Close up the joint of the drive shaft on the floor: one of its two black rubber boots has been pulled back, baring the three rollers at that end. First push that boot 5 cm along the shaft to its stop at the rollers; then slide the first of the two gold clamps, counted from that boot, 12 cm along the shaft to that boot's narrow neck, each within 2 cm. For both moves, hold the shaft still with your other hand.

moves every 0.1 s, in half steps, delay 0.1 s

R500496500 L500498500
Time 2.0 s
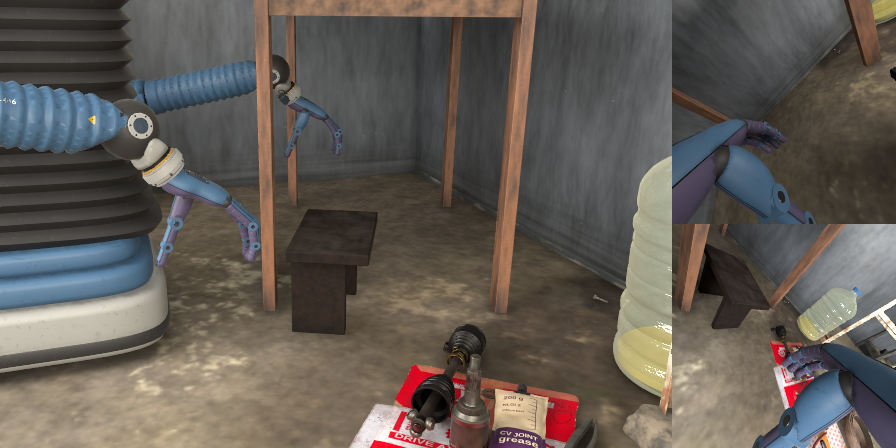C519 R448599502500600500595500532116t515473639i523611642m506611642r489611637e332510424 L485599692500600500405500468116t515527639i523389642m506389642r489388637e342563683

Ri499500500m500498500 L500496500
Ri497500500m499475498r500488501
Ri495500500m499442479r499450491
Ri494500500m500432453r500428464
Ri495500500m501454450r502439437
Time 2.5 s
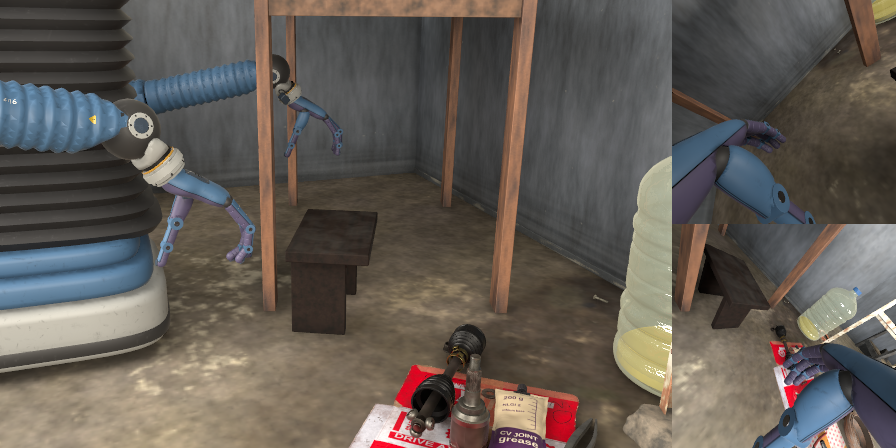C519 R449599502500600500595500532100t515473639i519611642m505566630r489576634e332510424 L486599692500600500405500468116t515527639i523389642m506389642r489388637e342563683

Rm502482462r502471445
hold
Rm500499492
Rr500500498
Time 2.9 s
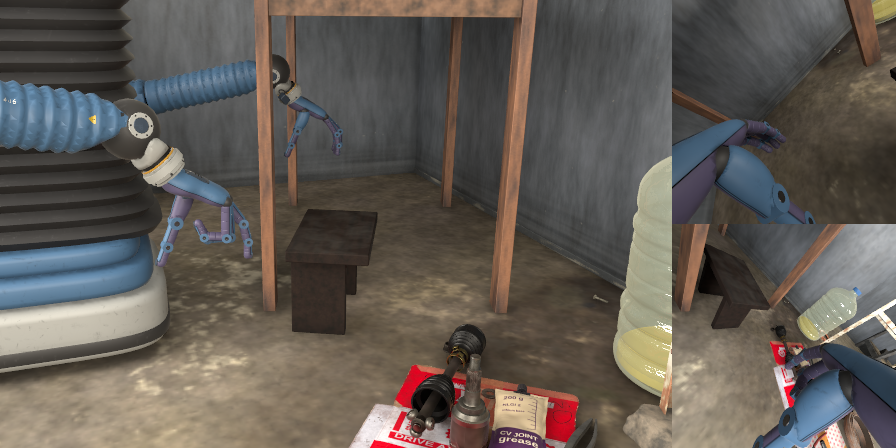C519 R449599502500600500595500532085t515473639i515611642m507535582r491531572e332510424 L486599692500600500405500468116t515527639i523389642m506389642r489388637e342563683

Li499500500m500502500
Li497500500m499521499r500512501
Li495500500m499554482r499550491
Li494500500m500567458r500572464
Li495500500m501550443r502561437
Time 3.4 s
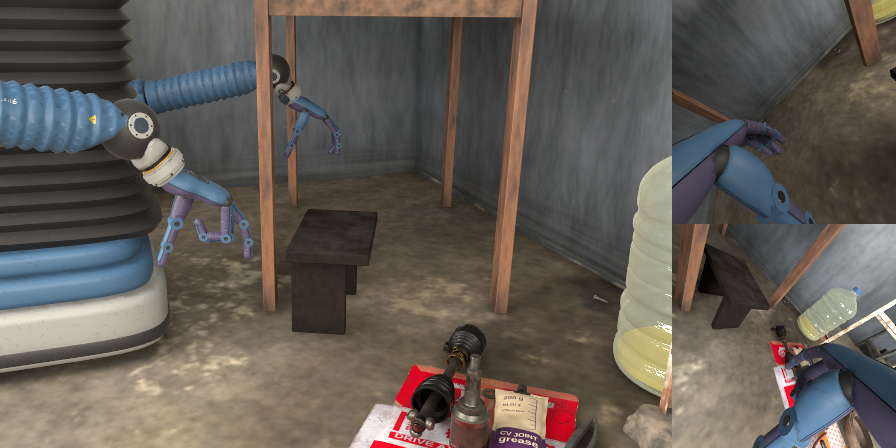C519 R449599502500600500595500532085t515473639i515611642m506534581r491531571e332510424 L486599692500600500405500468109t515527639i520389642m505416639r489408638e342563683

Lr502529445
hold
Lm500501495
Lr500500498
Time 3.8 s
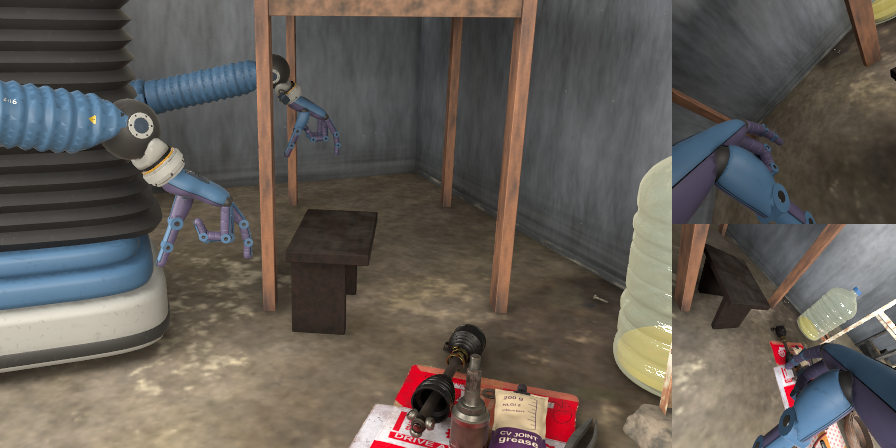C519 R449599502500600500595500532085t515473639i515611642m506534581r491531571e332510424 L486599692500600500405500468085t515527639i515389642m506466583r491469573e342563683

R498500501 L500496500
R496506500e493512508 L500494500e503508501
R496512500e490522511 Le504516503
R497518499e492528511 L498496501e504526505
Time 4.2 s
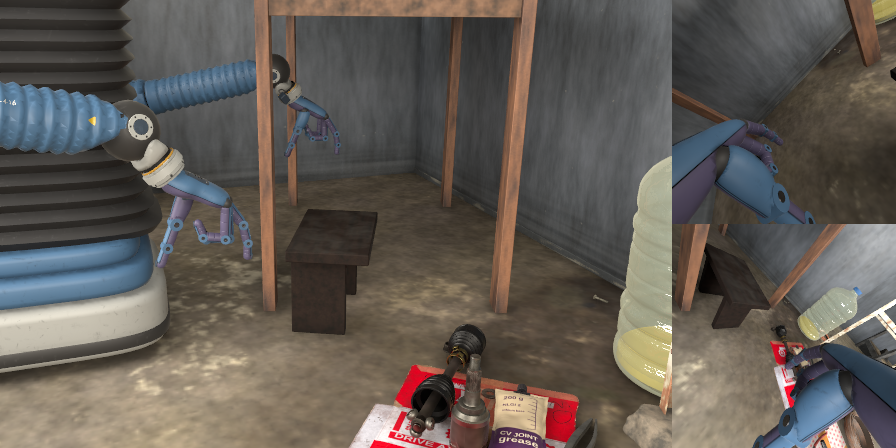C519 R448600502500600500595500532085t515473639i515611642m506534581r491531571e331511425 L486599692500600500405500468084t515527639i515389642m506466581r491469571e342563683

R498522501500500500500e494532510 L501492502e508532507
R496530500e494536510 Le508538507
R497532499e495540509 Le511542508
R500534500500500500500e495542509 L501492502e513546509
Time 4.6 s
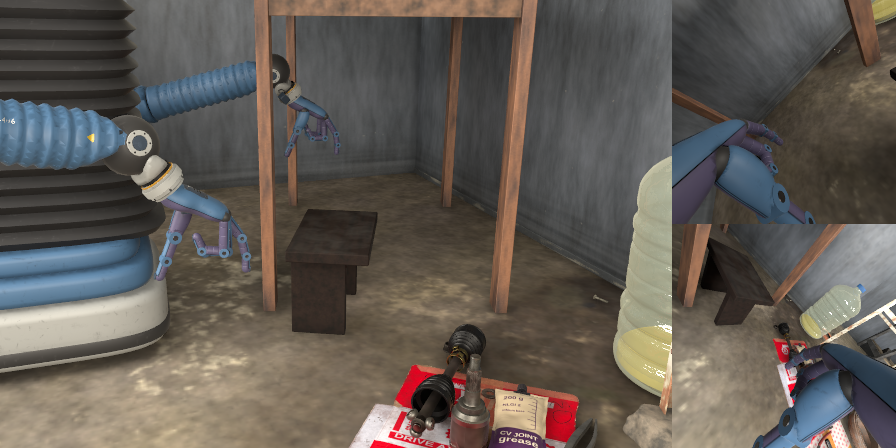C519 R447606501499600500595501532085t515473639i515611642m506534581r491531571e329517427 L485599692500600500405500468084t515527639i515389642m506466581r491469571e343570684

R500536500e497544508 Le513548509
R500538500e497544508 Le516550510
R498538501e495544509 Le516550510
R501536502e497544508 L500496500e518550509
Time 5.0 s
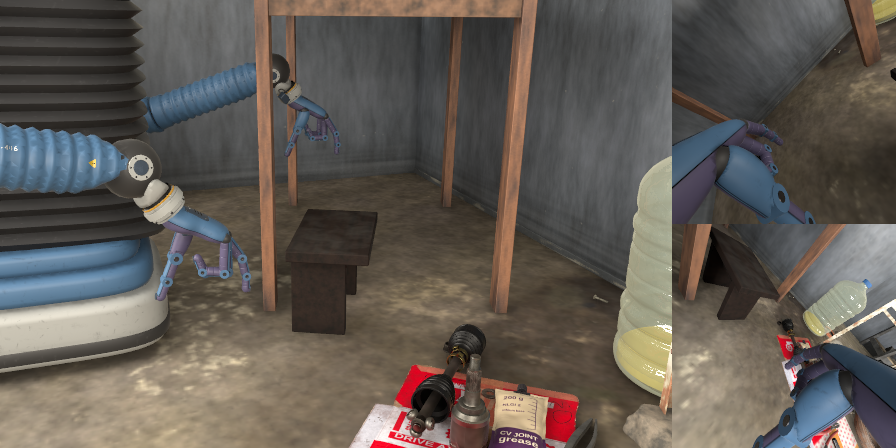C519 R447615501499600500595501532085t515473639i515611642m506534581r491531571e328526428 L486599692500600500405500468084t515527639i515389642m506466581r491469571e345580686

R503532501e497542508 Le518548509
R500530500e497538508 Le518544509
R500524500e497534508 L501498502e515538508
R503518501e497530508 L498500501e512530506
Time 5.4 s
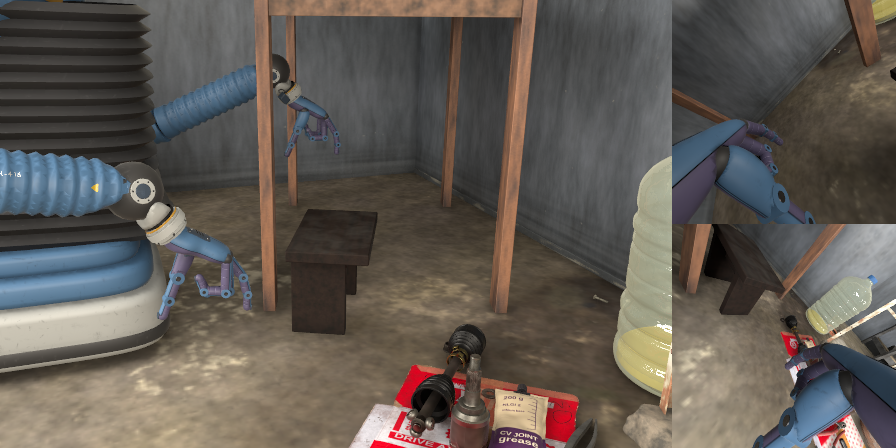C519 R447623501499600500595501532085t515473639i515611642m506534581r491531571e327535430 L486599692500600500405500468084t515527639i515389642m506466581r491469571e349590688

R503512501499500498500e499524507 Le508522503
R503508501e499518507 L498500501
R503502501e499514507
Re498508505
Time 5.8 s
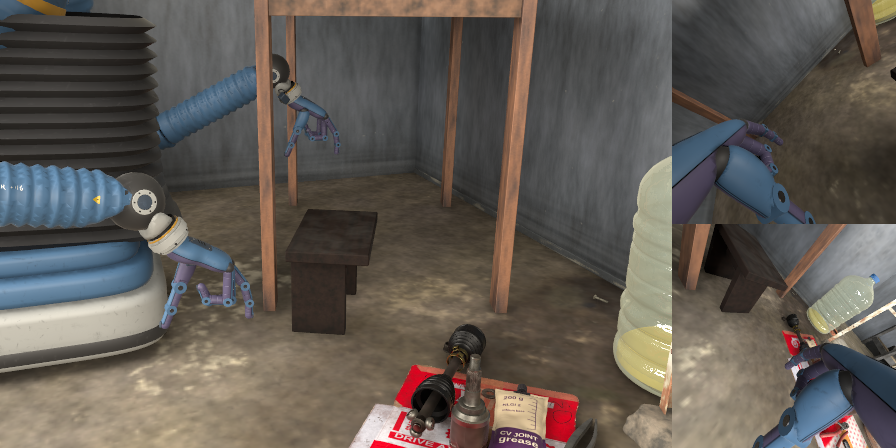C519 R448626502499600500595501532085t515473639i515611642m506534581r491531571e326539431 L486599692500600500405500468084t515527639i515389642m506466581r491469571e351595689

hold
hold
hold
R515498504501504502500t500501501i500499500 L506500490498502501500t500499501i500502500
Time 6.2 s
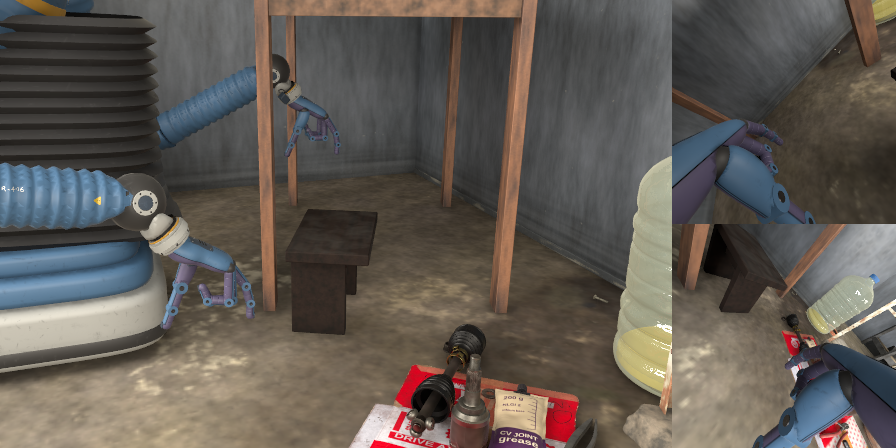C519 R449626502500600500595501532085t515473639i515611642m506534581r491531571e326540432 L486599692500600500405500468084t515527639i515389642m506466581r491469571e351595689

R533498509502508504500t500504502i500495500 L517502479498504501500t500496502i500505500
R553500515503512505500t500507502i500492500 L525504468497506499500t500493502i500508500
R568500517503514507500t500508501i500490500 L529506462496508500500t500492501i500510500
R581498521504518509500t500510501i500490500 L537508452494510501500t500489501i500510500
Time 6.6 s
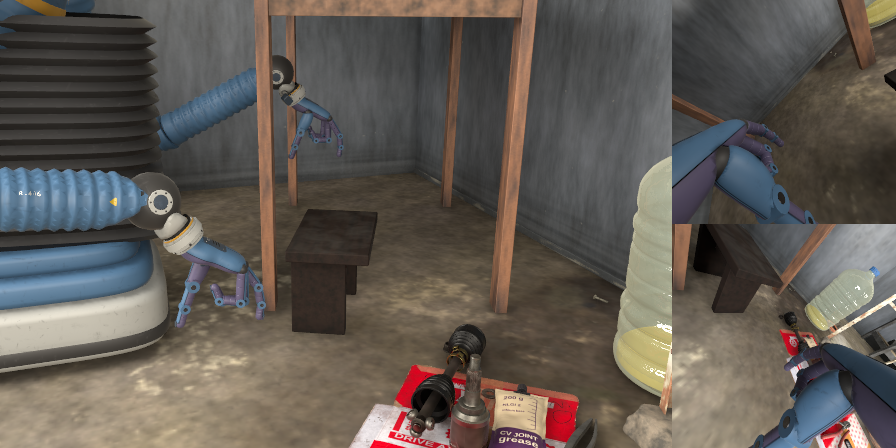C519 R455627503497600501596503527078t515477640i515606642m506534581r491531571e331547434 L489600688500600499404499471078t515523640i515394642m506466581r491469571e354596688

R588500522502520510500t500508503i500489500 L543508446494510501500t500492503i500510500
R591500523502520510500t500511501i500489500 L546510443494510501500t500490501i500510500
R593500523503520512500t500512500i500489500 L547508440494512501500t500489500i500511500
R593500524505520511500t500511499i500490500 L547508440494512501500t500489499i500511500
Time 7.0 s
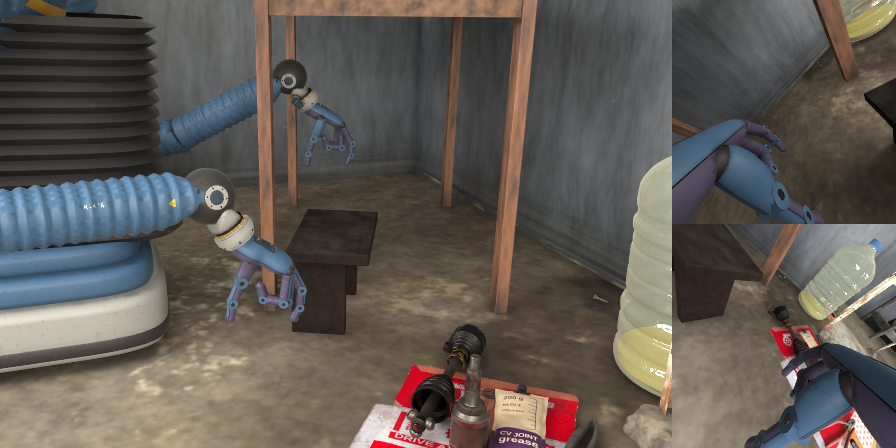C519 R473628508490599505599509513059t515489643i515592642m506534581r491531571e349564440 L498602677498600495403497478059t515511643i515408642m506466581r491469571e363596683

R594498522504520509500t500503499i500490500 L547508440494512501500t500497499i500511500e545498483
R593498523502520510500t500499497i500489500 L547508440493512499500t500500497i500511500e544488513
R593500523502520510500t500503498i500489500 L547508440493512499500t500497498i500511500e546484518
R594502520502520510500t500506501i500489500 L548508442494510501500t500494501i500511500e548488499
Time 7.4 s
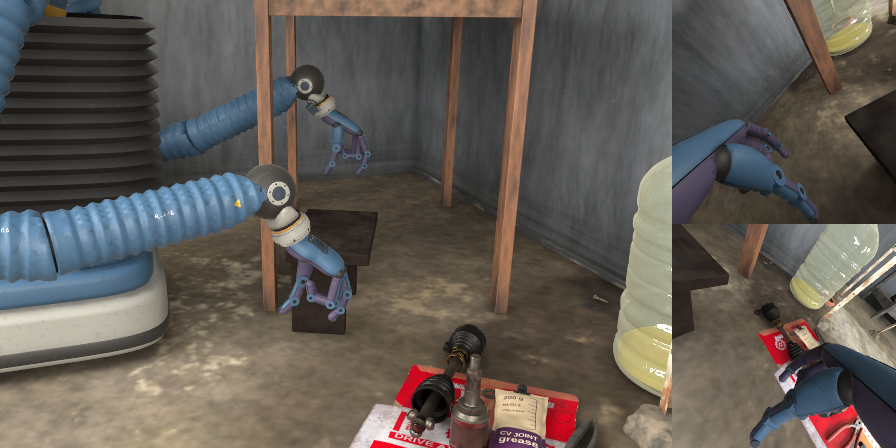C519 R493628513483598510598518499045t515496642i515578642m506534581r491531571e370577450 L508605663497600491401495487045t515504642i515422642m506466581r491469571e373595682

R593506518504520509500t500509502i500495500 L547510440494510501500t500491502i500505500e549484501
R592508516504522509500t500510501i500495500 L547508440493512499500t500489501i500505500e551480514
R593510514502522510500t500511501 L548506442493512499500t500489501e551480509
R592518507502520510500t500511501 L547510440494512501500t500489501e554476512
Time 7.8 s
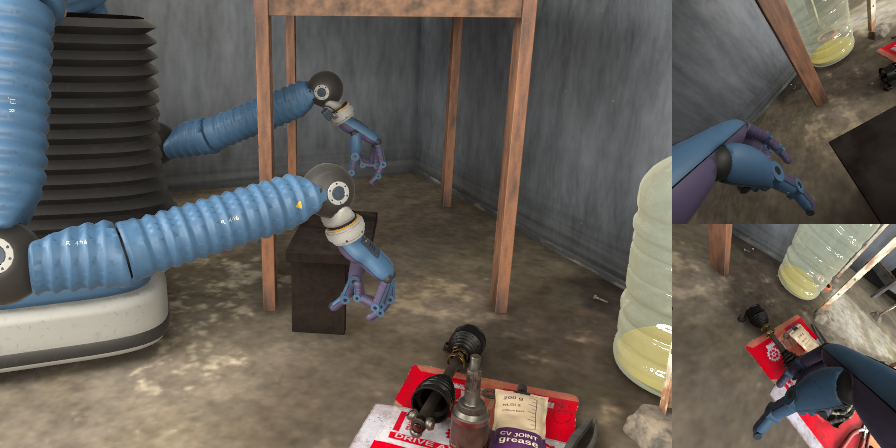C519 R513630517477596516595525485032t515504644i515569642m506535580r491531571e390585461 L518607650495599487400494495032t515495644i515432642m506466581r491469571e384591684

R592520503504520509500t499502500i500497499 L547508440494512501500t499498500i500503499m501500499e557472513
R590526497504520509500t499502501i500495499m501499497r500501497 L546506443493512499500t499497501i500505499m501501497r500499497e558468519
R588532494502520510500t499502500i499500500m500499500r501500500 L547508440493512499500t499498500i500499500m500501500r501500500e559470512
R584536491502520510500t499504500i500502501 L547506445494510501500t499496500i500498501e561466513
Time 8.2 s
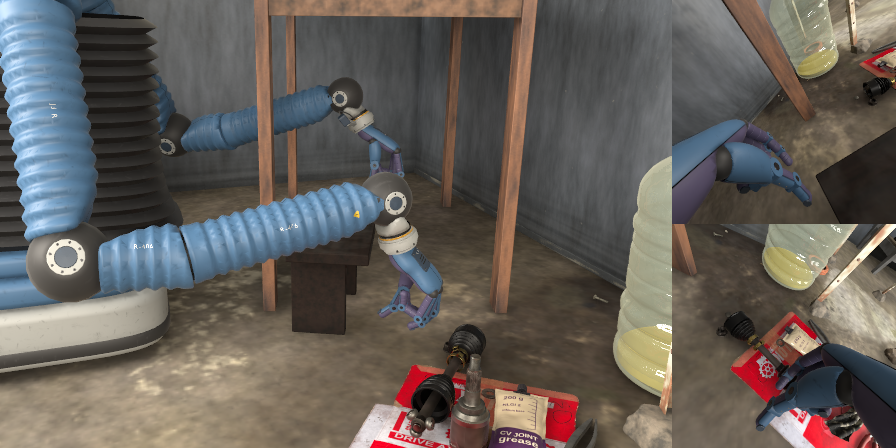C519 R532636518472593523590534472024t516510644i515564642m506535580r491531570e409589472 L528610637492598484400493505023t516489644i515436641m506465580r491469570e396585686

R580538487502520508500m500499501 L545506446494508501500e557470499
R569536483502512504500t499504500 L538504453t499500500i500501500e545480483
R559534483500504500500t499503500i500497499m501499500r499500499 L531504459497502499500t499496501i500504499m501501498r499499498
R542526487t499504501i500496499m500499497r499501497 L523502469t499499500i499500500m501501500r499500500
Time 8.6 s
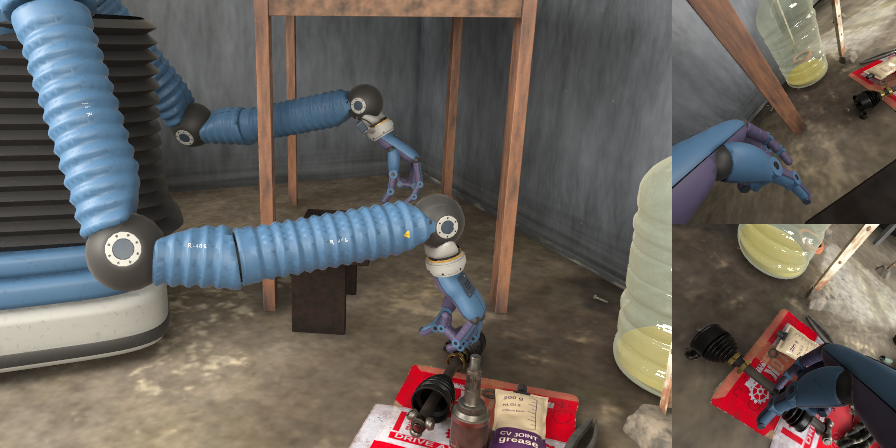C519 R549644516468590529583541462023t516513644i515566642m506535580r492531571e425588481 L538612625490598481401492511022t516487644i515434642m506465580r492469571e408579686

R530518488t499503500i500501500m500499500r499500500 L518500476t499500500i500499500
R514508493i500499500r500500501 L510498489t498498500i500502500m500501498r500500499
R505498497t499503500i500498500m501499498r500500499 Li501503499m500500496r500499496
Rt499501500i500501500m500498501r501500501 Lr500500496
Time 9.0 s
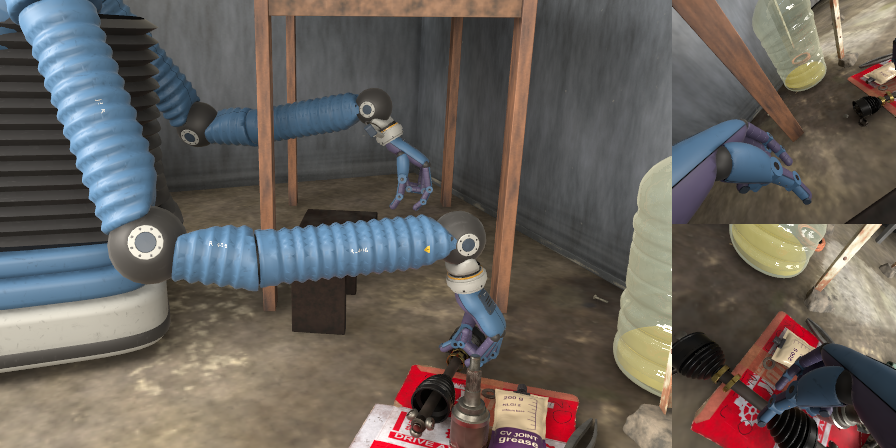C519 R556650514469591529583541461020t516515645i515565642m506536580r491531570e431586483 L542613620490598481401493511021t516486645i515435642m507465580r491469570e412578682

Rt499502500 Lt499497500m500500496r500499496
Rm500499501 Lt499499499i499496501m500501501r500501504
hold
L497494499
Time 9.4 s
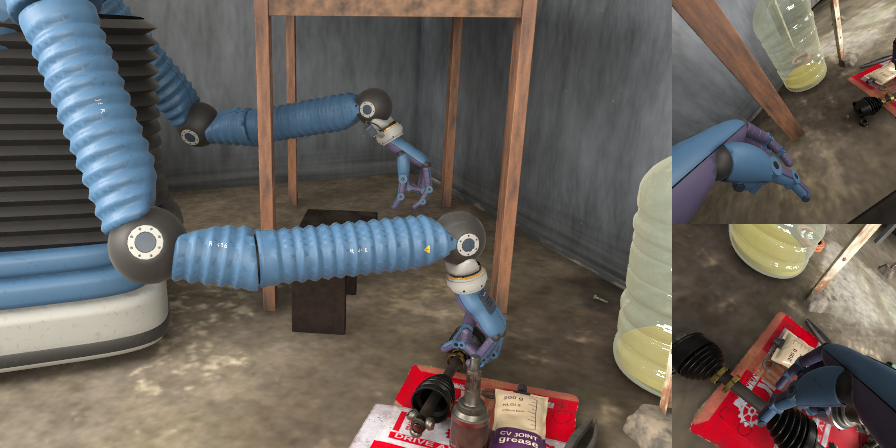C519 R556649514469591528583540461020t516515645i515565642m506535580r492531571e431586483 L542613620491598481401493511018t516484645i516437641m506464578r491468566e412578682

R498492501 Lt499499500i500499500
L498494501
hold
hold
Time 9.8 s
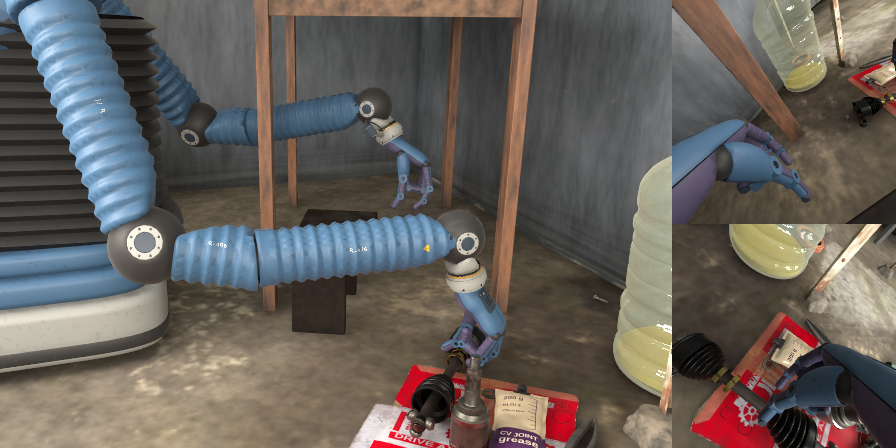C519 R556649514469591528583540461020t516516645i515566642m506536580r492531571e431586483 L542613620491598481401493511020t516484644i515434642m506464579r491469571e412578682

hold
R496508502
R491522504
R485536510
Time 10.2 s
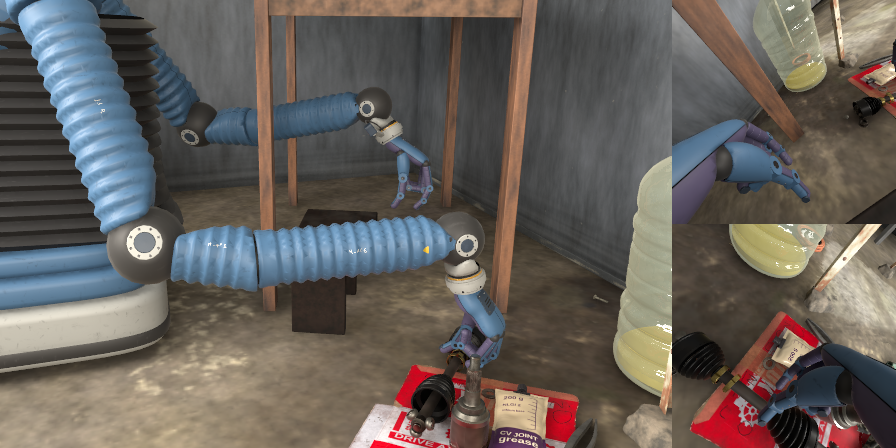C519 R555651514469591528583540461020t516516645i515566642m506536580r492531571e431587483 L542612620491598481401493511020t516484644i515434642m506464579r491469571e412578682

R482542513
R482542513
R485538511i500499500
R489528510t499505500i500497500
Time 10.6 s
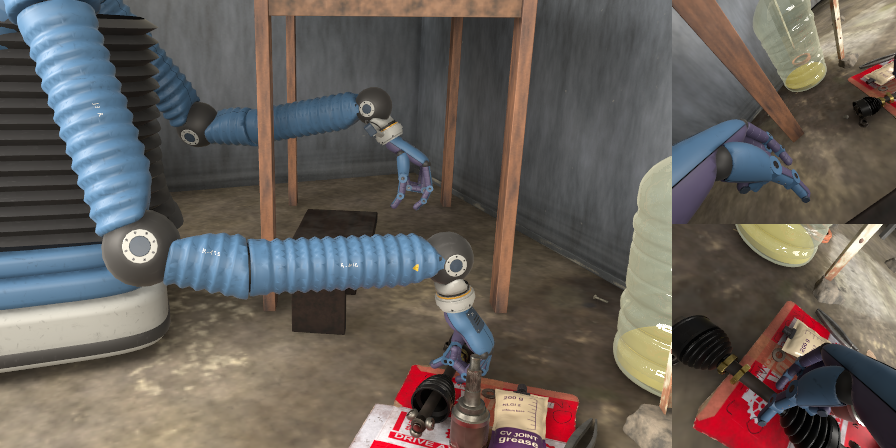C519 R552660516469591528583541461020t516516645i515566642m506536580r492531571e428589486 L542613620491598481401493511020t516484644i515434642m506464579r491469571e412578682

R491518509t499504500i500497499m500499499r500500498
Rt499501500i500499500m500499500r499500500
R498500501t499503500i500499500
Rt499504500i500497499m500498499r500500499
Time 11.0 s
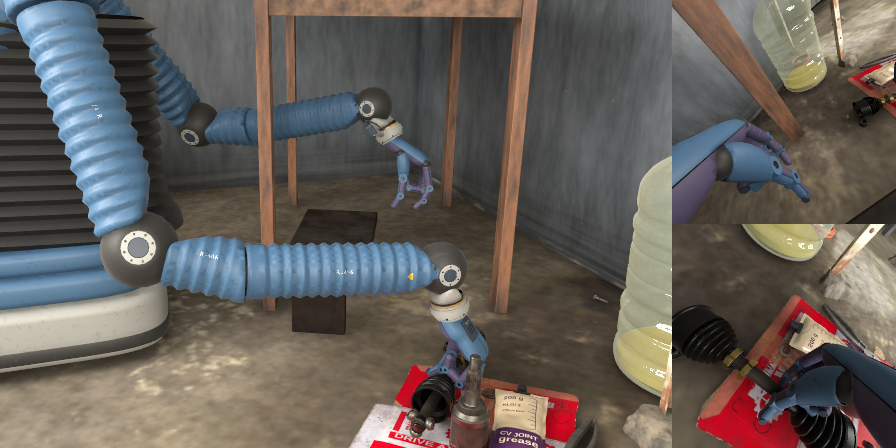C519 R551664518469591528583540461017t516517645i515563642m506536580r491531570e427590487 L542612620491598481401493511020t516484644i515434642m506464579r491469571e412578682

Rt499501500i499500500m500498501r501500500
Ri500497501
Rr500500501
Rt498500500i500495500
Rt499500500i500494500
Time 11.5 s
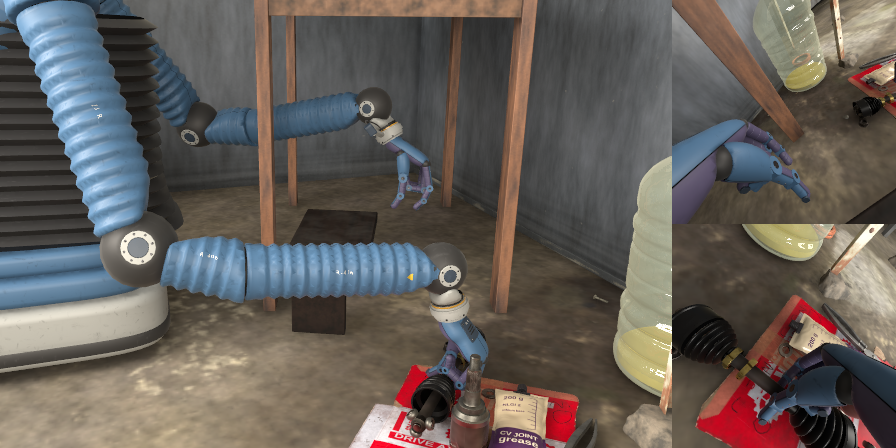C519 R551664518469591528583540461016t516517645i515561643m506535580r492531570e427590487 L542613620491598481401493511020t516484644i515434642m506464579r491469571e412578682

Ri500494500
Rt499500500i500494500
Ri500494500
Rt499500500i500494500
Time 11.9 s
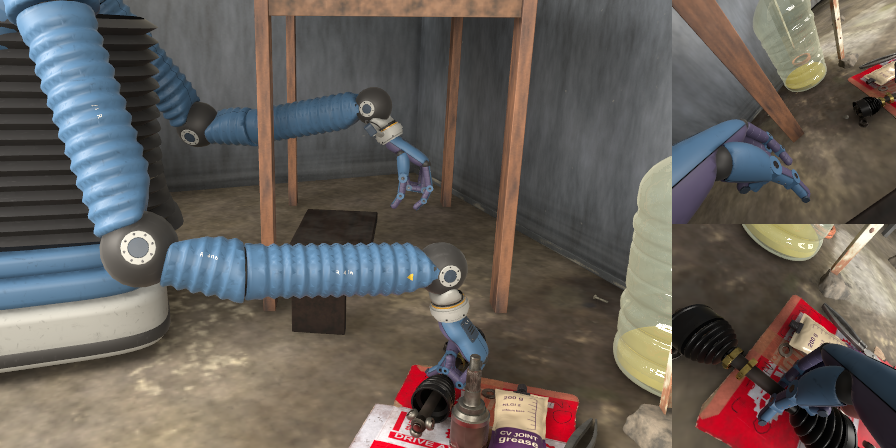C519 R551664518469591528583540461013t516516645i515555643m506535580r492531571e427590487 L542612620491598481401493511020t516484644i515434642m506464579r491469571e412578682

Rt499500500i500494500
Rt499503500i500496497m501500499r500500499
Rt499504500i500496497m501500497r500501497
Rm501500496r500500496
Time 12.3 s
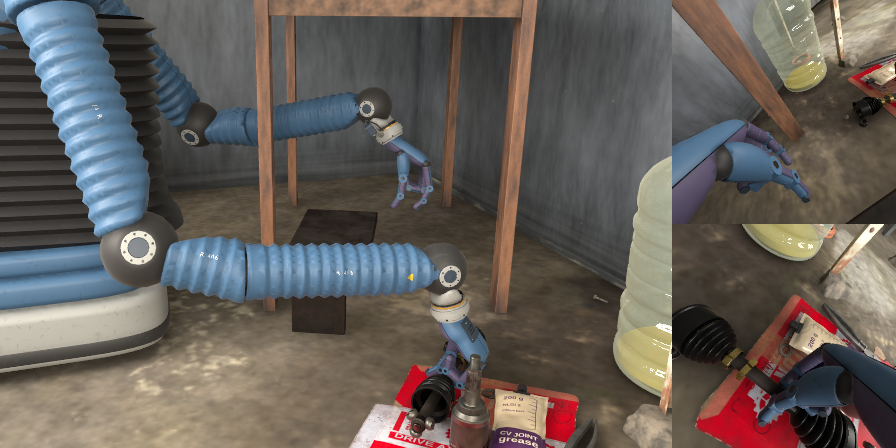C519 R551665518469591528583540461011t516517645i515551643m506535580r492531570e427590487 L542613620491598481401493511020t516484644i515434642m506464579r491469571e412578682

Rt499509500i501491496m500500496r500500496
Rt500525500i504478489m500500496r500501497
Rt501540497i506466479m500500496r500501496
Rt501538496i507465478m500500496
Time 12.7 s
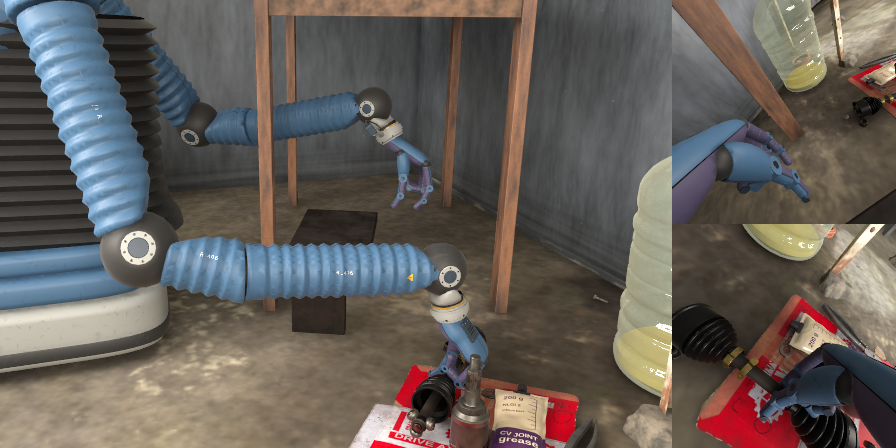C519 R551665518469591528583540461004t517524646i514550642m506537578r492532565e427590487 L542612620491598481401493511020t516484644i515434642m506464579r491469571e412578682

Rt500535494i508462476r500501497
Rt500530494i507463478m500500496r500501497
Rt500528494m500500496r500501497
Ri507461476r500501497
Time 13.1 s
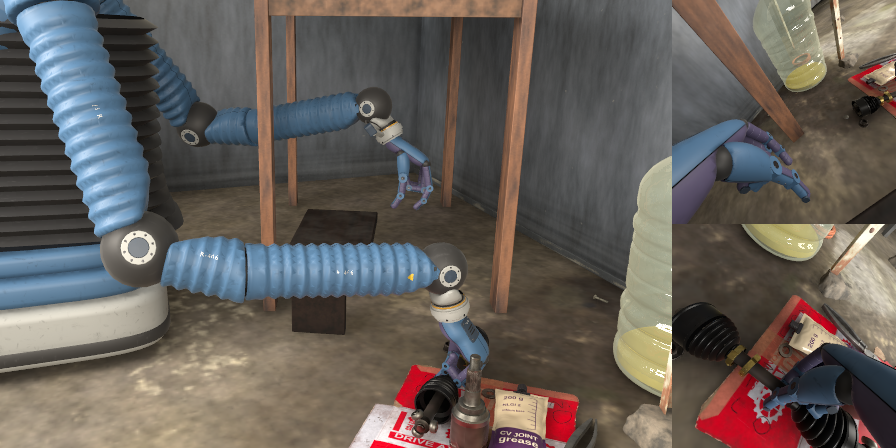C519 R551664517469591528583540461000t517534646i515552643m506538576r491534561e427590487 L542612620491598481401493511020t516484644i515434642m506464579r491469571e412578682

R498486501 L501500493
R498472501t499527495m500500496r499502498 L506506480497502499500
R499452507500498500500 L514514465497506499500
R500434520499496498500 L519522451497506499500
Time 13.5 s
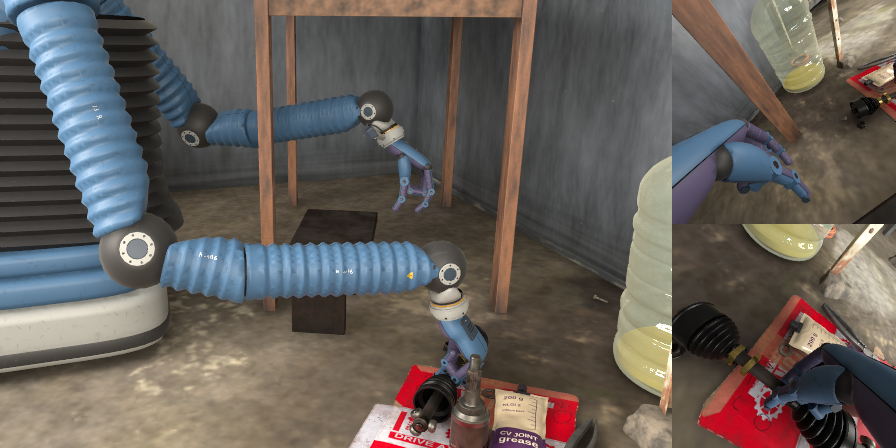C519 R550663518469591528583541461000t517535646i515553643m506539574r491535558e426590487 L543614617491597480401493513020t516484644i515434642m506464579r491469571e412579680

R501434544499494498500m501500496 L523530436496506502500
R496458571500492500500 L526536428496508500500
R495478588500490500500e514506535 L528536425496510500500
R492490595500488500500e514508540 L529538422496510500500
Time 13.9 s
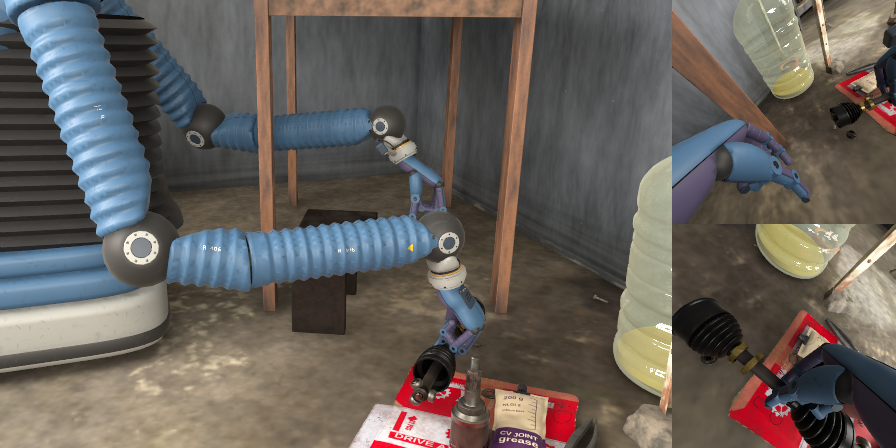C519 R550654529467591527585541466000t517537646i515553643m507539573r491536558e427590488 L548621603489597478402493518020t516484644i515434642m506464579r491469571e418578671

R493492594499488498500e513508542 L529538420496510500500e546474452
R494498591499490498500e513506547 L527538421496508500500e559456474
R496512571499492498500e511506541 L528534429495508498500e565446487
R496530542e506504531 L524530438495506498500e561446484
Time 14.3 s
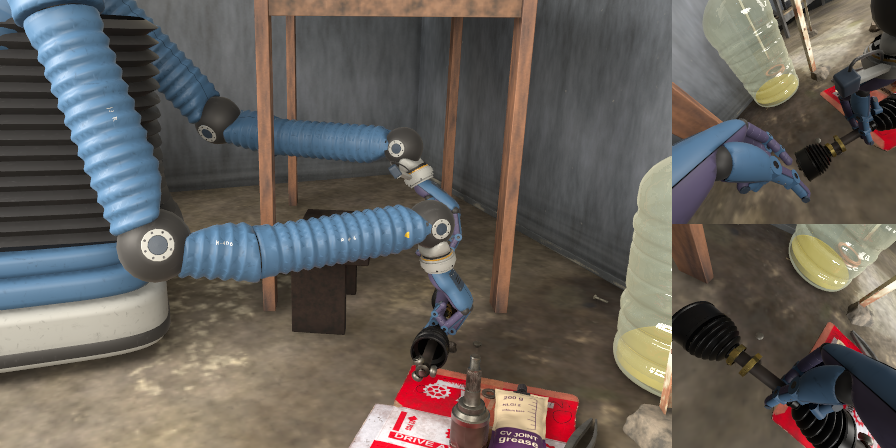C519 R548655548465591524587541472000t517537646i515553643m507539573r491536558e430592497 L554630586486596476404492526020t516484644i515434642m506464579r491469571e428572662

R497538517e503504521 L516524450496504500500e551454481
R502528504e502502513 L513512467497504499500e541462483
R503512501e503502507 L508504481e527476487
Re502500504 L503500492
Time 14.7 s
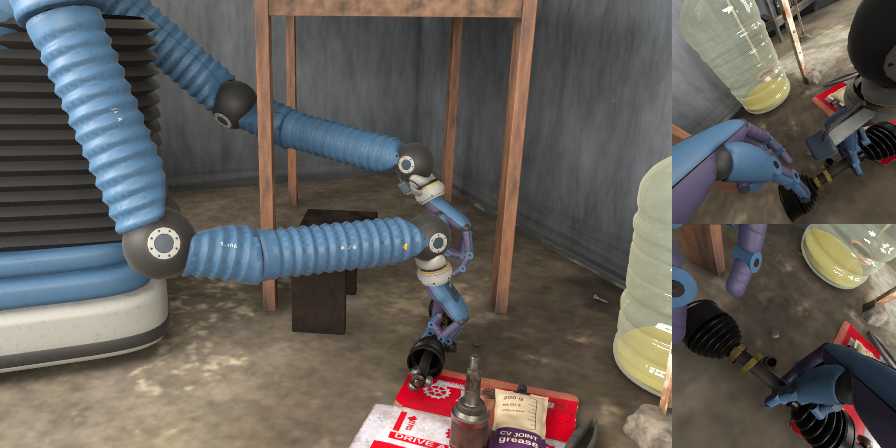C519 R548664552465591524587541473000t517537646i515553643m507539573r491536558e430592502 L558636576485596475405493530020t516484644i515434642m506464579r491469571e439562659

hold
hold
hold
hold
hold
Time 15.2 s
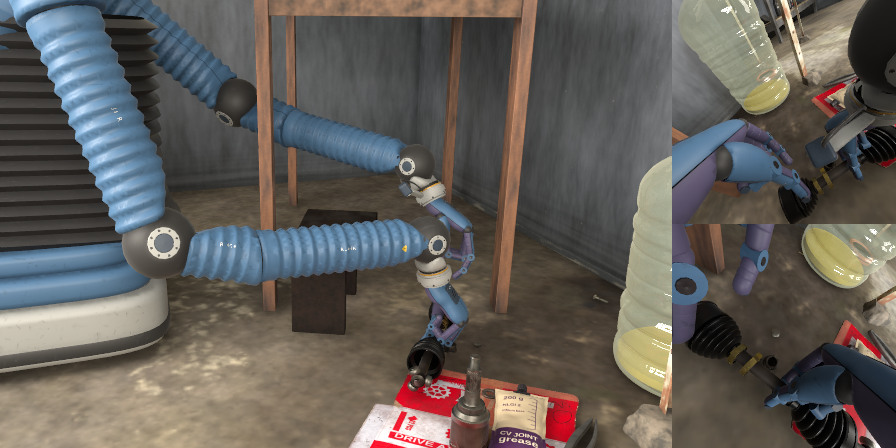C519 R548664552465591523587540473000t517537646i515553643m507539573r491536558e430592502 L558636576485595474405493530020t516484644i515434642m506464579r491469571e440561659

L497494499
hold
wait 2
L499494498e510490498
Le519476508
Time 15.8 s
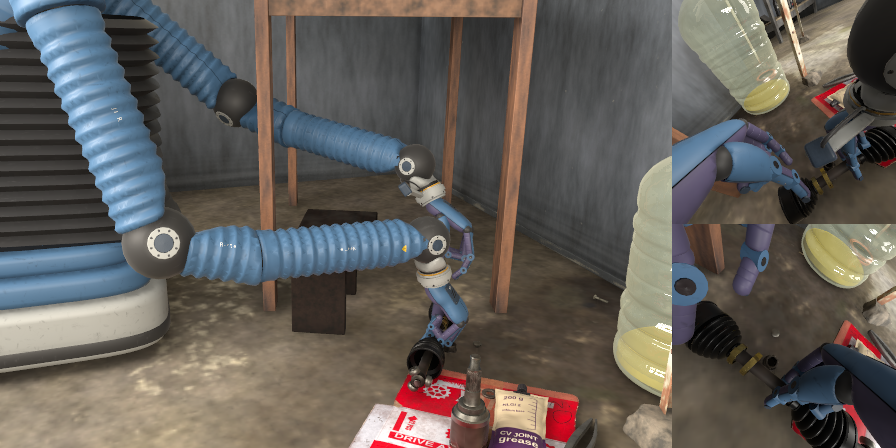C519 R548664552465591523587540473000t517537646i515553643m507539573r491536558e430592502 L558636576485595474405493530020t516484644i515434642m506464579r491469571e440561659

Le527466516
Rt498524494i507460476 Le530462517
Le529462515
Le530462512
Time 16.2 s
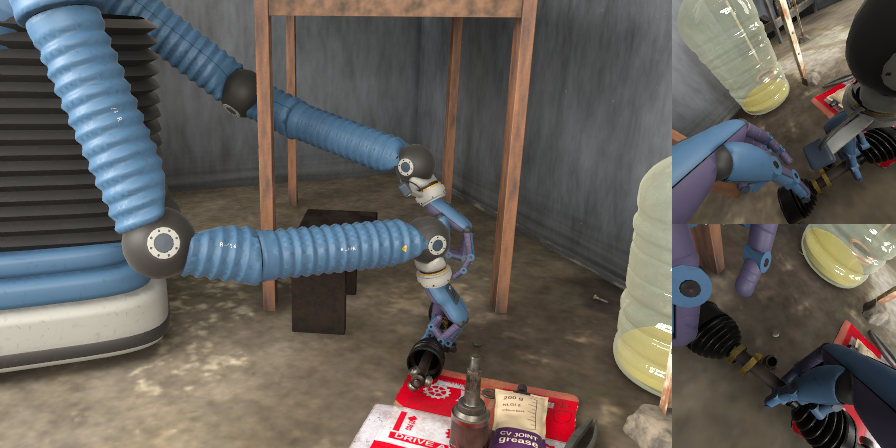C519 R548664552465591523587540473000t517536646i515553643m507539573r491536558e430592502 L558636575485596474405493530020t516484644i515434642m506464579r491469571e445554664

Le522470505
hold
hold
hold
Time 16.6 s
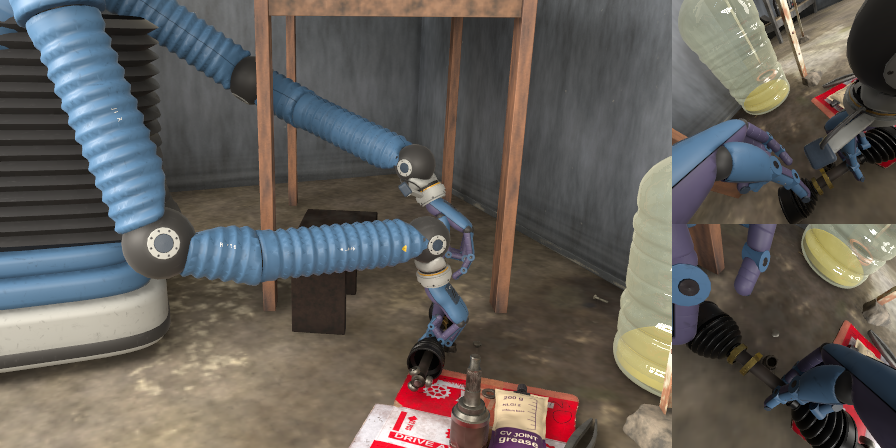C519 R548664552465591523587540473000t517535645i515553643m507539572r491536558e430592502 L558636576486596474405494530020t516484644i515434642m506464579r491469571e449548667

L498496501
hold
L497500499
L497514495
R500492500 L497532488
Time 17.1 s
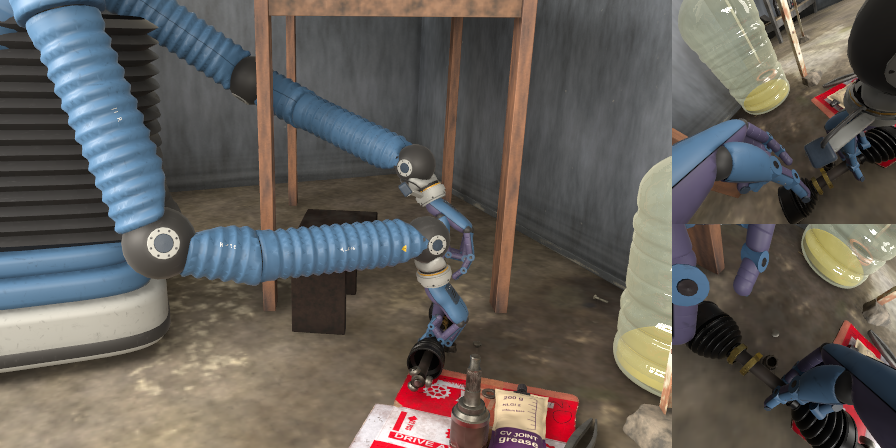C519 R548664552465591523587540473000t516535645i515553643m507539572r491536558e430592502 L558636576485595474405493530020t516484644i515434642m506464579r491469571e449548667

L497546484500502500500
L495556480
Rt498525495 L492564479
L491564480e494516427
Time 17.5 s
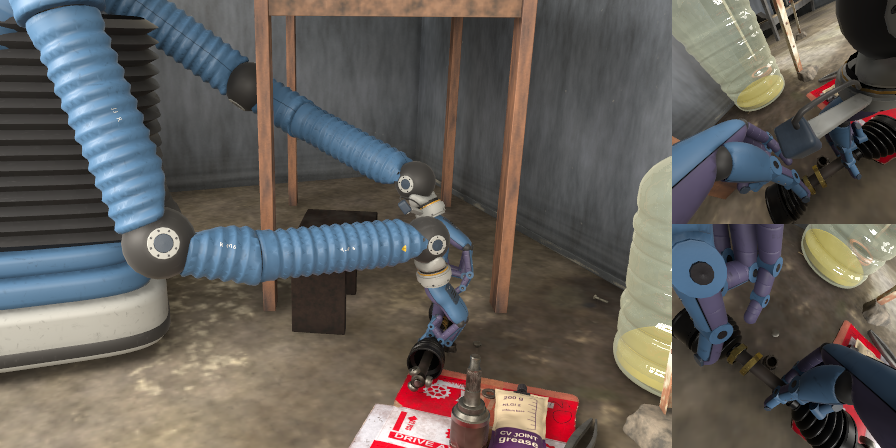C519 R548664552465591523588540473000t516534645i515553643m507539572r491536558e430592502 L558647572484595474405493531020t516484644i515434642m506464579r491469571e448552658

L491554482e496512431
L491544486t499497500i500503500m500502502e495510438
L491532491t499494500i500506500
R500498500t498515498i504474488m500500498 L496516495t499490500i500509500
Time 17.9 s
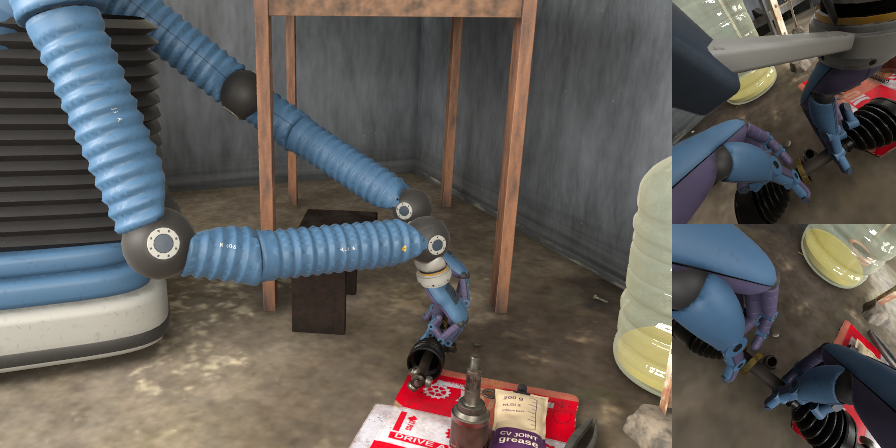C519 R548664552465591523588540473000t516534645i515553643m507539572r491536558e430593502 L556660568484595474405493531020t516484644i515434642m506464579r491469571e447554646

Rt500503500i501495499m500500499 Lt499488500
R498496501t500501500i500501500 Lt499494500i500505500
Rt500501500 Lt499500500i500505500
Rt499500500i500500499 Lt499489500i501512495m501501499r500499498
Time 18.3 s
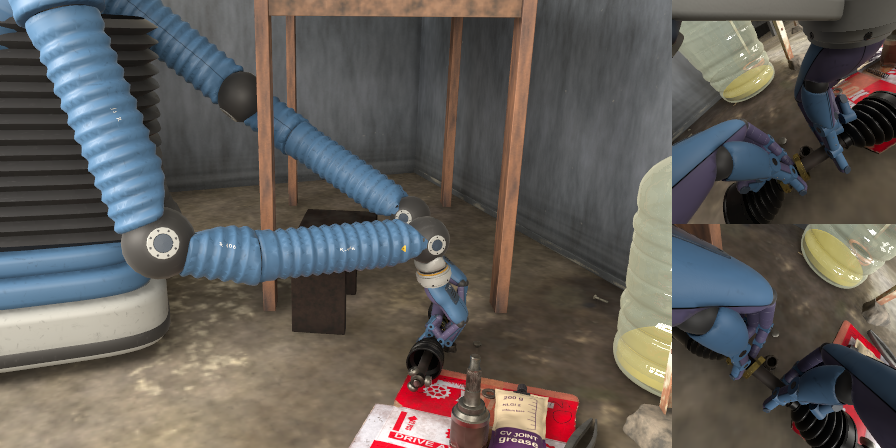C519 R548664552466591523588540473000t517532646i515555644m506539572r491536558e430592502 L556663568485595474405493530007t516476645i515442643m506465580r491469571e446555643

R500498500t499500500 Lt500471498i503525488m501500496r500500496
Rt499497500i500502499 L497494499t502456493i505535479r500500496
Rt498490500i500508499m500499502r500498505 Lm500500496r500499496
Rt497487498i500509498r500498506 L498494501t502458492i506536479m500500496r500499496
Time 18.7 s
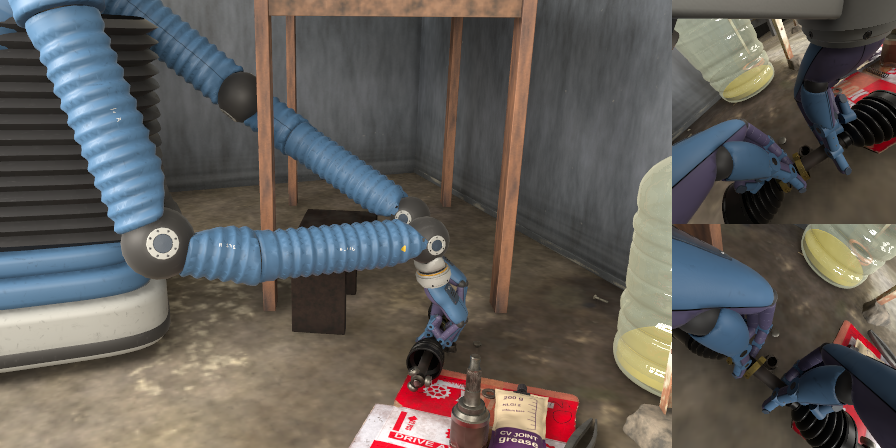C519 R548664552466591523588540473004t517529646i515557643m506539572r491536558e430593502 L555663568485595474405493530003t516473645i515444642m506465579r491469567e446555643

Rt497486498i500505499m500497506r500498506 Lm500500496
Rt498496499i500500499m500499504r501499507 Lt501460493i505535480m501500496r500499497
Rt499502500i500498501r501498506 Lt501461493i505535481r500499497
Rt499505500m500500502r501498505 Lt501462493i505534481m500500496r500499497
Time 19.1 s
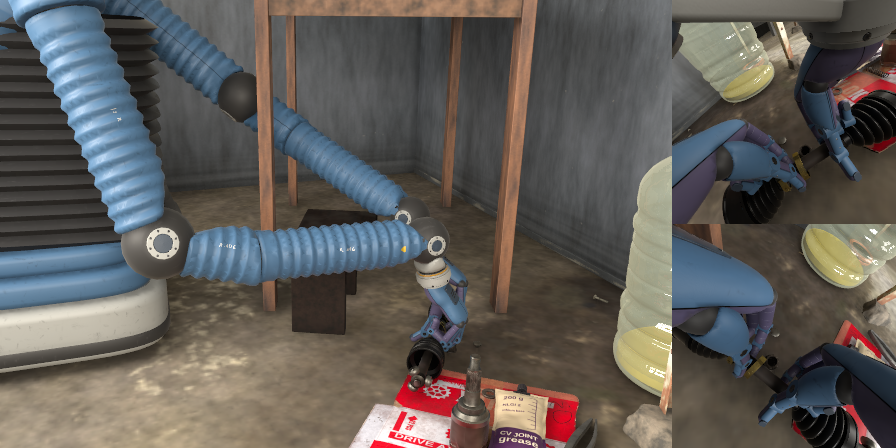C519 R548665552466591523588540473018t515517644i515563642m506537576r491533567e430593502 L555663568485595474405493530003t516472645i515444642m506464577r491467562e446555643

Ri500499500r500499502 Lt501463494i505534482r500499497
Rt499502500r500500502 Lt501465494i505533482r500499497
Rr500500502 Lt501467495i505532483m501500496r500498498
Lt500468495i504531484
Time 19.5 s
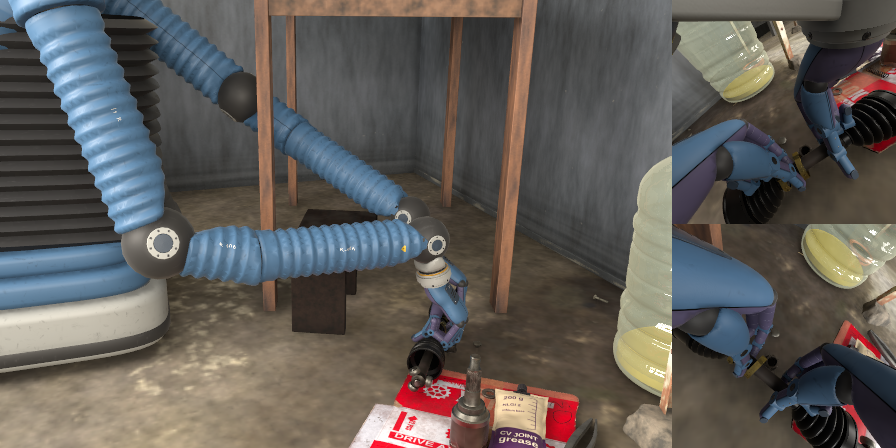C519 R548664552466591523588540473015t516520645i515562642m506537576r492531570e430593502 L555663568485595474405493530003t516472645i515443642m506464575r491466559e446555643

R503494496503502501500 Lt500470496i504529485
R507490488508504498500 Lt500471496i504529486m500500496
R511486477512506497500t499502500i500498500m500497505 Li502530485
R510484469514508496500m500497504r500500499 Lt500467495i502532483m500500496
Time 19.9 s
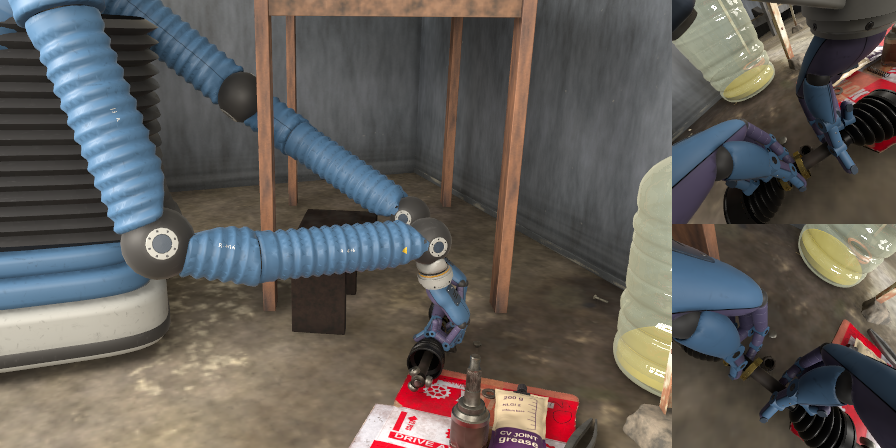C519 R549664551467590527587540473015t516520645i515562642m506537576r492531571e430592502 L556663568485596474405493530003t517472645i517443643m506464573r491464558e446555643

R504484467514508496500t499504500i500497499m501498501r500500497
R494490465t499502500i500499500m501499503r500500499 L497494499t500468496i504530485m501500496
R489494463504502498500t498504500i500496499m500499502 Lt500470496i504529485
R489496463t499518500i502485495m500499500r500501498 Lt501472496i505528486
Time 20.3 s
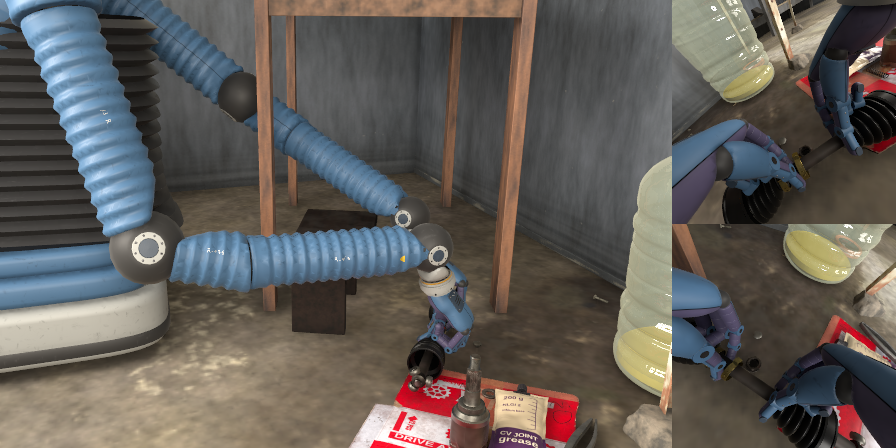C519 R549662544470589535587541472014t518520645i515561642m507535578r492531569e427593498 L555663568485595474405493530003t516472645i513443642m507464571r491464558e446555643

R487496459t498531498i503473488m500500496r500500496 Lt500474497i504527487m500500496
R487494458t498535497i504470486r500500496 Lt499473497i502528486
R487494459t497531497i503471487m500500496r500501496 Lt497470496i498530484m500499496
R490496460t499527498i505474489m500500496r500501496 Lt499461493i492536478m500499497
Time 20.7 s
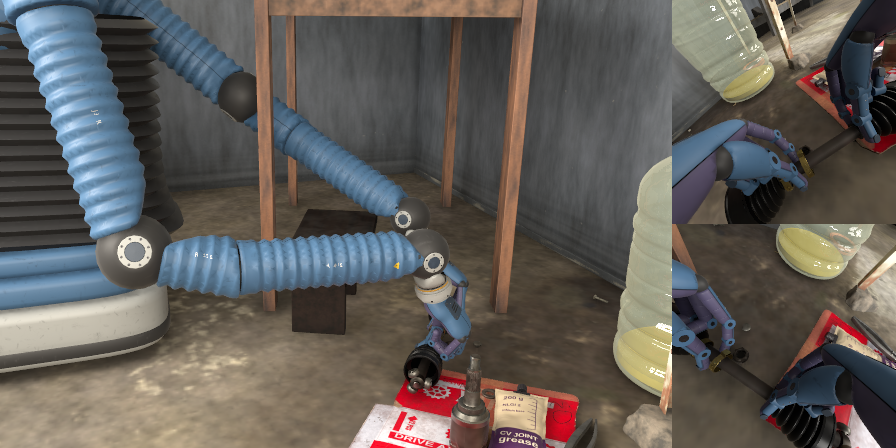C519 R547662538470588536587541473009t517524645i513560642m507536575r492532566e423593493 L556663567485596475405493530004t518472645i525443643m507464569r491464558e446555643

R488496461t499523498i505477491 Lt502460493i499538477
R489496468t497520499i503479492m500500496r500501497 Lt504463493i502536479
R493496477t497519499i503479492m501500496r500501497 Lt504466495i503534482
Rt496517499i502480492r499501497 L500494509500500500500t504469495i503532483
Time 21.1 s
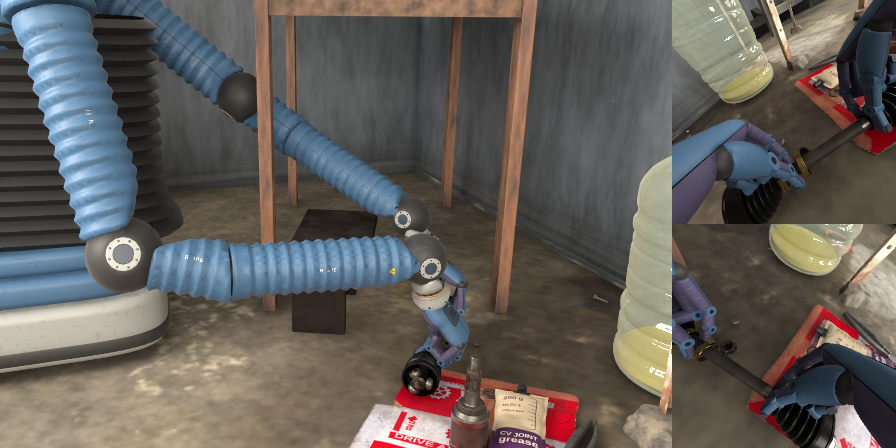C519 R545661531470588536587540472009t518524645i515561642m506536572r492533561e420592489 L555663567485595474405493531003t515471645i516442643m506463568r491464558e446555643

Rm500500496r499501497 Lt503472497i503530485
Rr499502498 Lt503475497i503528486
Lt503477498i503526488
R499492498t497510500i500488496 L501494506i501527487
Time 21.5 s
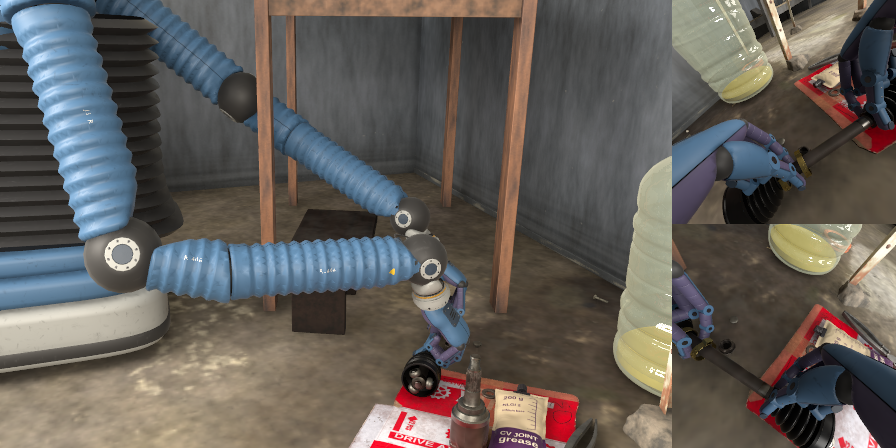C519 R545661531470588536587541472010t518524645i516561642m506536569r491535558e420592488 L555663567485595474405493531003t518471645i520442643m506463568r491464558e446555643

R502480513t500502500i500498500m500500501r500499501 Lt501470496i500533483
R506464531502500499500t500499500i501500500 Lt502470496i506530485
R509448551507502497500i501499499 Lt502471496i506529485
R509448566512504497500t500497500i501499499 Lt501471496i505527486
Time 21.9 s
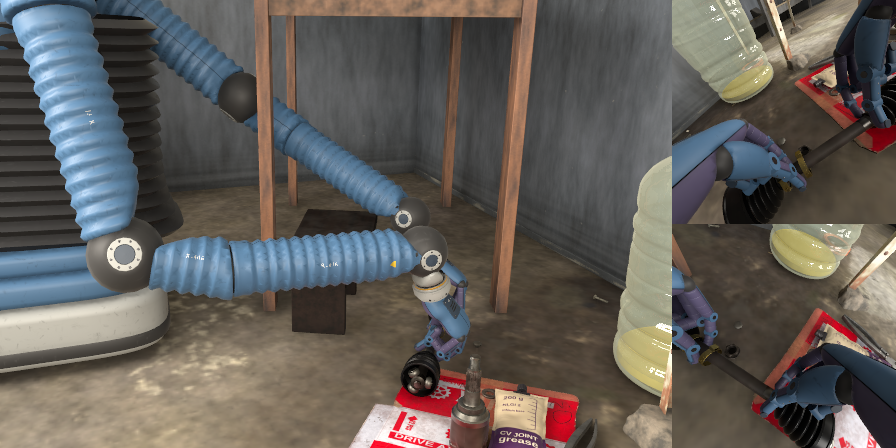C519 R546657535471588537587540472010t518525645i516563643m506536570r490535559e421592489 L555663567485595474405493531003t517472645i513443643m506463567r491464558e446555643

R511458574514506496500t499494500i500504500m500499504r501498504 L499494503t501473496
R514468582514506496500t498491499i500507500m500499506r501498507
R512482587512506497500t497492499i499506500m500499506r501497508 Lt500467495i501532482
R513494583508504498500m501499506r500499507 Lt500465495i500533481
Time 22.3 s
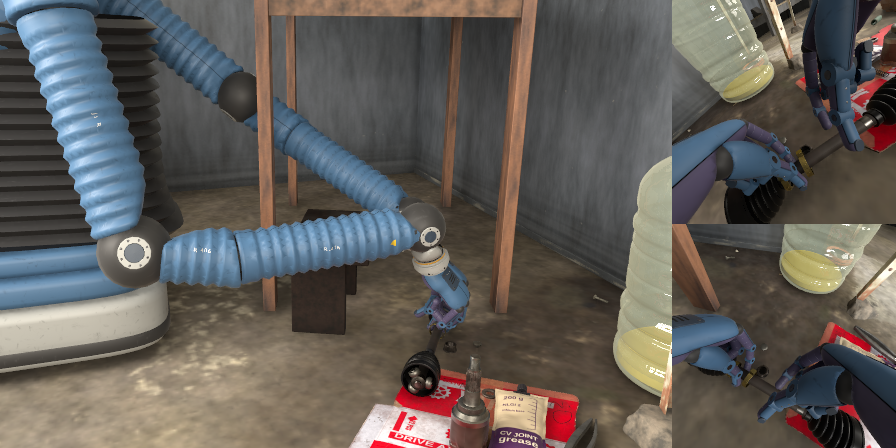C519 R548650552475585546587540472019t517517645i516567642m506535574r491532564e422594497 L556663568485596475405493531004t519472645i520443643m506463567r491464558e446555643

R514508571504502498500 Li501533482
R510520553m500499504r500500503 L497494504t502468496i505530485
R505524529m500500503 Lt502471497i505528486
R502520510t498500500 Lt502473497i505527487
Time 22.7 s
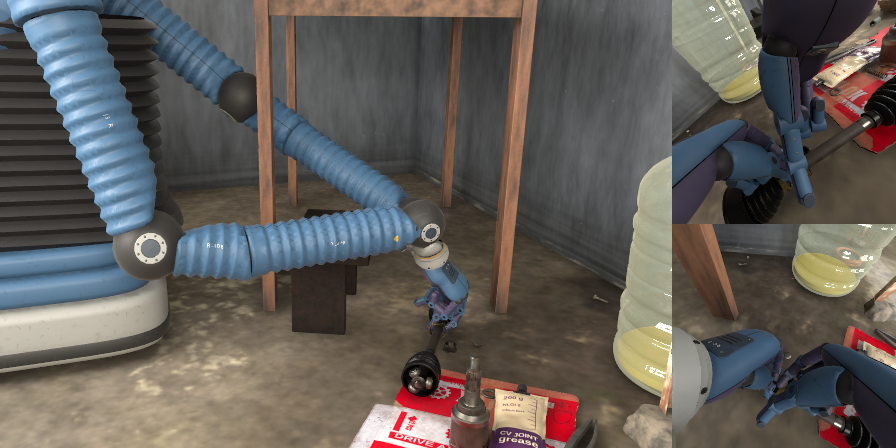C519 R551653565476584549587541472023t517514644i515569642m506534577r491531570e425595507 L555663567485595474405493531003t516471645i513443643m506463567r491464558e446555643

R501510502m500500503 Lt502474496
Lt502469495i506531484
Lt502468495
Lt502470496i506529485
R496496497 Lt501472496i504528486
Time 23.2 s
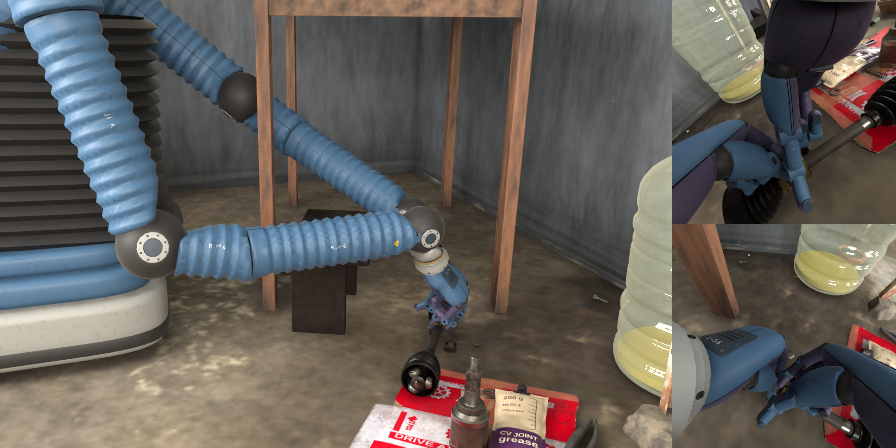C519 R551655566476584549587540472023t516514644i515569642m506535578r492531570e425596509 L555663567485595474405493531004t517472645i515443643m506463567r491464558e446555643

R491496491
R489498481 L500494504t501474497i505526487
R488498470 Lt501476498i504524489
R487496462e490498469 Lt500478499i504523490
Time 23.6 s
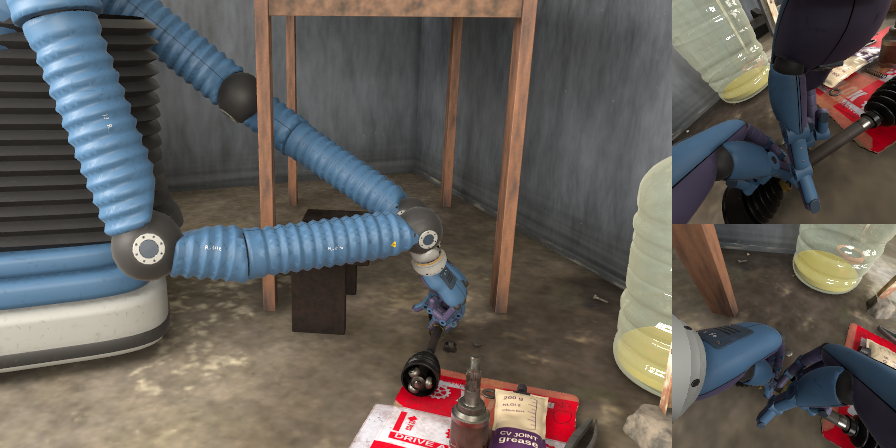C519 R550655564476584549587540472023t516513644i515568642m506535578r492531570e423596507 L555663567485595474405493531004t516472644i514443643m506463567r491464558e446555643

R485496454 Lt500480498i504522490
R482496449i499502500
R483496446 Lt501475497i505526488
R481496447i499503500 Li505525488
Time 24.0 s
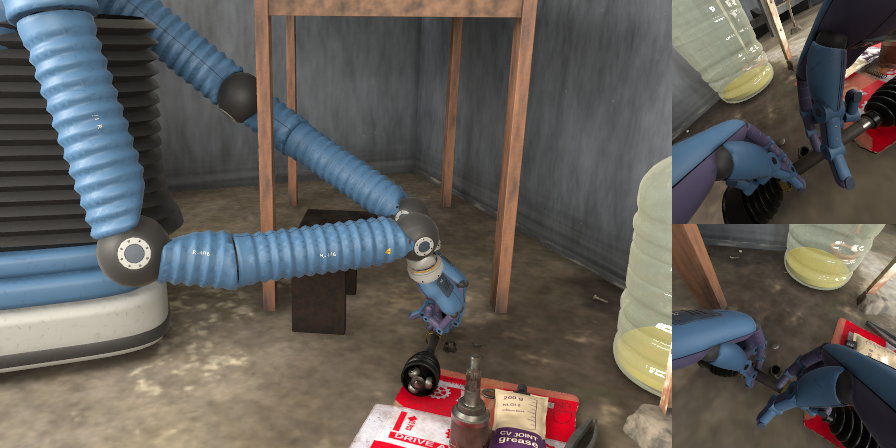C519 R547655554477584549587540472023t516513644i515568642m506535578r492531570e420596500 L555663567485595474405493531005t516473644i514443642m506463567r491464558e446555642

R484494448 Lt500476498i504523489
R484496452i500503501 Lt500477498
R488496461
R492496469i500503501
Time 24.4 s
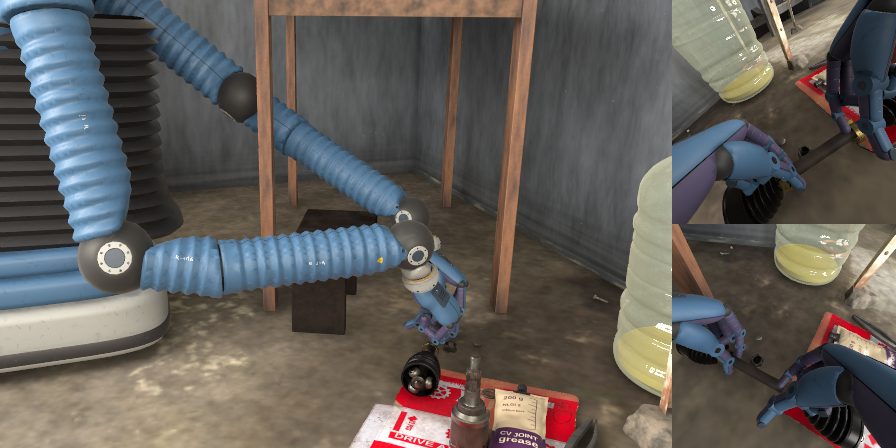C519 R543655544476584549587540472023t516514645i515568642m506535578r492531570e415595493 L555663567485595474405493531004t516473644i514443643m506463567r491464558e446555642

R492496477
R493496486 Lt500478498i504522490
hold
hold
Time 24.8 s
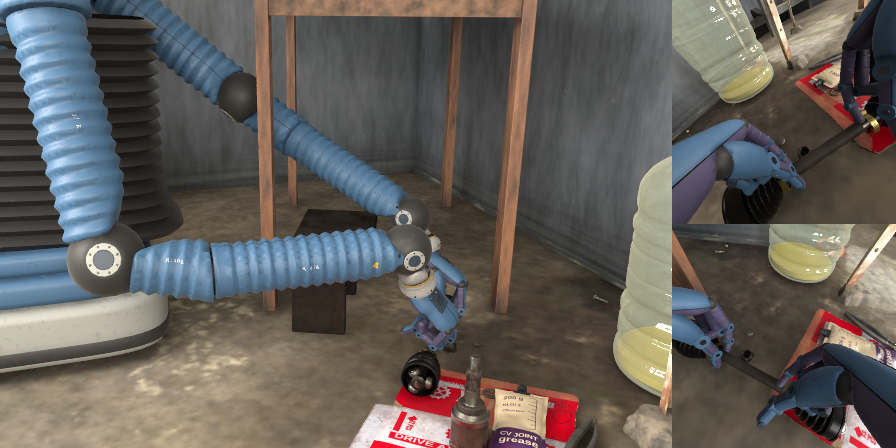C519 R542655538477584549587540472023t516514645i515569642m506535578r492531570e413594489 L555663567485595474405493531004t516473644i514443642m506463567r491464558e446555642

R500498500 Lt500479498
Ri500503501
R503496507498498501500t499502500i500499501 Li504521491
R508492523492496502500i500498500 Lt499480499
R521494539485492505500t499504500i500496499m501500499r500501497
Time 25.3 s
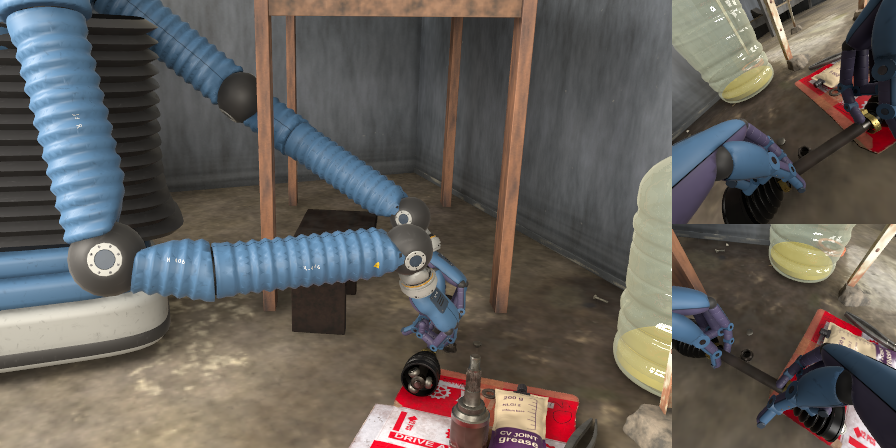C519 R542655539476585547587540473022t516514645i515568642m506535578r492531570e414594489 L555663567485595474405493531005t516473644i514443643m506463567r491464558e446555642

R536504547475488508500t498505500i500496498m501500497r500500496
R542514547471488509500i500497499m501500496r500500496 Lt500477498i504524489
R530530539475490508500t498500500i500502501m500499503r500500503 Lt499475498i504525488
R515538531482492504500t498503500i500499500m500499502r500500502 Lt499485499i502516493
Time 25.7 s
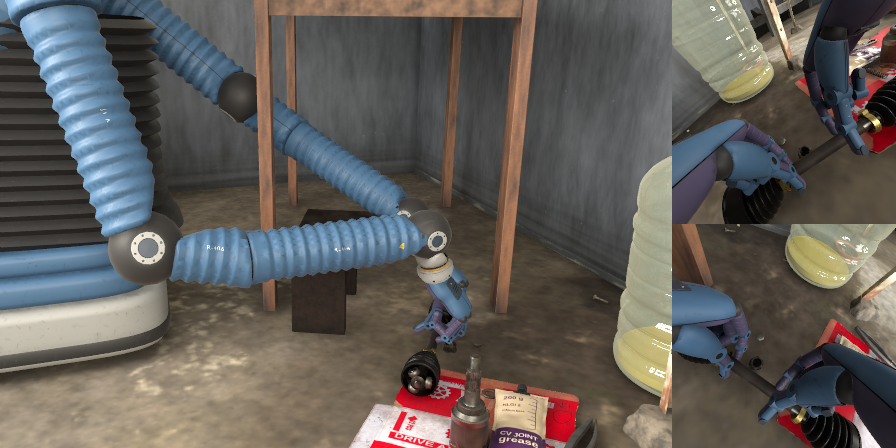C519 R549658547468590530587541472017t516518645i515564641m506536576r492531566e427592496 L556663567485595474405493531004t516473645i515443643m506463567r491464558e446555643

R500534518i500498500m500499500r500501500 Lt500498500i500503499
R494520510t499504500m500499497r500501497 Lt500501500i500499500
Rt499503500i500498500r500501497 Lt500501500
R498498501t499499500i500501501m500499504r500499503 L499488503i500499500
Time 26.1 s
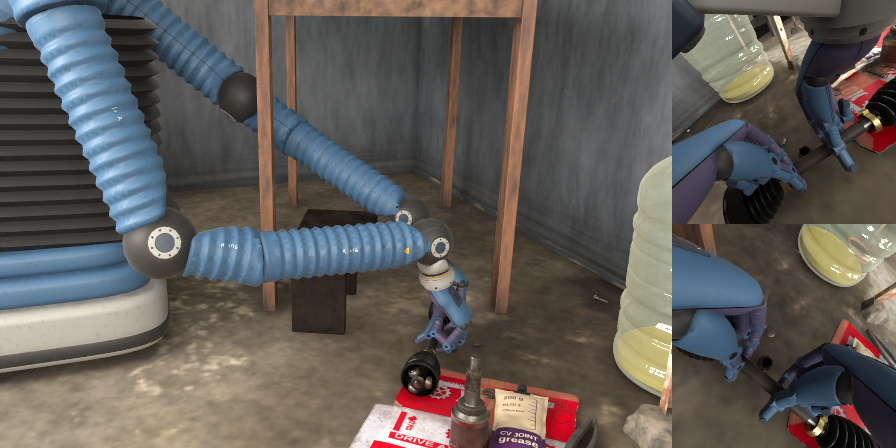C519 R549665551466591524587540472015t516519645i515562641m506536576r492532567e431592501 L556663568485595474405493531007t517475645i514442643m506463567r491464558e446555643

Ri500498501 L501474506t499501500
R500496500i500497501r500499504 L503456512t498504500i500497499
Rt499499500i500495500 L507438514t498508500i500492499m500502505r500502505
Ri500495500 L509426518t498511500i501488499m500501505r500502506
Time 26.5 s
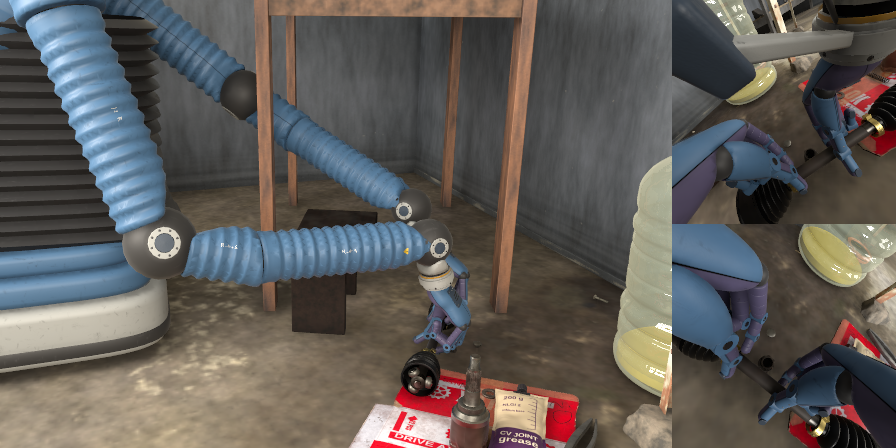C519 R549665551466591524587540472016t516517645i515561642m506535578r492531570e431592501 L556657570485595474405493531010t517476645i514439642m506463567r491464558e447554648

R498496501i500495500 L509420520t498513499i500489500m500501505r500502507e512478549
Rt499499500i500495500 L509424520t498510499i500493500m500501509r500502506e513476542
Ri500494500 L510432517t499506499i500497500r500502506e513478532
R500496500i499494500 L505450511m501500507
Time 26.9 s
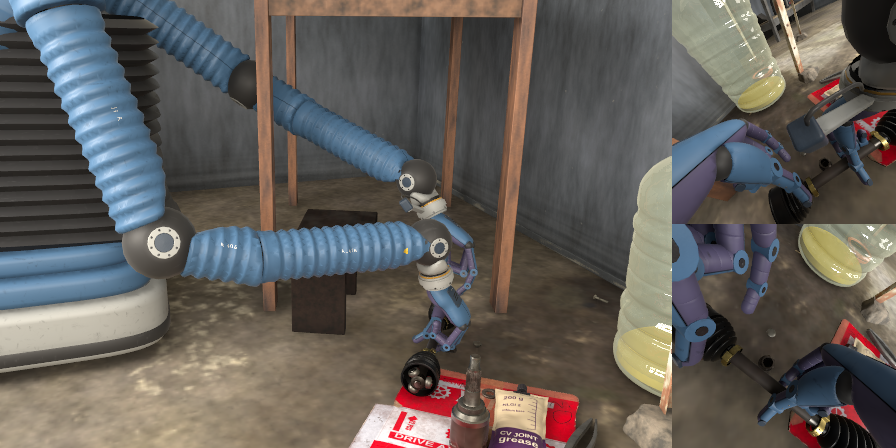C519 R549665551466591524587540472014t516516645i516555643m506535579r492531571e431592501 L559642573485595474405493531029t515490644i515427642m506465575r491468567e449550660

Rt498499500i499494500 L503472505m501500503
Ri500494499 Lm500500503
Rt499502500i501496498m500499501r500500499
Rt499504500i501495497m501500498r500501497 L498496501
Rm501500497r500500496
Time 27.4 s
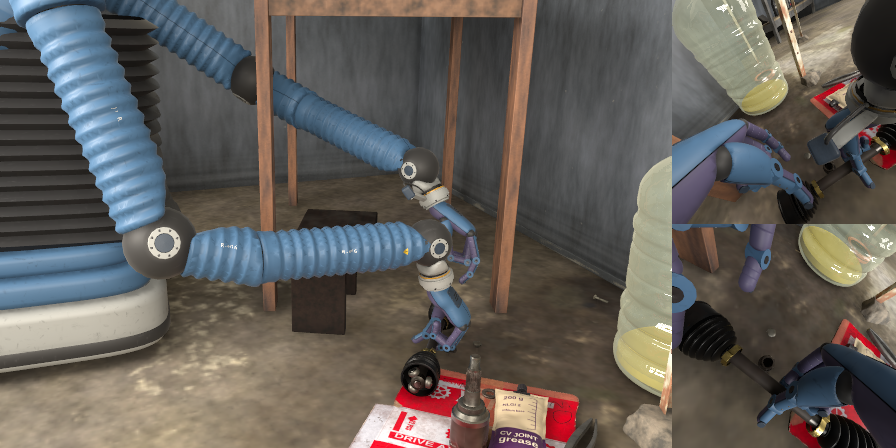C519 R549665551466591524587540472013t516515645i515550643m506535579r492531570e431592501 L560638574485595474405493531030t516491644i515426642m506465579r491469570e450548664

R500494500m501500496r500500496
Rt499505500i501494497r500501497 L499496503
Rt499521500i503480490m500499496
Rt500536497i505469481m500500496r500501497
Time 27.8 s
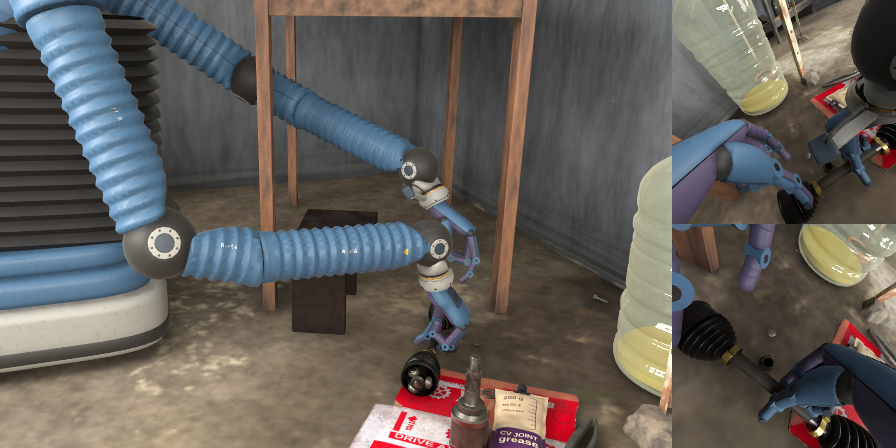C519 R549665551466591524587540472009t517518645i515549642m507536577r492532566e431592501 L560638575485595474405493531030t516491644i515426642m506465579r491469570e450548664

Rt501539496i507466478m500500496r500501497
Rt501538494i508463477m500500496r500501497
Rt500533494i507464478m500500496r500501497
R500480500t500531494r499501497
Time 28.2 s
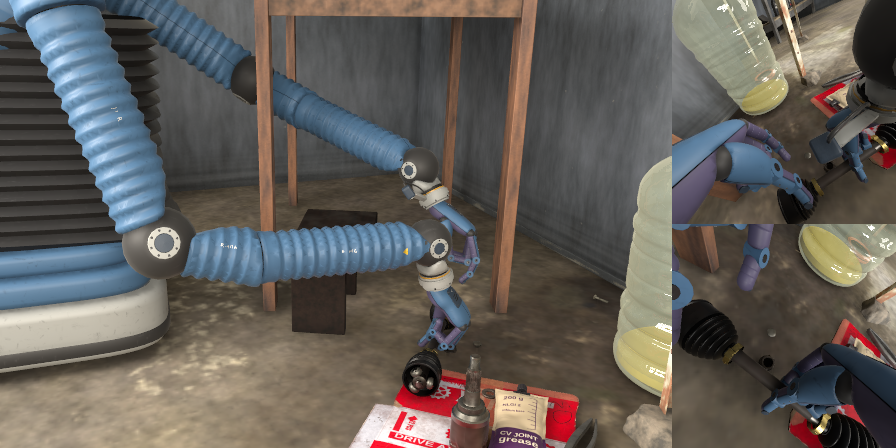C519 R549665551466591524587540472000t517529646i515549641m506537575r492534562e431592501 L560638575485595474405493531030t516491644i515426642m506465579r491469570e450548664

R499462498t500529495m500500496r499501497
R503442479500504500500
R507432455499510498500
R505442422499516498500i508460476m500500496r500501499
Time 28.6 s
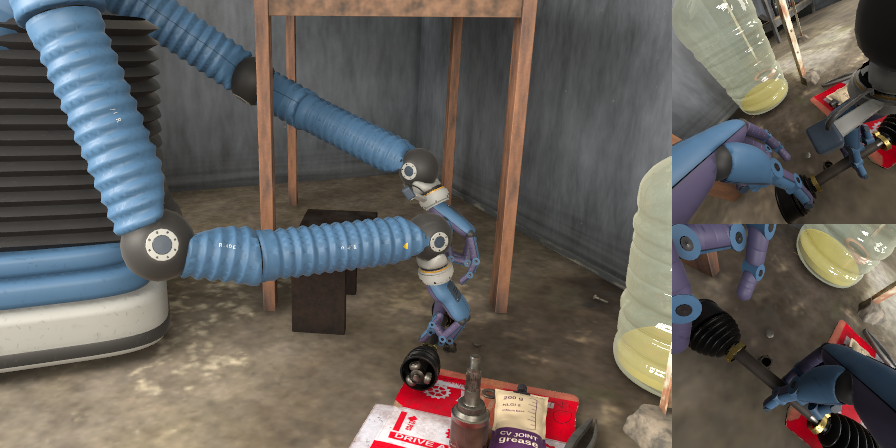C519 R548660549465591525587541472000t517533646i514551643m506538573r491535558e430592499 L560638575485595474405493531030t516491644i515426642m506465579r491469570e450548664

R502468402500520500500
R503486390500520500500
R504492392500520500500
R504510414499514498500
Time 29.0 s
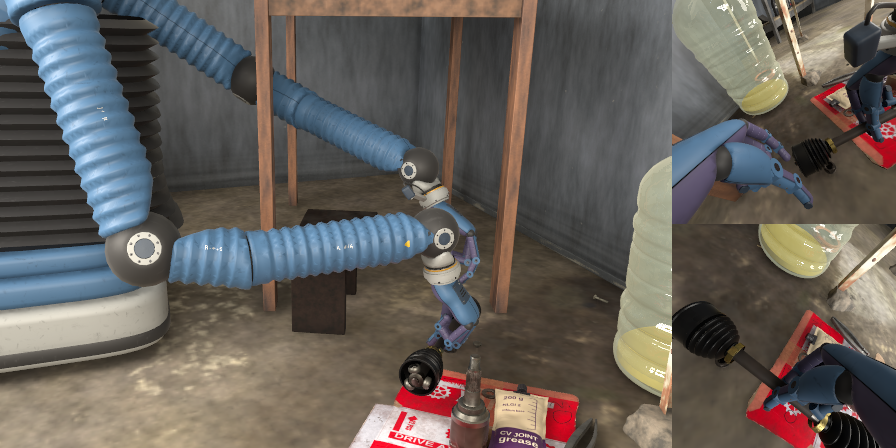C519 R549654530469590529582541460000t517534646i514552643m506539571r491536558e426591491 L560638575485595474405493531030t516491644i515426642m506465579r491469570e450548664

R502534444497508499500
R499542474
R500530491e505500502
R502510499e505498502 L498494501
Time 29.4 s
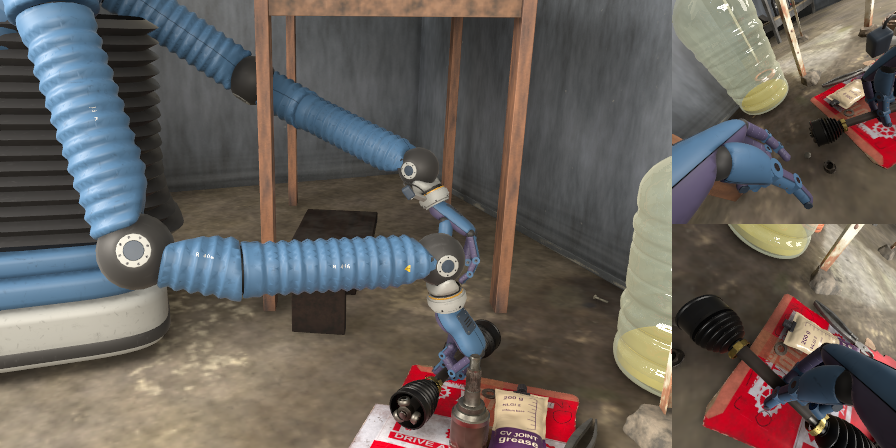C519 R550662518471590531579541454000t517535646i514552643m506539571r491536558e425590487 L560638575485595474405493531030t516491644i515426642m506465579r491469570e450548664

R502496499e504498503
Re502500504
R499492498499500498500
R500496500t499520496i507464479 L497496499
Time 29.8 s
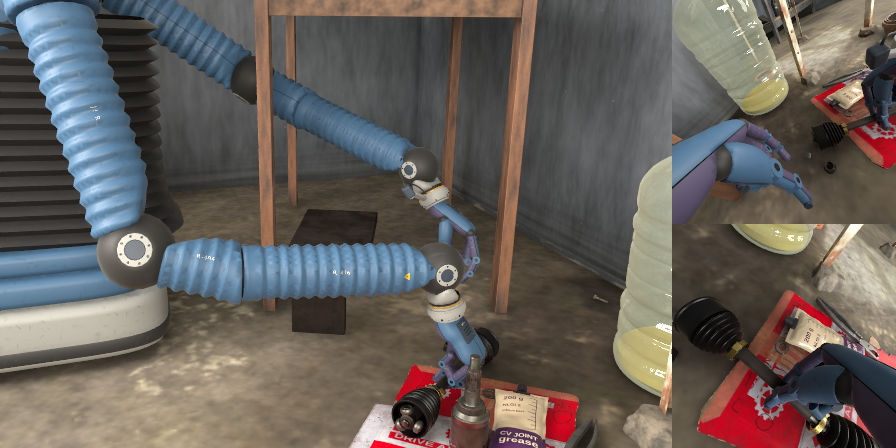C519 R550664517471590531579541454000t517535646i514552643m506539571r491536558e425590487 L560638575485595474405493531030t516491644i515426642m506465579r491469570e450548664

Rt499509499i502484494m500500499
Rt500501500i500500501m500500499
Rt500501500i500501500m500500499
Rt501500500m500500499
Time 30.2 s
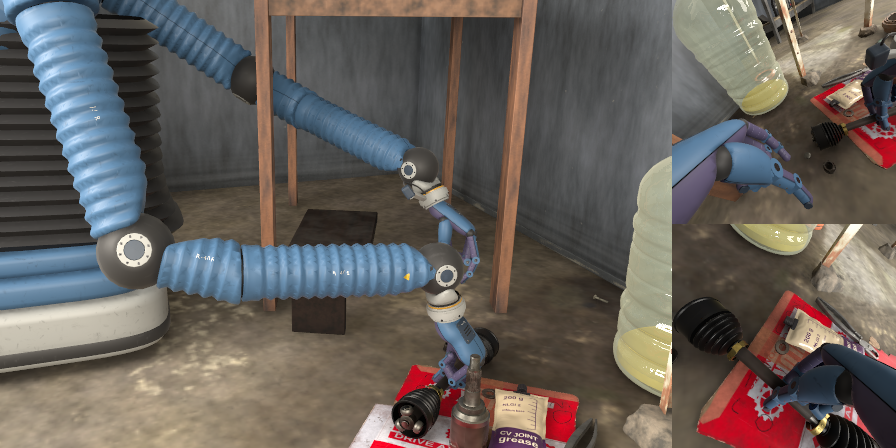C519 R550664517472591531579541454000t517533646i514554644m506539571r491536558e425590487 L559638575485595474405493531030t516491644i515426642m506465579r491469570e450548664

Rt500499500i501498498
Rt499497501i500499499
R498494501t498491500i501504498m500499501r500499502
Rt497484499i501509498m500500502r500498506
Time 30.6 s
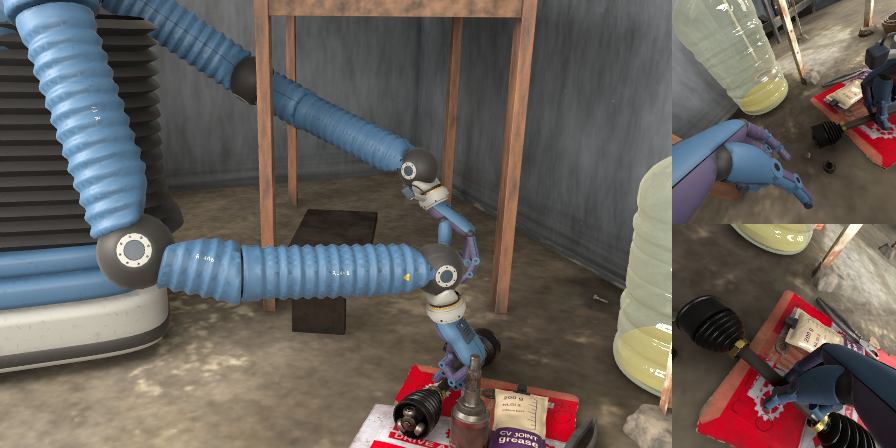C519 R550665517472591531579541454000t518533646i514557644m506538571r491536558e425590487 L559638575485595474405493531030t516491644i515426642m506465579r491469570e450548664

Rt497483498i501513497m500497506r500498506
Rt498484498i500512499m500498504r500499507
Rt499487498i500510500m500499504r501498506
Rt499492499i500505501r501498506
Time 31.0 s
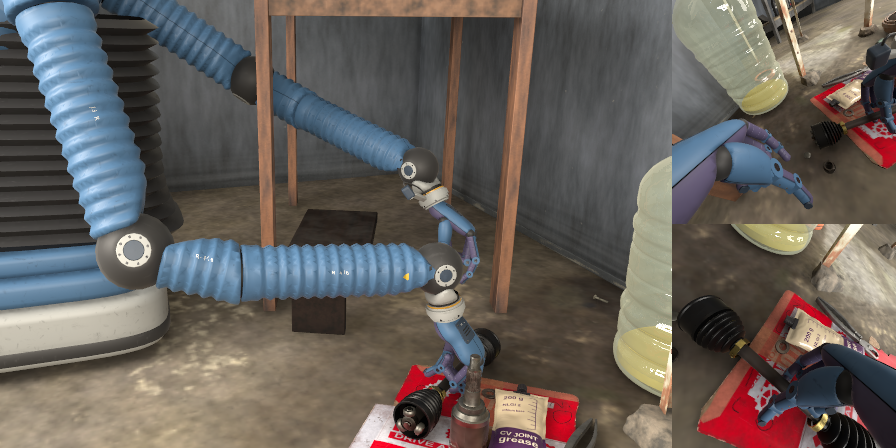C519 R550665517472591531579540454024t516514645i515569641m506536575r491534564e425590487 L559638575485595474405493531030t516491644i515426642m506465579r491469570e450548664

Rt499497500i500502501m500500503
hold
Rt500502500
Rm500499501
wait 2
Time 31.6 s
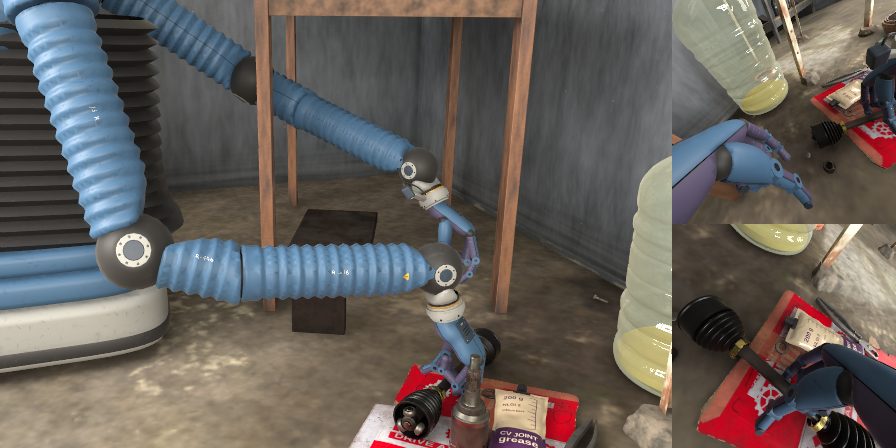C519 R550665517472591531579540454032t515508644i515573642m506536578r492532570e425590487 L559638575485595474405493531030t516491644i515426642m506465579r491469570e450548664

R503484496m501499501
R509466491
R514442487
R515424484t499501500m500499501
R513414485
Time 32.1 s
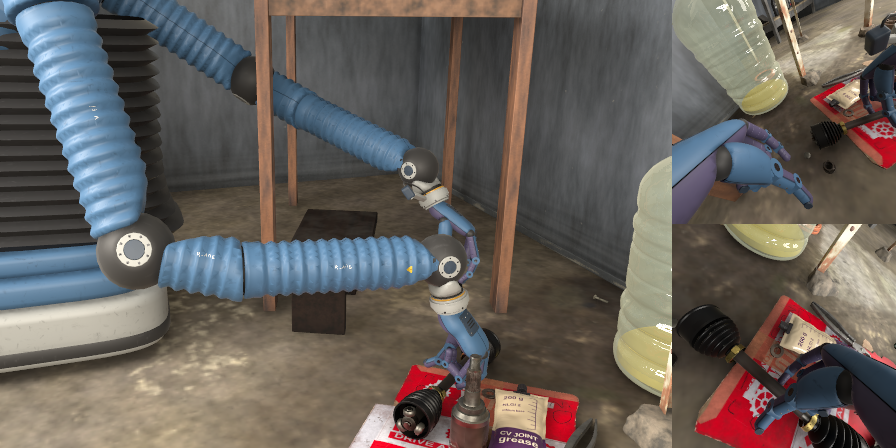C519 R551659516472591531579540454032t516507644i515574642m507536579r492532570e426589485 L559638575485595474405493531030t516491644i515426642m506465579r491469570e450548664

R511410486
R507416492
R505428496
R501454497
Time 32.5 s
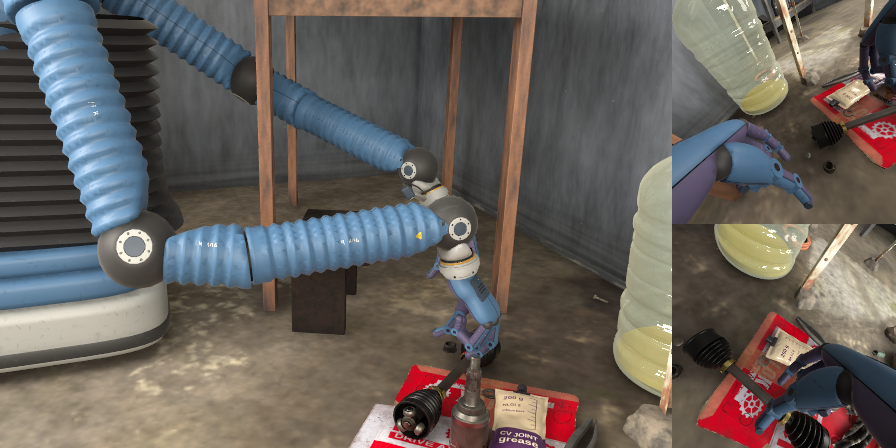C519 R554641513472591531579540454032t516508644i515574642m506535579r492532570e428587481 L559638575485595474405493531030t516491644i515426642m506465579r491469570e450548664

hold
hold
R500496500
hold
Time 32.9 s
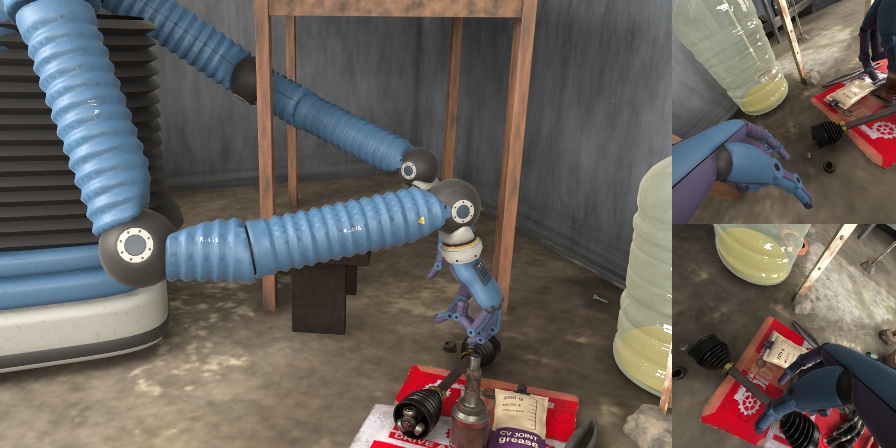C519 R554636513472591531579540454032t516508644i515574642m506535579r492532570e429586480 L559638575485595474405493531030t516491644i515426642m506465579r491469570e450548664

hold
hold
hold
hold
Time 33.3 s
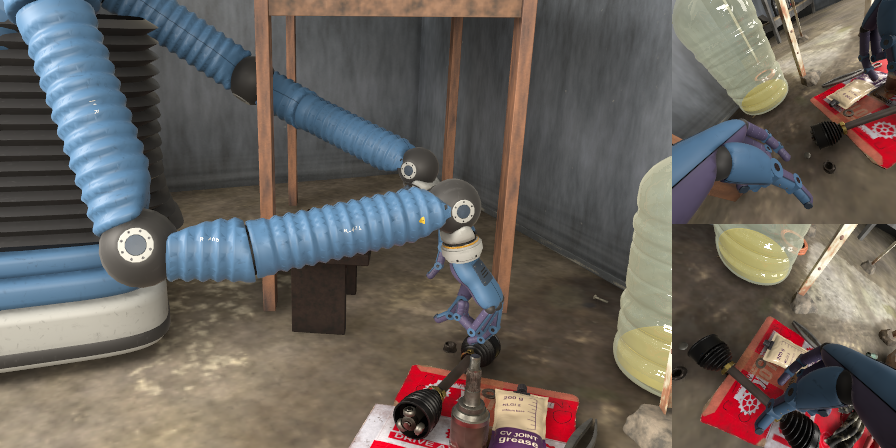C519 R554636513472591531579540454032t516508644i515574642m506535579r492532570e429586480 L559638575485595474405493531030t516491644i515426642m506465579r491469570e450548664

hold
hold
hold
hold
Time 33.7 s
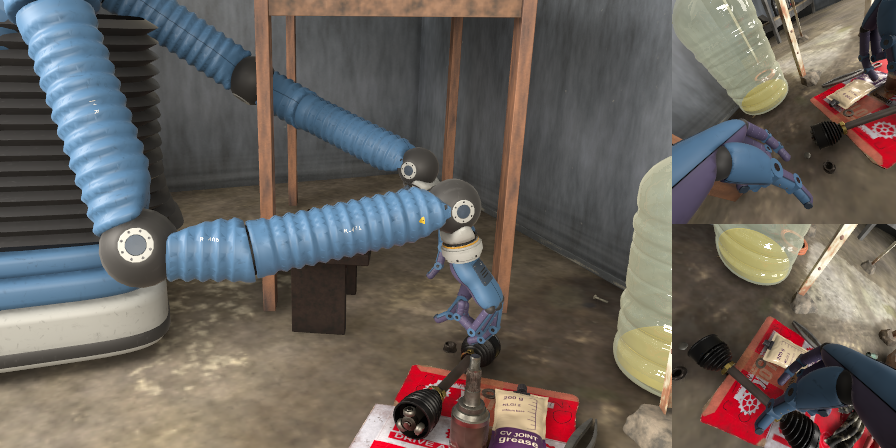C519 R554636513472591531579540454032t516508644i515574642m506535579r492532570e429586480 L559638575485595474405493531030t516491644i515426642m506465579r491469570e450548664

done
